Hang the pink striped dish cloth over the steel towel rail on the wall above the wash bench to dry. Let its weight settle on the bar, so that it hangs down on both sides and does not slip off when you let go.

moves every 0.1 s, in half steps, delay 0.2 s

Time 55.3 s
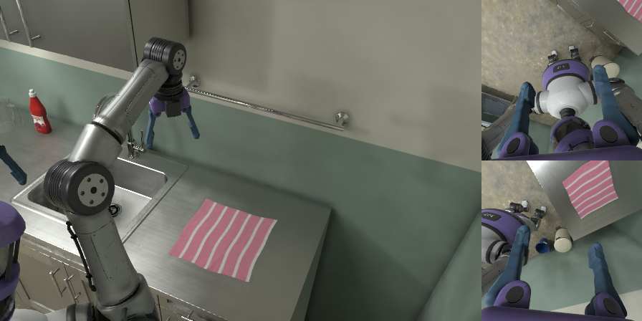C539 R462647448500600500593500536100e430626383 L374647403500600500593500536100e324630353

hold
R502514503500498500500
R507536507500494500500e479508509
R510560512500488500500
R512582518500484500500
R516594521500482500500
R519598521500482500500e481512522
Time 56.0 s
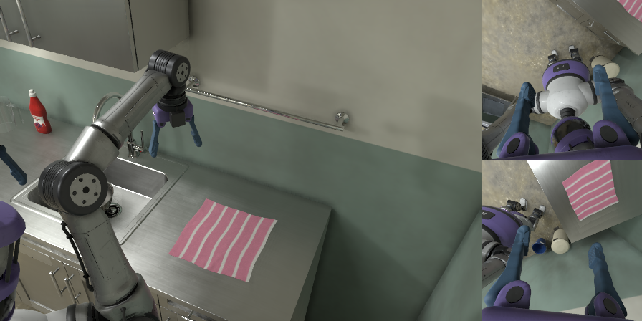C539 R463657450500600500591500542100e426627384 L374647403500600500593500536100e324630353

R519598521500480500500
R519600521502480499500
R519600521502482499500e505508526
R519598521500482500500e513506527
R519600521500480500500
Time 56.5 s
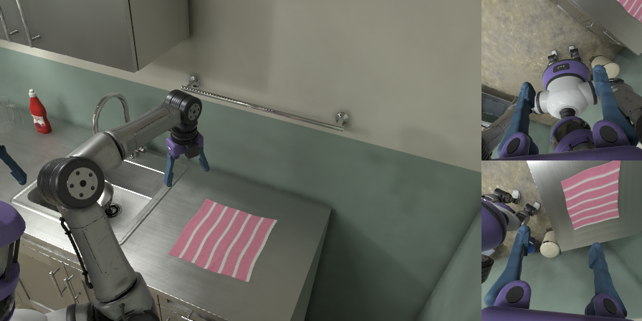C539 R468685456500600500581500558100e423630389 L374647403500600500593500536100e324630353

R519600521502480499500e499522546
R517598522502482499500e501526549
R517598522502482499500e516520547
R519598521500482500500e528518546
R519600521500482500500e531522549
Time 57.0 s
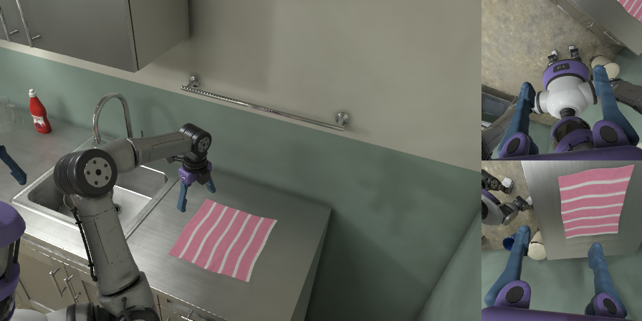C539 R473714462500600500569500572100e425634401 L374647403500600500593500536100e324630353

R519600521502482499500e534526549
R516600521502480499500e537530550
R516598521500480500500e540534550
R519598521502482499500
R519598521502482499500
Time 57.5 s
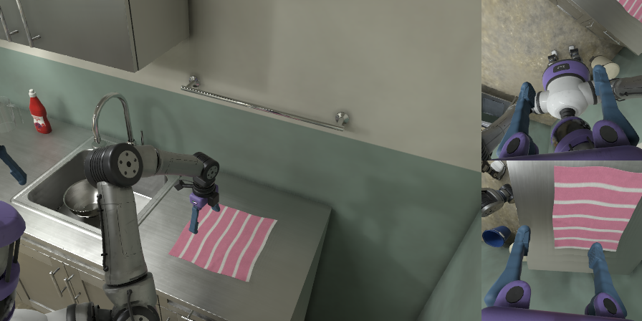C539 R478742468500600499554501584100e435641415 L374647403500600500593500536100e324630353

R517596522500482500500
R515582519503484501500
R511562514503488501500
R507536507502492499500
R501514502
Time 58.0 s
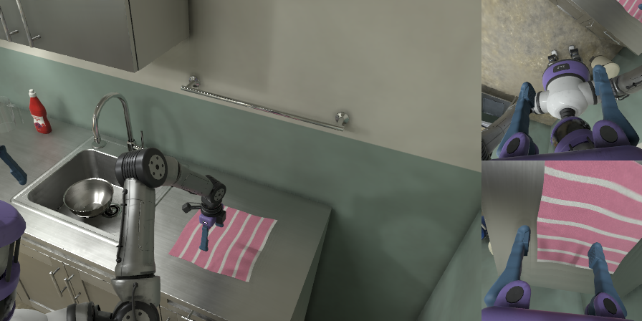C539 R483767474500600500540500592100e445655429 L374647403500600500593500536100e324630353

hold
hold
R500504500
R500530500e489526516
R500556500e482548528
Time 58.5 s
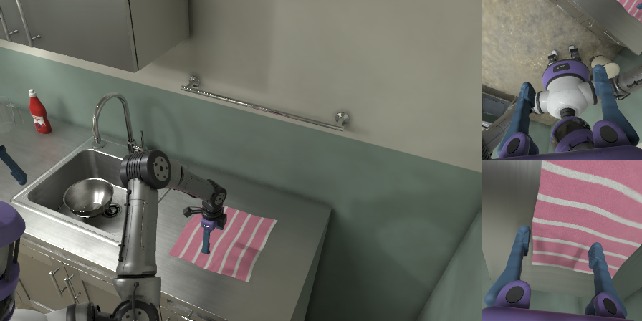C539 R484771474500600500538500593100e447658432 L374647403500600500593500536100e324630353

R501562502e485552529
R500556500e489548524
R502540499e492536517
R500528500e495524510
R500522500e495520508
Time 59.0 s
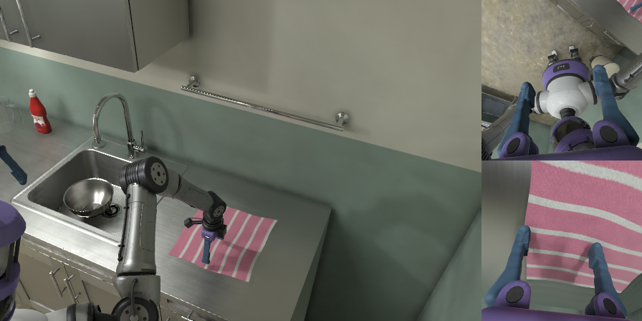C539 R484785474500600500538500593100e444669438 L374647403500600500593500536100e324630353

R499520498500500500484e493520507
R500510500e492514505
R500506500500500500490e491510504
R500506500500500500490e489510502
R500508500500500500490e489510502
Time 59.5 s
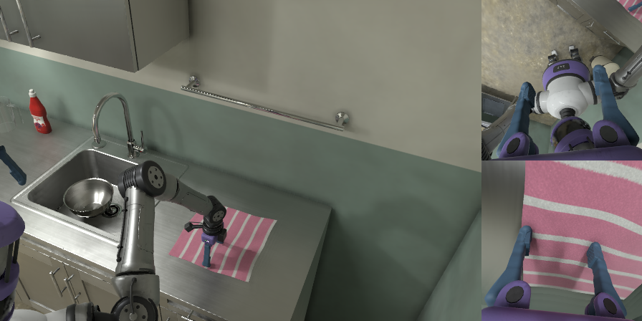C539 R484788474500600500538500593087e441675440 L374647402500600500593500536100e324630353

R500504500500500500490e488510503
R500506500500500500490e488512503
R500508500500500500490e489512502
R499508498500500500490e489512502
R499510498500500500490e491514504
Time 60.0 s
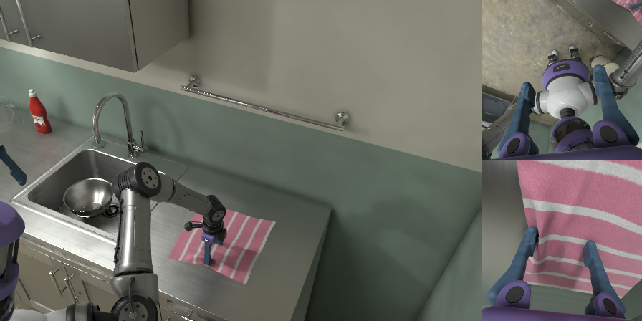C539 R484788474500600500538500593076e438677440 L374647403500600500593500536100e324630353

R500512500500500500490e491514504
R500512500500502500490e491516504
R500514500500500500490e491516504
R500512500500500500490e489514502
Re489514502
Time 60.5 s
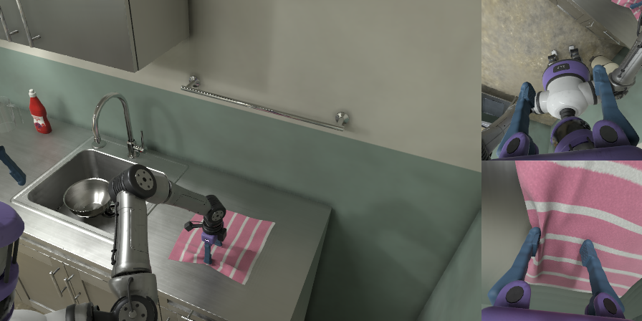C539 R484788474500600500538500593070e435679441 L374647402500600500593500536100e324630353

R499512498500500500490
R499512498500500500490
R500512500500500500490
R500512500500500500490
R500512500500500500490
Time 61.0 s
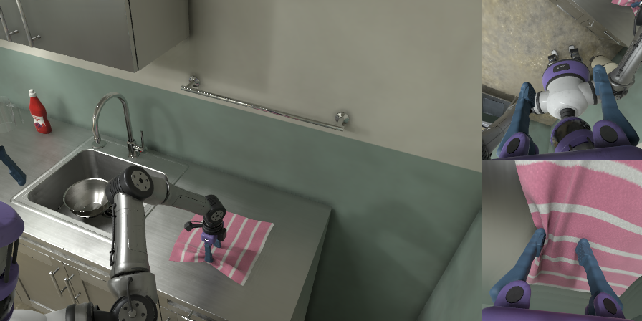C539 R484788474500600500538500593051e433681441 L374647402500600500593500536100e324630353

R500512500500500500490
R500512500500500500490
R500512500500500500490
R500512500500500500490
R500512500501500502490
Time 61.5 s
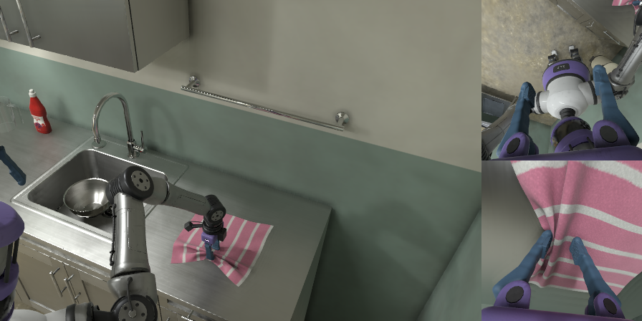C539 R484788474500600499538500593027e433681441 L374647402500600500593500536100e324630353

R500510500501500502490
R500510500500500500492
R500508500500500500494
hold
hold
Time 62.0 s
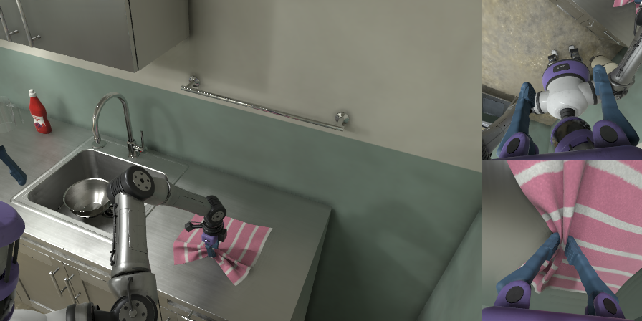C539 R484788474500600500538500593004e433681441 L374647403500600500593500536100e324630353

hold
R499486498
R500462500
R502440506
R505426508502500499500
R511426521507502496500
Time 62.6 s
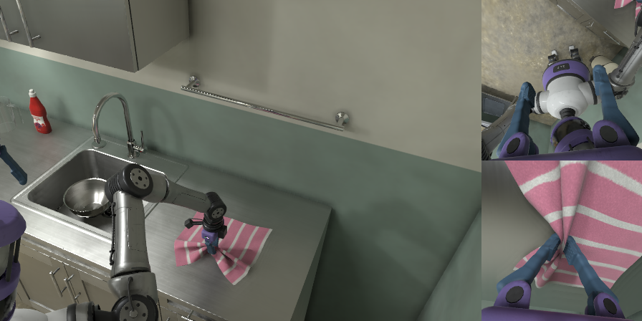C539 R484783474500600500537500593003e432678440 L374647403500600500593500536100e324630353

R517432534515502493500
R523432547519500493500
R528426554522500490500
R530424557522500490500
R530424557522500490500
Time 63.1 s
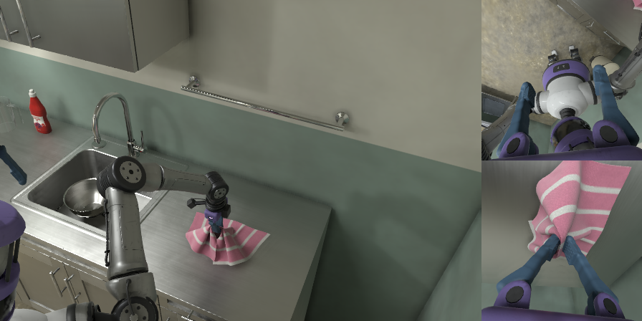C539 R488762484505599512538487592003e430669435 L374647403500600500593500536100e324630353

R530426557522502490500e511474488
R530424557522502490500
R531424556522502490500
R530424557524500489500
R530424557524500489500
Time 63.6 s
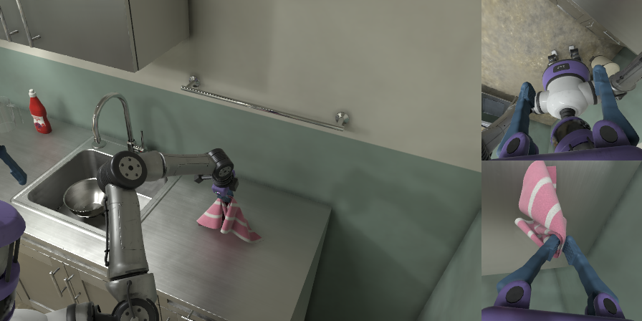C539 R497741499514593533537464586003e432662432 L374647403500600500593500536100e324630353

R530422557522500490500
R529424555522502490500
R528428554522502490500
R523440547519500493500
R519454533516500495500
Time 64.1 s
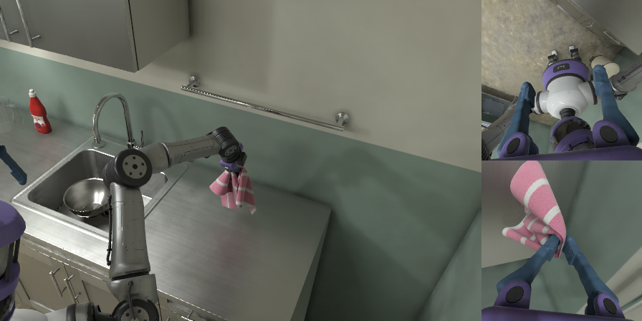C539 R505719515523583552533444576003e436659431 L374647403500600500593500536100e324630353

R509474518509500496500
hold
R500500500
hold
hold
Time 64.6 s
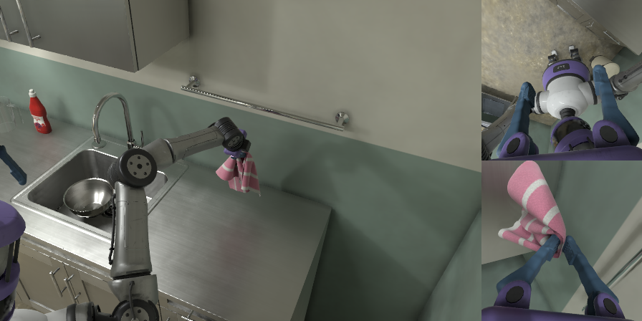C539 R508711521526577559531436570003e439659432 L374647403500600500593500536100e324630353

hold
hold
hold
hold
hold
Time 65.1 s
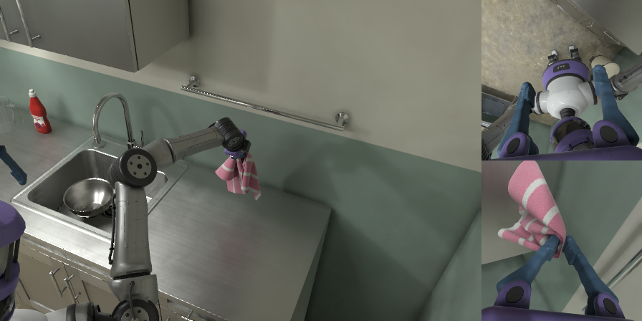C539 R508711521526577559531436570003e439659432 L374647403500600500593500536100e324630353

hold
hold
hold
hold
hold
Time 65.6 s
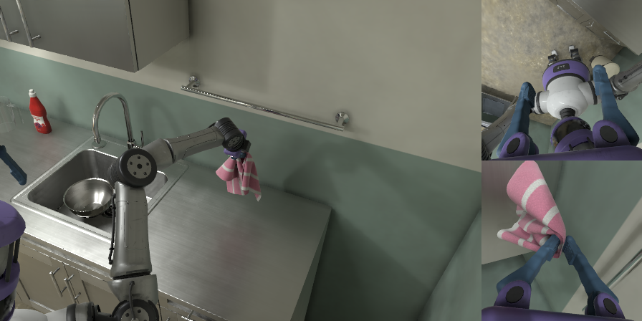C539 R508711521526577559531436570003e439659432 L374647403500600500593500536100e324630353

hold
hold
hold
hold
hold
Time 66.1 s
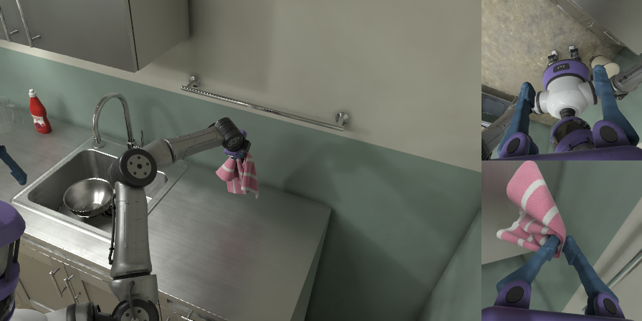C539 R508711521526577559531436570003e439659432 L374647403500600500593500536100e324630353

hold
hold
hold
hold
hold
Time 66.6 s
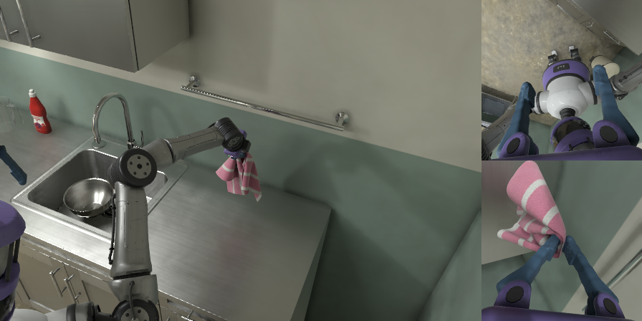C539 R508711521526577559531436570003e439659432 L374647403500600500593500536100e324630353

hold
hold
hold
hold
hold
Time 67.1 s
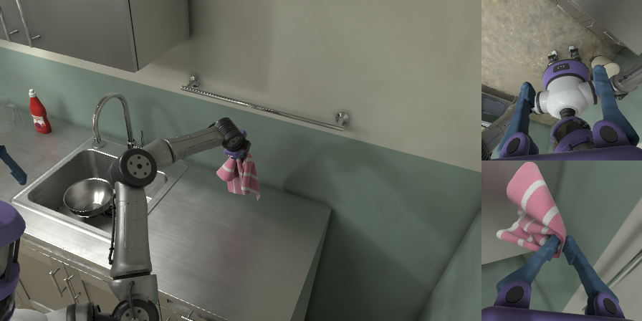C539 R508711521526577559531436570003e439659432 L374647403500600500593500536100e324630353

hold
hold
hold
hold
hold
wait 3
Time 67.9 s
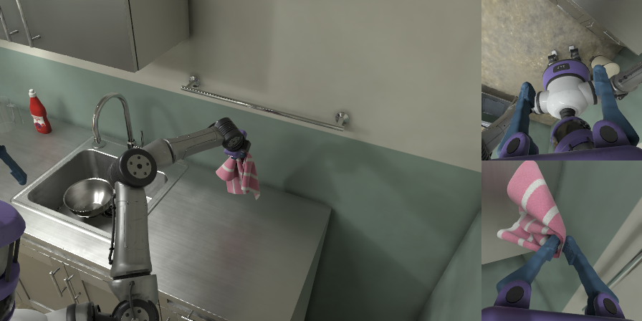C539 R508711521526577559531436570003e439659432 L374647403500600500593500536100e324630353

hold
hold
hold
hold
hold
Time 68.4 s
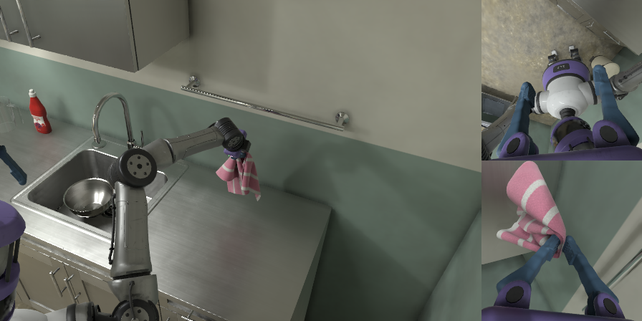C539 R508711521526577559531436570003e439659432 L374647403500600500593500536100e324630353

R502472503508500497500
R504444507515500493500e497474481
R504418507522500490500
R504402507526500488500
R507396507527500487500
R508396509529500486500
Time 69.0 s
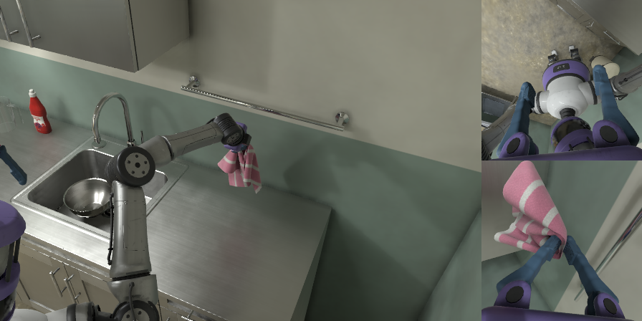C539 R509700523529569567528427563003e438654428 L374647403500600500593500536100e324630353

R507396510530500488500
R505394508530500488500
R505394508529500486500e509470470
R505394508529500486500
R507394507528500489500
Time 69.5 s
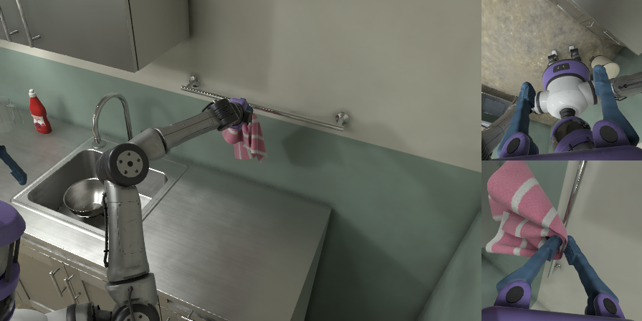C539 R511671525536544582518410540003e437645420 L374647403500600500593500536100e324630353

R507394507528500489500
R508396509530500488500
R507400510531500485500
R509414518529500486500e528498499
R516432528528500489500e523518525
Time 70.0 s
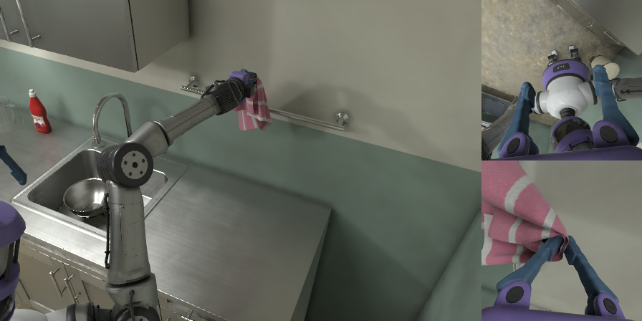C539 R512641527539515591506401514003e442639414 L374647403500600500593500536100e324630353

R525452550527500490500e535542551
R536468570524500489500e557564566
R533486566520500490500
R526498555515500493500
R519504552513498494500
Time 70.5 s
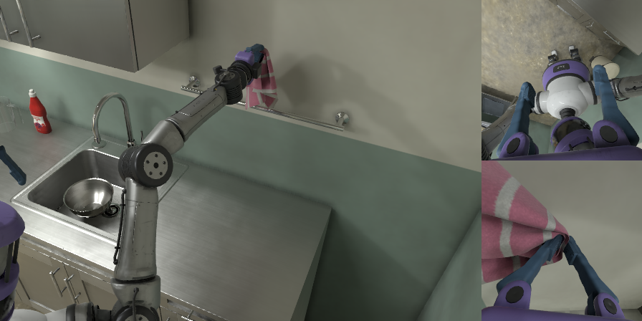C539 R518624538540488591495401489003e453646422 L374647403500600500593500536100e324630353

R519518545509500496500
R521552539500500500500
R517574534492500503500
R512582530491500504500e517548520 Le500502500
R509576525491498504500e515550516
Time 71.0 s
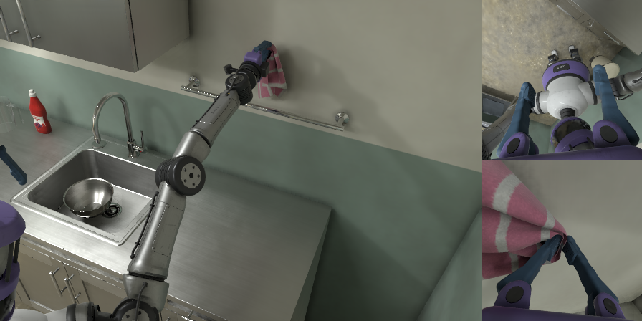C539 R524629550539479590492402481003e468663432 L374647403500600500593500536100e324630353

R509564518491500504500e510538512
R506540513495500503500e507522507
Re504510502
hold
R497500499
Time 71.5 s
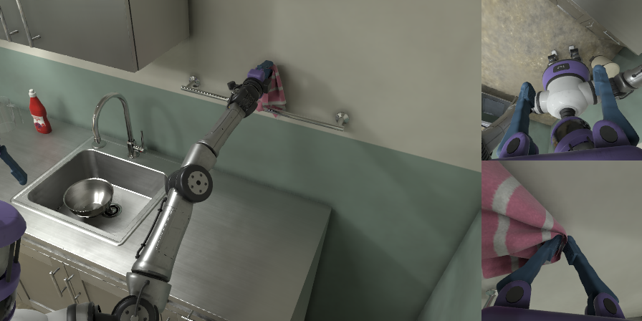C539 R527648557540488591495401489003e471673436 L375647403500600500593500536100e324630354

hold
hold
hold
hold
hold
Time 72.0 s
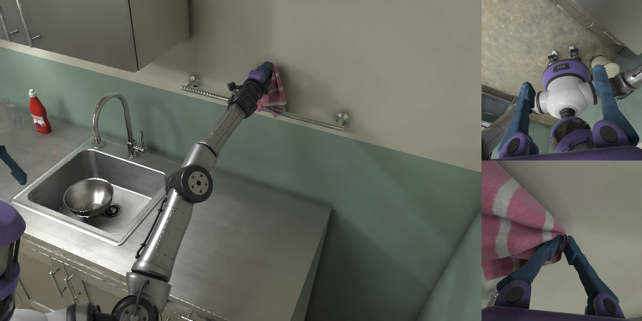C539 R527648557540488591495401489003e471674436 L374647403500600500593500536100e324630353

hold
hold
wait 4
R496482491498500501500
R493462481
R487454468496500500500
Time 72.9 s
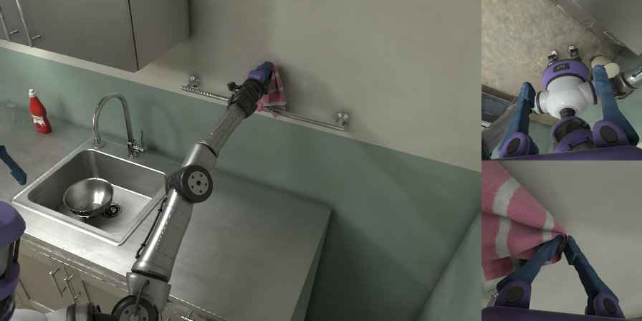C539 R527648557540488591495401489003e471674436 L374647403500600500593500536100e324630353

R483460463492498503500
R484472465493498504500
R488488470492500503500
R494496483
hold
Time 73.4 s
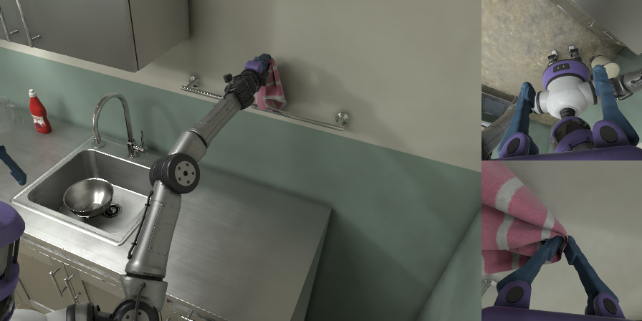C539 R524638549539493592497400493003e463658430 L374647403500600500593500536100e324630354

hold
hold
hold
hold
hold
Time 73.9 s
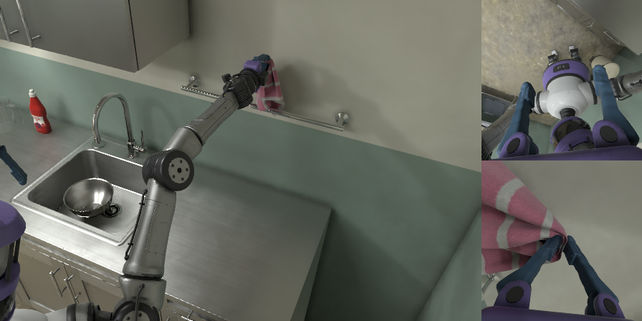C539 R523638547539495592498400495003e461655428 L374647403500600500593500536100e324630353

hold
hold
hold
hold
hold
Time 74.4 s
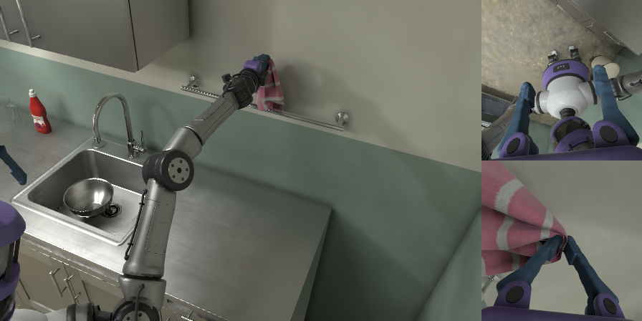C539 R523638547539495592498400495003e461655428 L374647403500600500593500536100e324630353

hold
hold
hold
hold
hold
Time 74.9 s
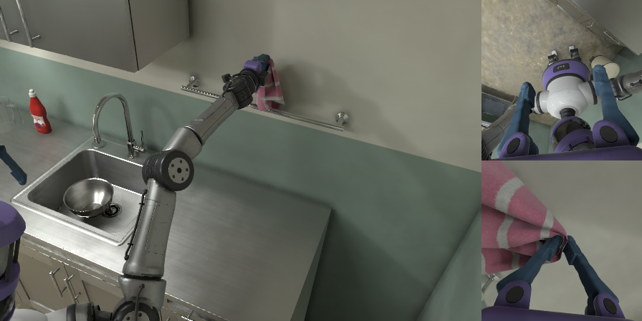C539 R523637547539495592498400495003e461655428 L374647403500600500593500536100e324630353

hold
hold
hold
hold
hold
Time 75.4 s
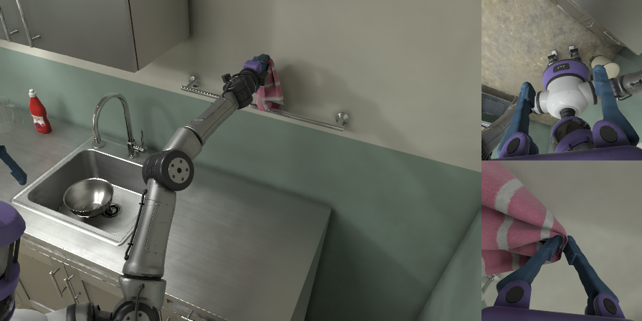C539 R523637547539495592498400495003e461655428 L374647403500600500593500536100e324630353

hold
hold
hold
hold
hold
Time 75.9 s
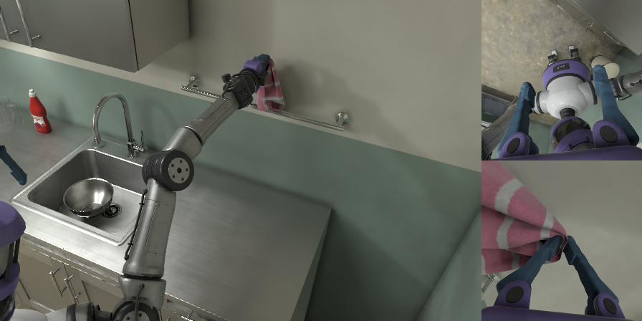C539 R523637547539495592498400495003e461655428 L374647403500600500593500536100e324630353

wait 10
R495496492504500500500e488488493
R491494482508500497500e475478487
R489494479507500496500
R491492479507502496500
R498488497508502497500
R507490515508500497500
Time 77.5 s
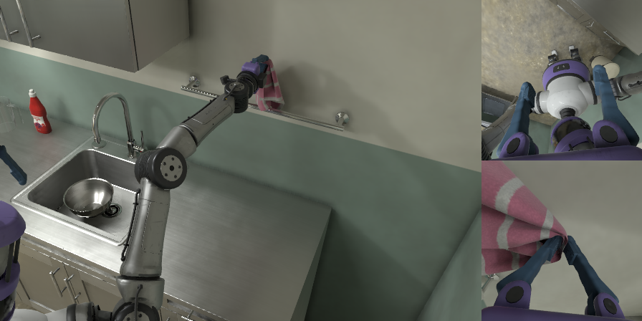C539 R521637544539490592496400491003e455652427 L374647403500600500593500536100e324630354

R514494525508500497500
R514494525506500498500
R509494525505500497500
R507494526505500497500
R501510535503498498500
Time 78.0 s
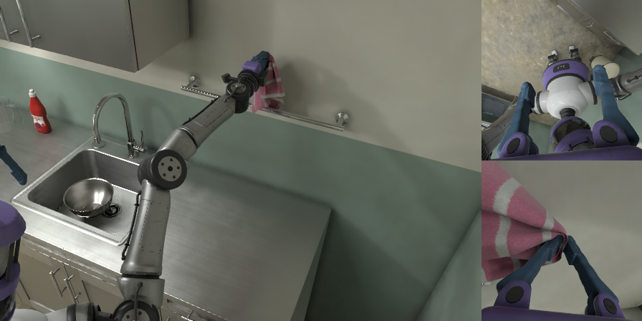C539 R523634547539484590494401485003e458658431 L374647403500600500593500536100e324630353

R509498525506498498500e570540505
R515488509508500497500e553530501
R513496499e521518503
R505542511494500502500e503520508
R508580523487500506500e503526512
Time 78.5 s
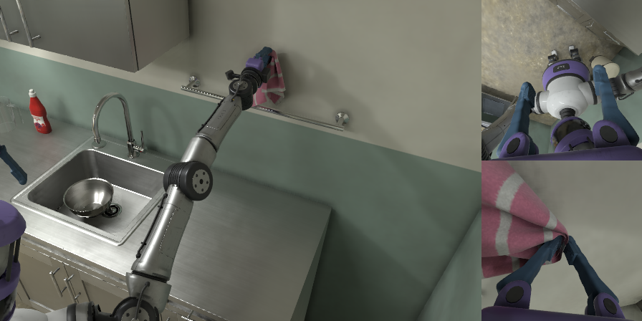C539 R525634553539478590492402480003e472667433 L375647403500600500593500536100e324630353

R510578522487500506500e504524509
R509552513491500504500e500520507
R502522503e498510504
R497504499498500501500e498502501
hold
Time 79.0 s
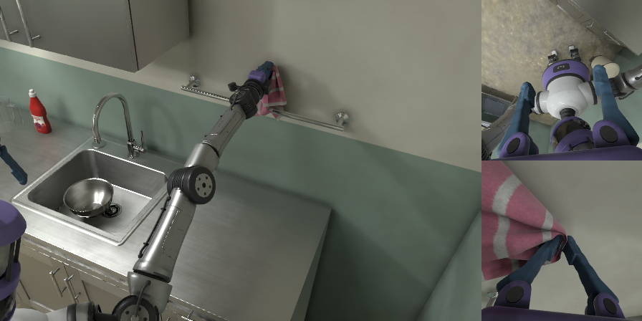C539 R528649557539487591495401488003e473673436 L375647403500600500593500536100e324630353

hold
hold
R500500500
hold
hold
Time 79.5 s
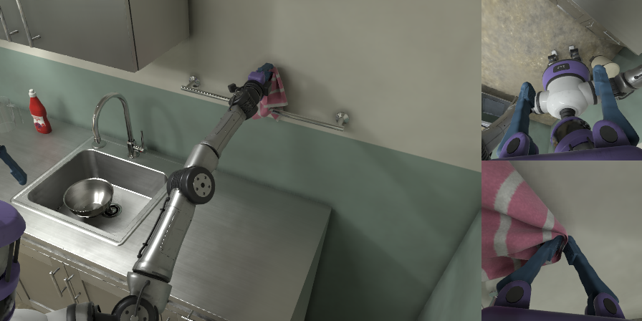C539 R527649557539488591495401489003e473674436 L374647403500600500593500536100e324630353

hold
R500500500
hold
hold
hold
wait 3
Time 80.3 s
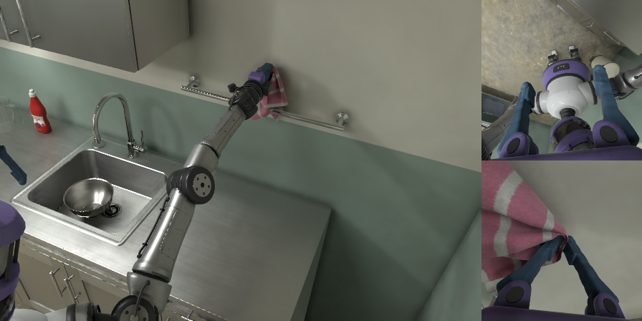C539 R527649557539488591495401489003e472673436 L374647403500600500593500536100e324630353

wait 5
R497478492502500499500
R492454484503500498500
R489438476506500498500e479458485
R487432473506500498500e476458485
R489430472507500496500e477460484
R486436471506500498500
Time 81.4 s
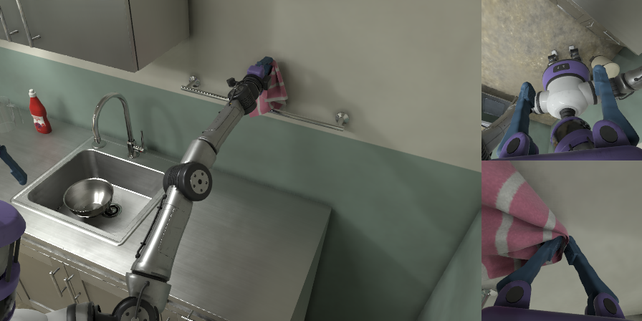C539 R526641554539485591494401486003e470668434 L374647403500600500593500536100e324630353

R481446460
R475458447498500501500
R471472437494500502500
R472488435491500504500
R475498440491502504500e446446449
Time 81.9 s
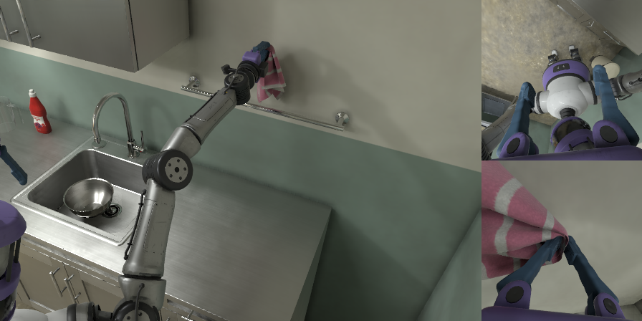C539 R521625544539482590493402483003e458654428 L374647403500600500593500536100e324630354

R480502451491502504500e461458454
R487504473e481476474
Re496492491
hold
hold
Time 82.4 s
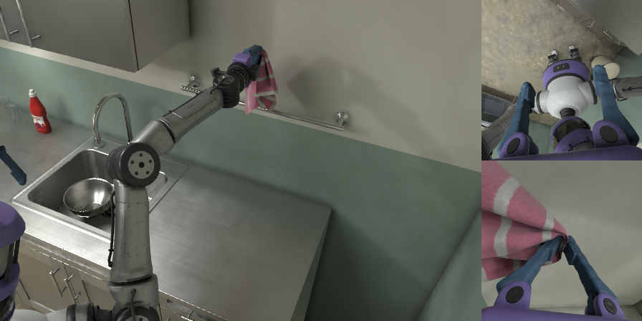C539 R515623529540489591495401490003e444641417 L374647403500600500593500536100e324630354

hold
hold
R500498500
hold
hold
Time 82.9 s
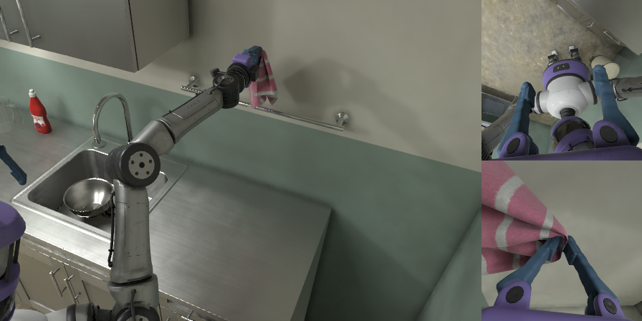C539 R515623529540490591496401491003e444641417 L374647403500600500593500536100e324630353

hold
hold
hold
hold
hold
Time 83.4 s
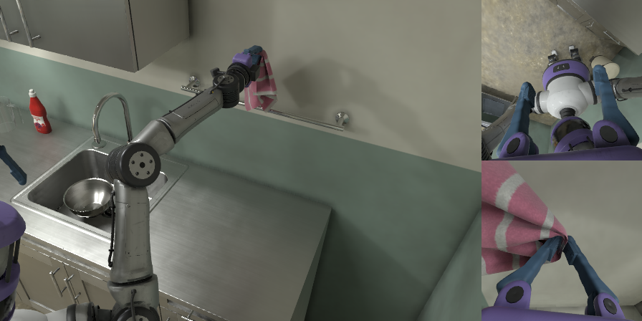C539 R515623529540490591496401491003e445641416 L374647403500600500593500536100e324630354

hold
hold
R500498500
hold
hold
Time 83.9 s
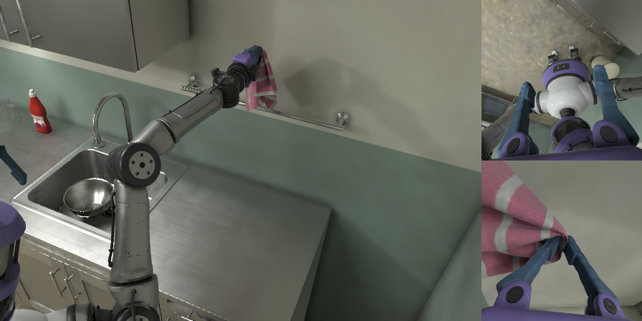C539 R515623529540490591496401491003e445641417 L374647403500600500593500536100e324630354

hold
hold
hold
hold
hold
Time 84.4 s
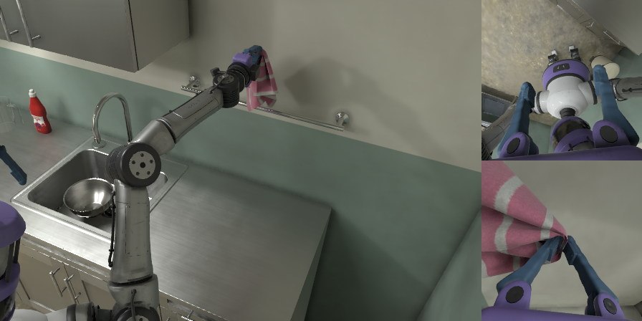C539 R515623529540490591496401491003e445641416 L374647403500600500593500536100e324630354

hold
hold
hold
hold
hold
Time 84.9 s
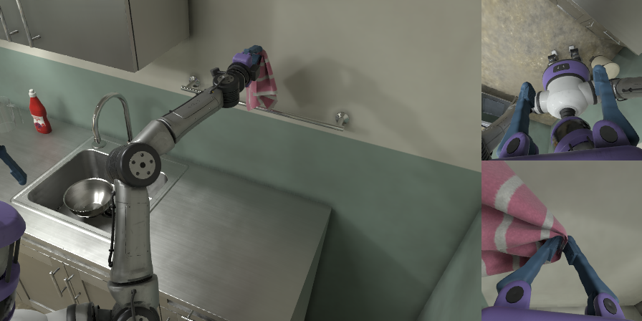C539 R515623529540490591496401491003e445641416 L374647403500600500593500536100e324630354

hold
hold
hold
hold
hold
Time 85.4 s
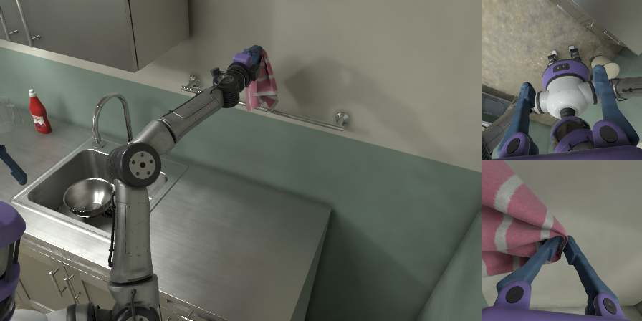C539 R515623529540490591496401491003e445641416 L374647403500600500593500536100e324630354

hold
hold
hold
hold
hold
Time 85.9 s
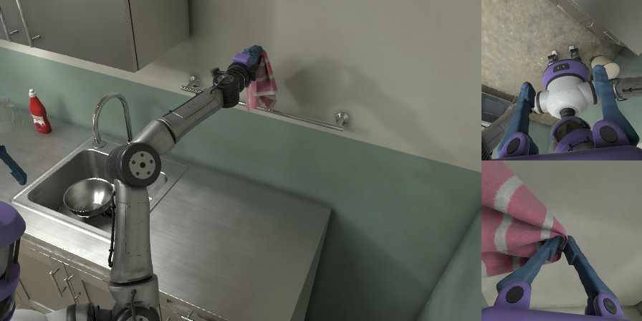C539 R515623529540490591496401491003e445641416 L374647403500600500593500536100e324630354

hold
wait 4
Re491506508
Re481518519
Re477526527
Re476532530
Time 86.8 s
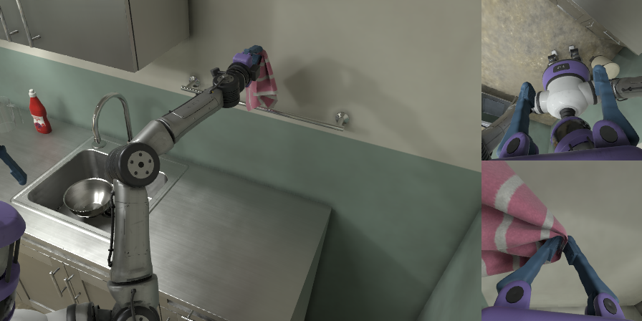C539 R515623529540490591496401491003e444642417 L374647403500600500593500536100e324630353

Re479534530
Re482536531
R500500500e485538531
R493500490502500499500e477534524
R480494458506500498500e450518504
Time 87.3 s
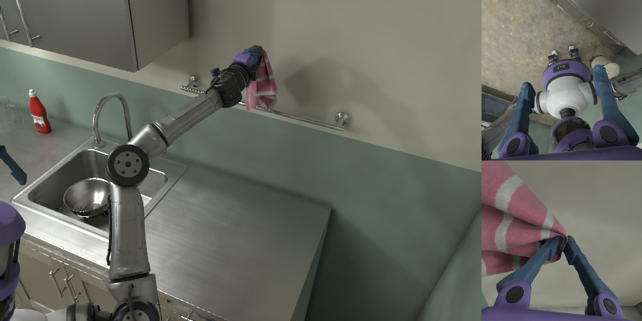C539 R515623529540490591496401491003e438650425 L374647403500600500593500536100e324630353

R480488454508500497500
R507486515509500496500
R539492582511500495500
R545504592508500497500
R533508567506500498500
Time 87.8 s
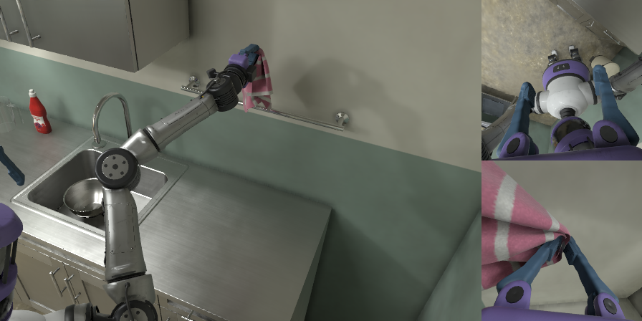C539 R514620528539483590493401484003e433656428 L374647402500600500593500536100e324630354

R519500545507500496500
R514498541505500497500
R521506548504500500500
R525538550
R524584549498500501500
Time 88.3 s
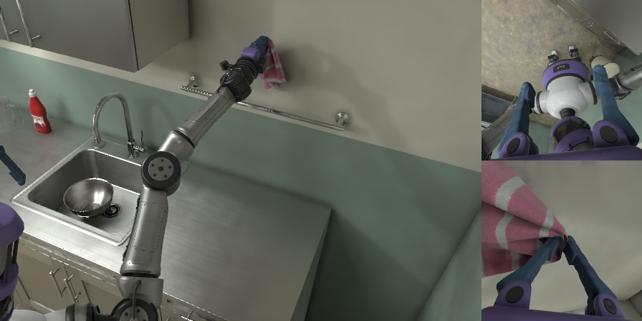C539 R521621545539478589491402480003e456663434 L374647402500600500593500536100e324630353

R518612543491500504500
R514620536484500505500
R511590524487498506500
R505538508493498504500
R502506499
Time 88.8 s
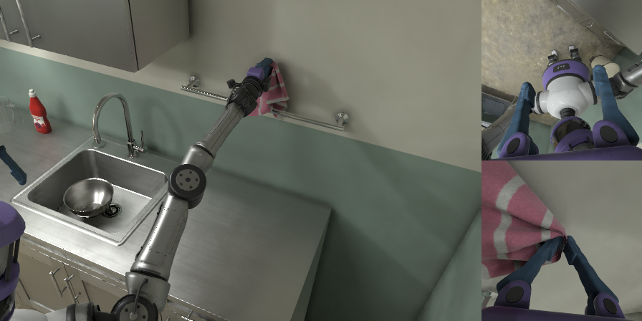C539 R527647557539486591494401487003e470676438 L374647403500600500593500536100e324630353

hold
hold
hold
hold
hold
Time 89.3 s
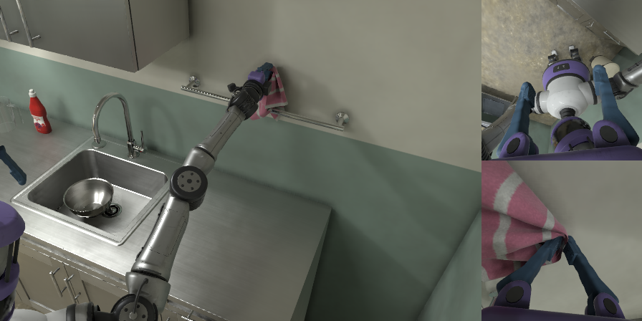C539 R527649557539488591495401488003e470678438 L374647403500600500593500536100e324630354

hold
hold
hold
R498484494508498516500
R494464487518496536500
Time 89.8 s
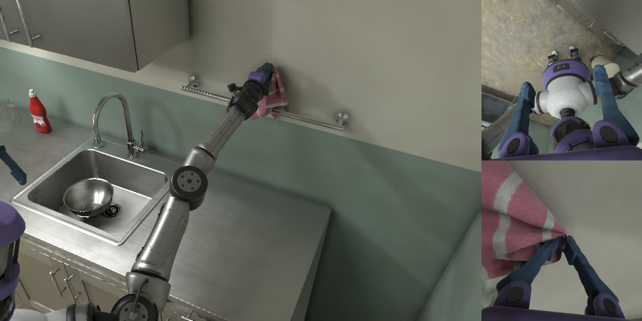C539 R527649557539488591495401489003e470678438 L374647403500600500593500536100e324630354

R491448482528492554500
R489440479535490565500
R491440475537488572500e475462490
R489442472536486574500e471458485
R487448468534486575500
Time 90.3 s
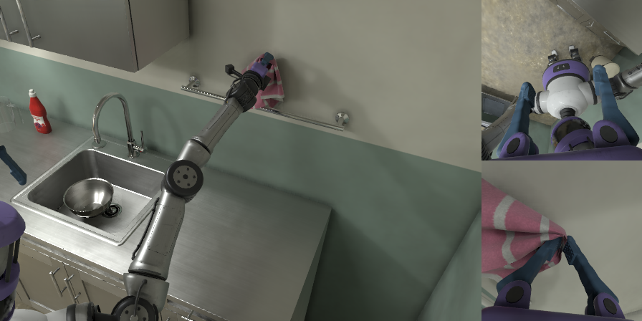C539 R525637553539484591541415467003e467671436 L374647403500600500593500536100e324630354

R486458467534486575500
R486470467533486576500
R486480467533486576500
R485490469531486570500
R488496474525488558500
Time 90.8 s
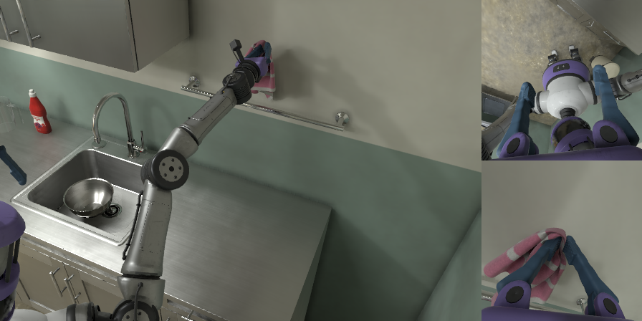C539 R522625544539483590588479458003e458657430 L374647403500600500593500536100e324630354

R493500485514494533500
hold
hold
hold
hold
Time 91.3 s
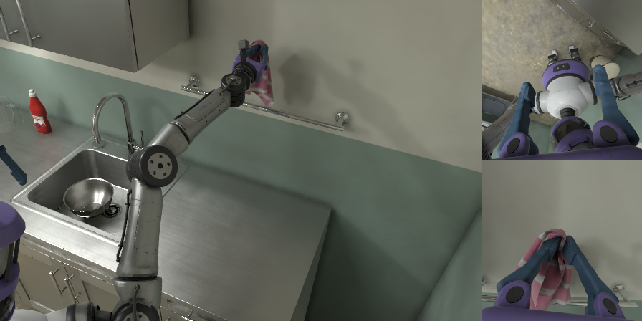C539 R519625539539482590592517464003e452650425 L374647403500600500593500536100e324630354

hold
hold
hold
hold
hold
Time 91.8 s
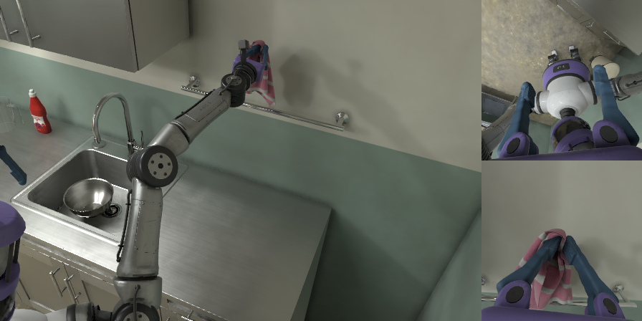C539 R519625539539482590592517464003e452650425 L374647403500600500593500536100e324630354

hold
hold
hold
hold
hold
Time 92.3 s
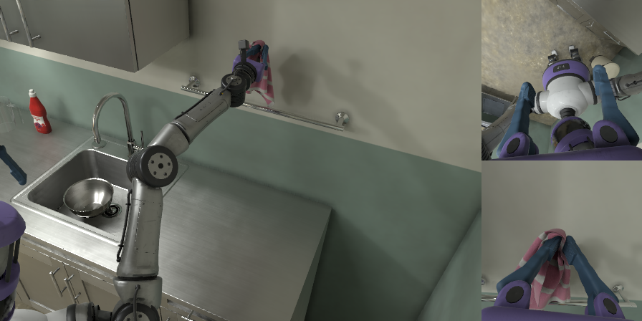C539 R519625539539482590592517464003e452650425 L374647403500600500593500536100e324630354

hold
hold
hold
hold
hold
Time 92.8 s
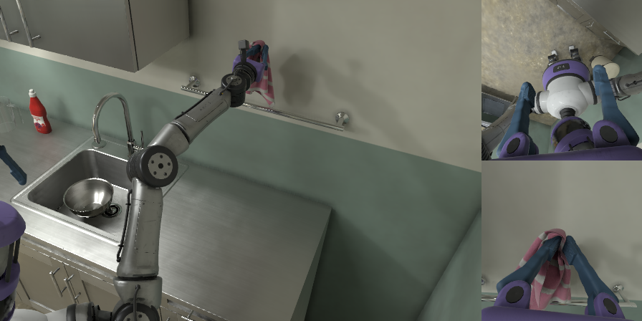C539 R519625539539482590592517464003e452650425 L374647403500600500593500536100e324630354

hold
hold
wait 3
R505518511
R510536522
R514552529
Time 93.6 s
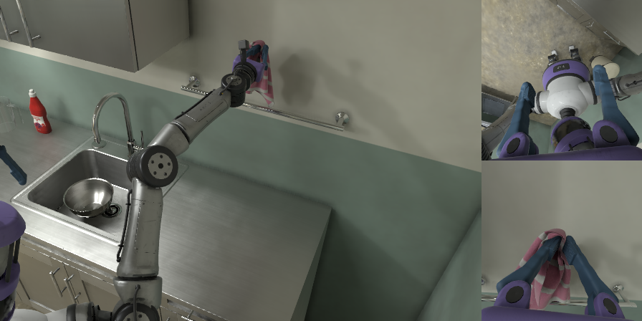C539 R519625539539482590592517464003e452650425 L374647403500600500593500536100e324630354

R513554532
R513538527
R510520522
R507512519
R509512521
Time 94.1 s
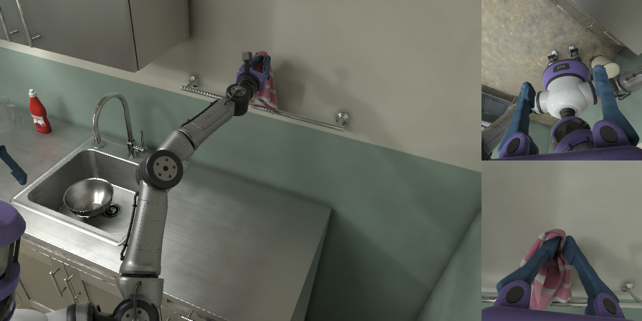C539 R523637547539483590592517464003e455660433 L374647403500600500593500536100e324630353

R510512522503500501500
R510514522
R503526527497498499500
R504520524497498499500e561530499
R512504511503500501500e553526497
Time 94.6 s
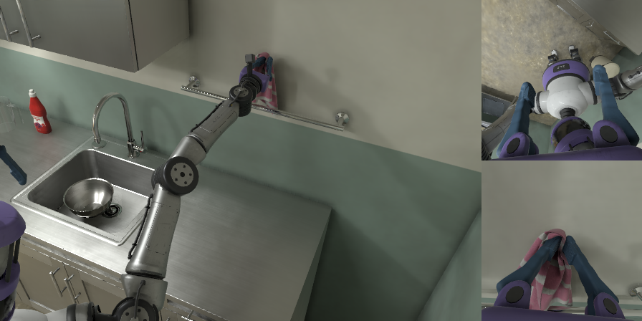C539 R525640553539482590592517464003e464667435 L374647403500600500593500536100e324630353

R514506503503500501500e528516499
R506528506496500500500e507510503
R502542511492500503500e502514503
R503550512492500503500e503516505
R504536507495500503500e502510503
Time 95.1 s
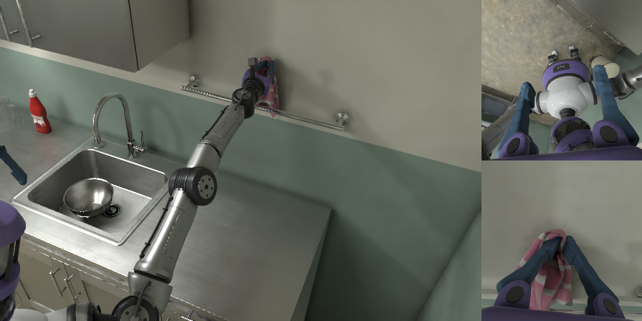C539 R527646557539483591592517464003e474673435 L374647403500600500593500536100e324630353

R504514502
hold
hold
R498500501
hold
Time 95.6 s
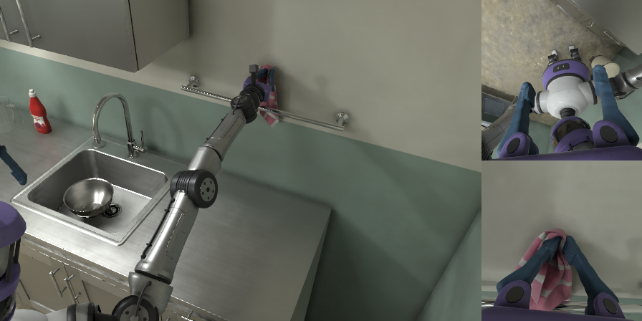C539 R528653558539487591591518463003e474676436 L374647403500600500593500536100e324630354

hold
hold
R500500500486504471500
R501502502473508439500
R501502502464510423500
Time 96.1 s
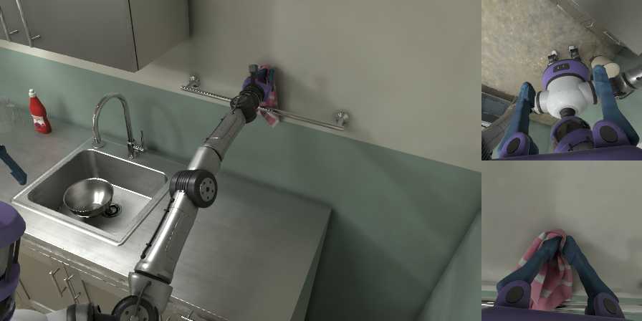C539 R528653558539487591592514462003e474675436 L374647403500600500593500536100e324630354

R501502502461512413500
R498502501460512412500e493504504
R500504500460512412500
R499500498460510412500e496496500
R499500498460510412500
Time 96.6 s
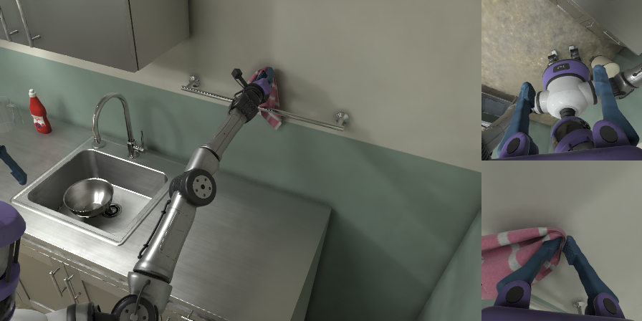C539 R528654559540489591565433464003e473677437 L374647403500600500593500536100e324630354

R499500498462508420500
R500500500468506432500
R500500500482504461500
R500502500494502487500
hold
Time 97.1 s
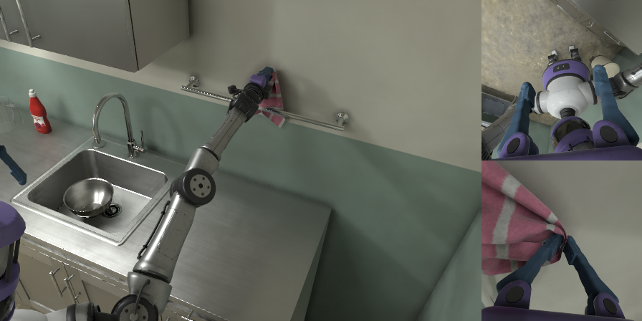C539 R528654558539491592499400491003e473678437 L374647403500600500593500536100e324630354

hold
hold
hold
hold
hold
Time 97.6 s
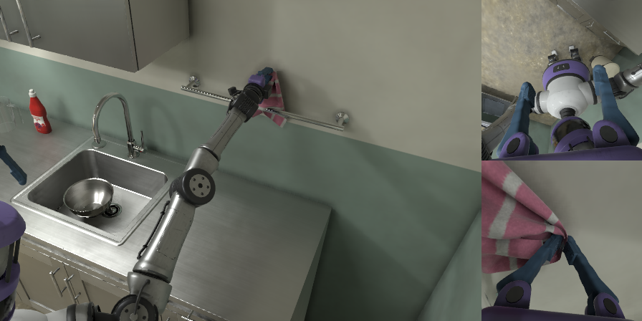C539 R528654558540491591496400492003e473678437 L374647403500600500593500536100e324630354

R502502499
hold
R500500500
hold
R501508502
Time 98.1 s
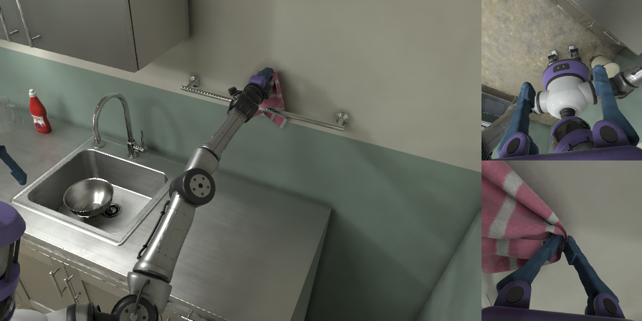C539 R528654558540491591497400492003e473677437 L374647403500600500593500536100e324630354

R502524506e501504502
R504542509e502510503
R506554513497500502500e505524504
R507560510494500502500e499524510
R504556509494500502500e497520507
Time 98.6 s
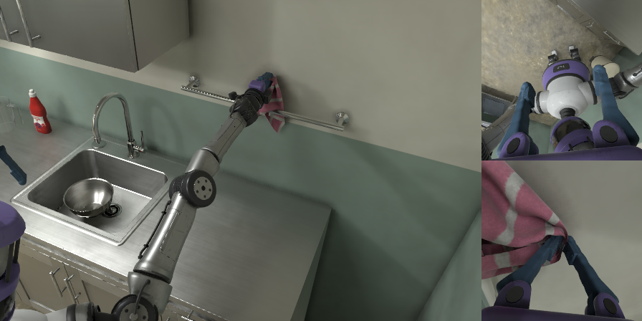C539 R528661560540492591497400492003e473679438 L374647403500600500593500536100e324630354

R500540504495500503500e496512505
R501516502497500502500
hold
hold
hold
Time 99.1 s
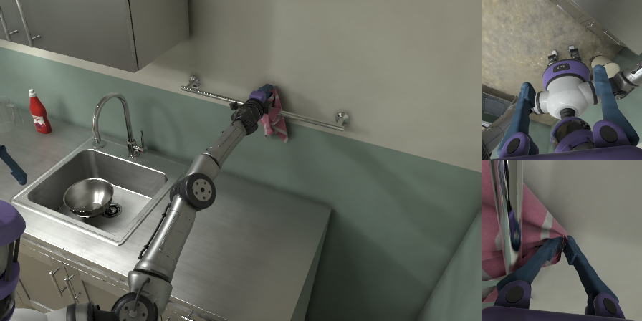C539 R529671562540496592499400497003e473683439 L374647403500600500593500536100e324630353

R500500500
hold
hold
hold
hold
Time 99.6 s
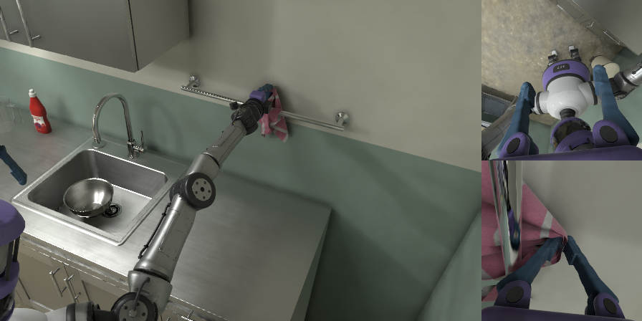C539 R529671562540497592499400497003e473683439 L374647403500600500593500536100e323629353

hold
hold
hold
hold
hold
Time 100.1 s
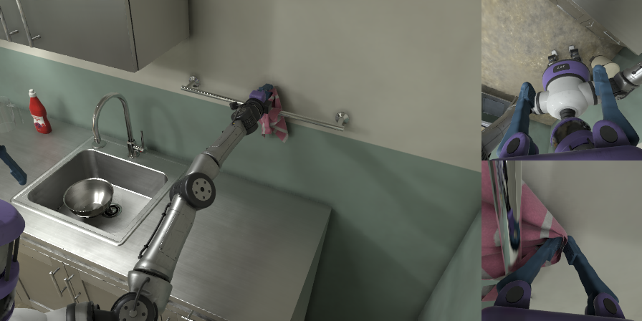C539 R529671562540497592499400497003e473683439 L374647403500600500593500536100e323629353

hold
R496480491
R491460482e465454494 Le504506500
R487446473
R485436469
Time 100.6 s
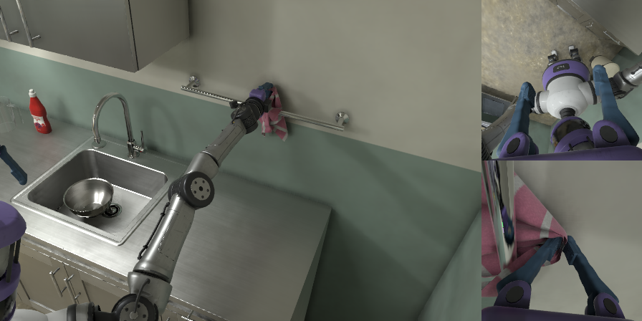C539 R529669560540497592499400497003e472681439 L375648403500600500593500536100e324631354

R486444464497500499500
R485454462494500502500
R485464462493500504500
R484472465495500503500
R490484478497502502500
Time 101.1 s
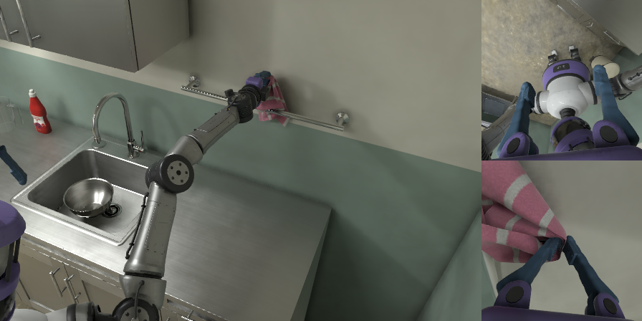C539 R525653551539499592500400499003e460664434 L374647403500600500593500536100e324630353

hold
hold
hold
hold
hold
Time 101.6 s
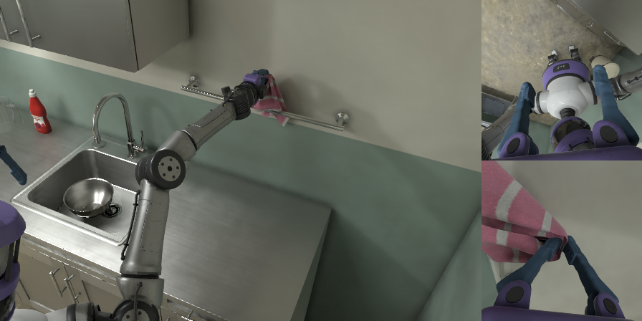C539 R523651547540502592501400501003e456657431 L374647403500600500593500536100e324630353

hold
hold
hold
hold
hold
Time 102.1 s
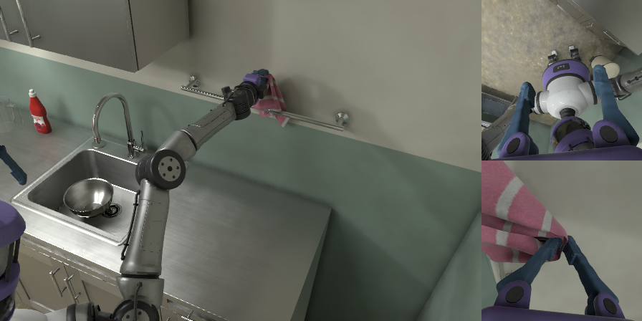C539 R523651547540502592501400501003e456657431 L374647403500600500593500536100e324630353

hold
hold
hold
hold
hold
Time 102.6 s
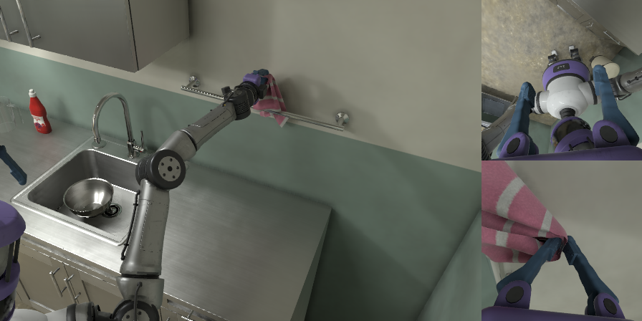C539 R523651547540502592501400501003e456657431 L374647403500600500593500536100e324630353

hold
hold
hold
hold
hold
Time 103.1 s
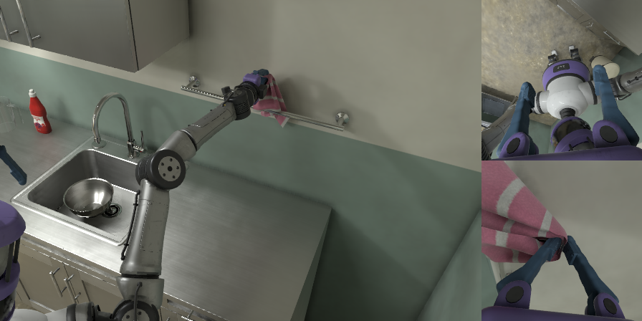C539 R523651547540502592501400501003e456657431 L374647403500600500593500536100e324630353

hold
hold
hold
hold
hold
hold
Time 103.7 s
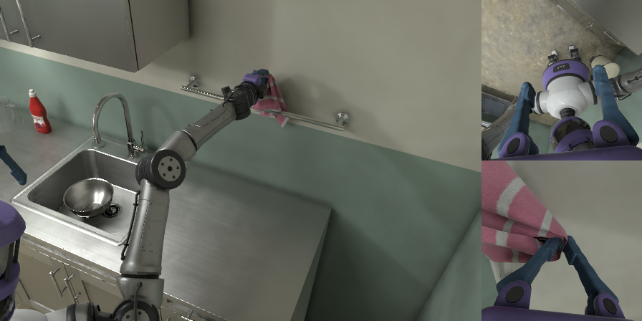C539 R523651547540502592501400501003e456657431 L374647403500600500593500536100e324630353

hold
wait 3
R497514492494500502500
R493530485486500504500
R490544480481500507500e487478484
R490552478479500509500e485482488
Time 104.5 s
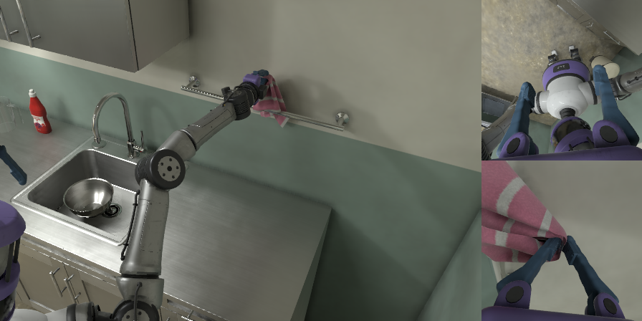C539 R523652547540504592502400503003e455657431 L374647403500600500593500536100e324630353

R494554483480498510500e483498499
R496554491478500510500e485512510
R497556495476500511500e489520516
R498556497474500512500e496526519
R502558499474500512500
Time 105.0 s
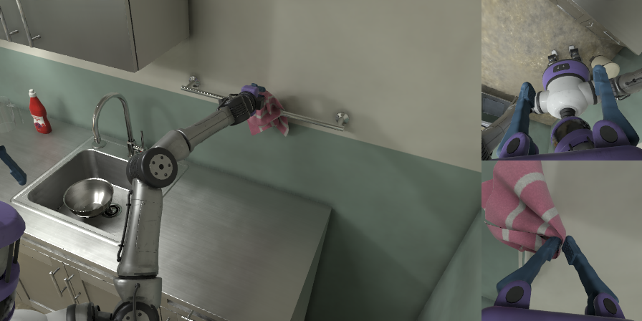C539 R521665542538524589509403522003e451655429 L374647403500600500593500536100e324630353

R503556501476500511500
R501554502478500510500
R501550502479500509500
R500538500483500506500
R500524500489500505500
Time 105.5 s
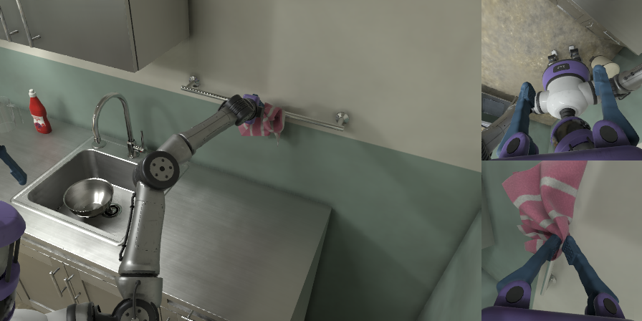C539 R521681542535548581519412544003e452663434 L374647403500600500593500536100e324630353

R500512500
hold
hold
hold
hold
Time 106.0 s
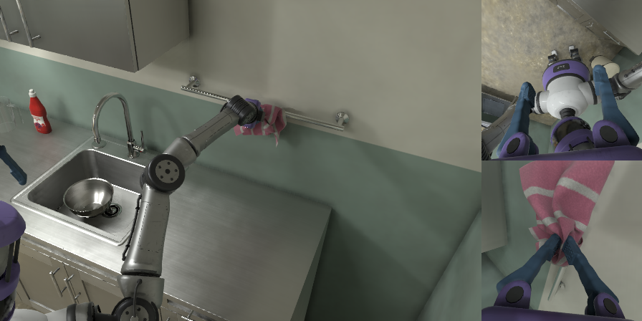C539 R521687542533556576522417551003e455666436 L374647403500600500593500536100e324630353

hold
hold
hold
hold
R500500500500500500540
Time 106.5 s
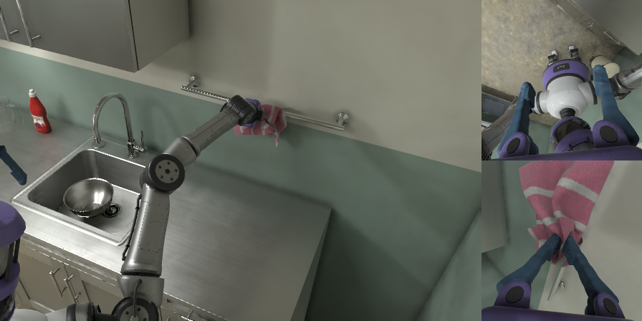C539 R521687542533556576522417551003e455666436 L374647403500600500593500536100e324630353

R500500500500500500540
R500500500500500500540
R500500500500500500540
R500500500500500500540
hold
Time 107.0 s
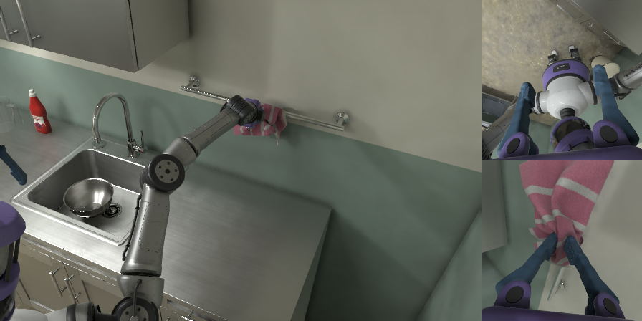C539 R521687542533556576522417551020e455666436 L374647403500600500593500536100e324630353

hold
hold
R496498493
R489494476
R480486454500500500505
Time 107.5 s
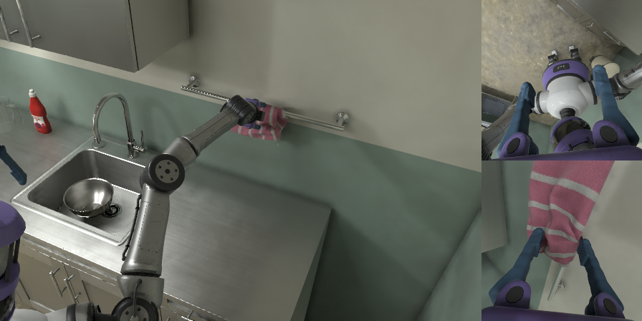C539 R521687542533556576522417551060e455666436 L374647403500600500593500536100e324630353

R470480431
R464478418500500500507
R462480415
R467482419
R472484435
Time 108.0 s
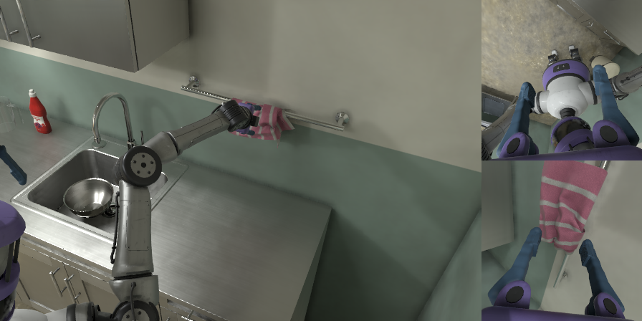C539 R514683528533555577522417551068e441653428 L374647403500600500593500536100e324630354

R480488454
R492496477
R500502496497500499503
R501502502
hold
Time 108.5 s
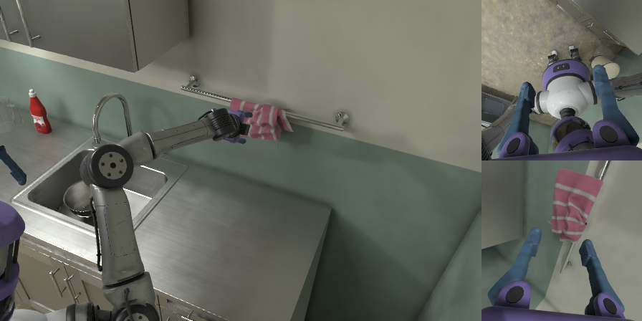C539 R508680512533555577522417551068e430644417 L374647403500600500593500536100e324630353

hold
hold
hold
hold
hold
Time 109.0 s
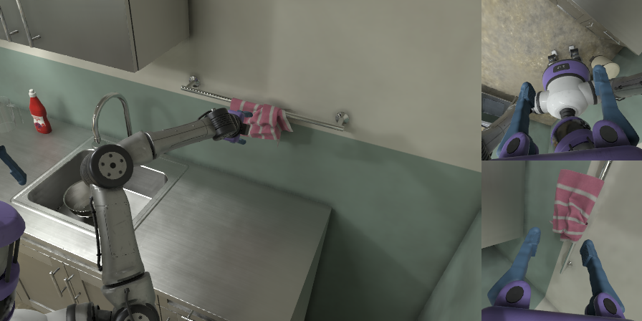C539 R508680512533556576522417551071e430644417 L374647403500600500593500536100e324630353

hold
hold
hold
hold
hold
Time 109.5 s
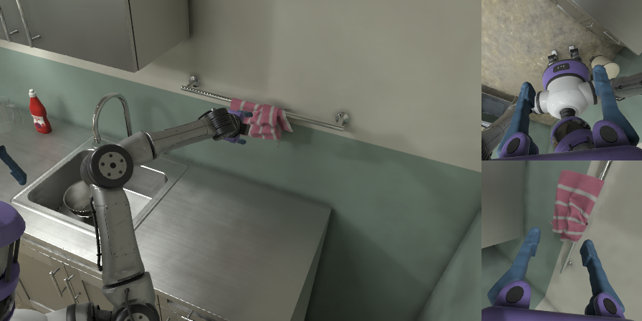C539 R508680512533556576522417551071e430644417 L374647403500600500593500536100e324630353

hold
hold
hold
hold
hold
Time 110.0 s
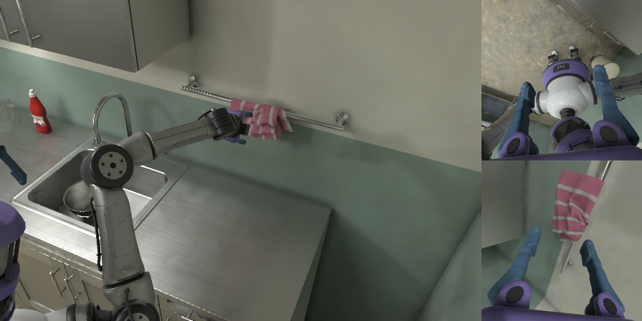C539 R508680512533556576522417551071e430644417 L374647403500600500593500536100e324630353

hold
hold
hold
hold
hold
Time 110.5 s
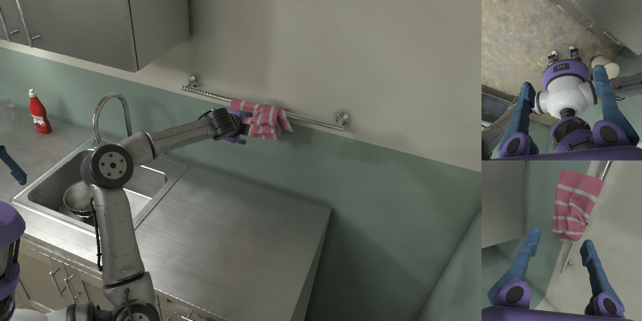C539 R508680512533556576522417551071e430644417 L374647403500600500593500536100e324630353

done
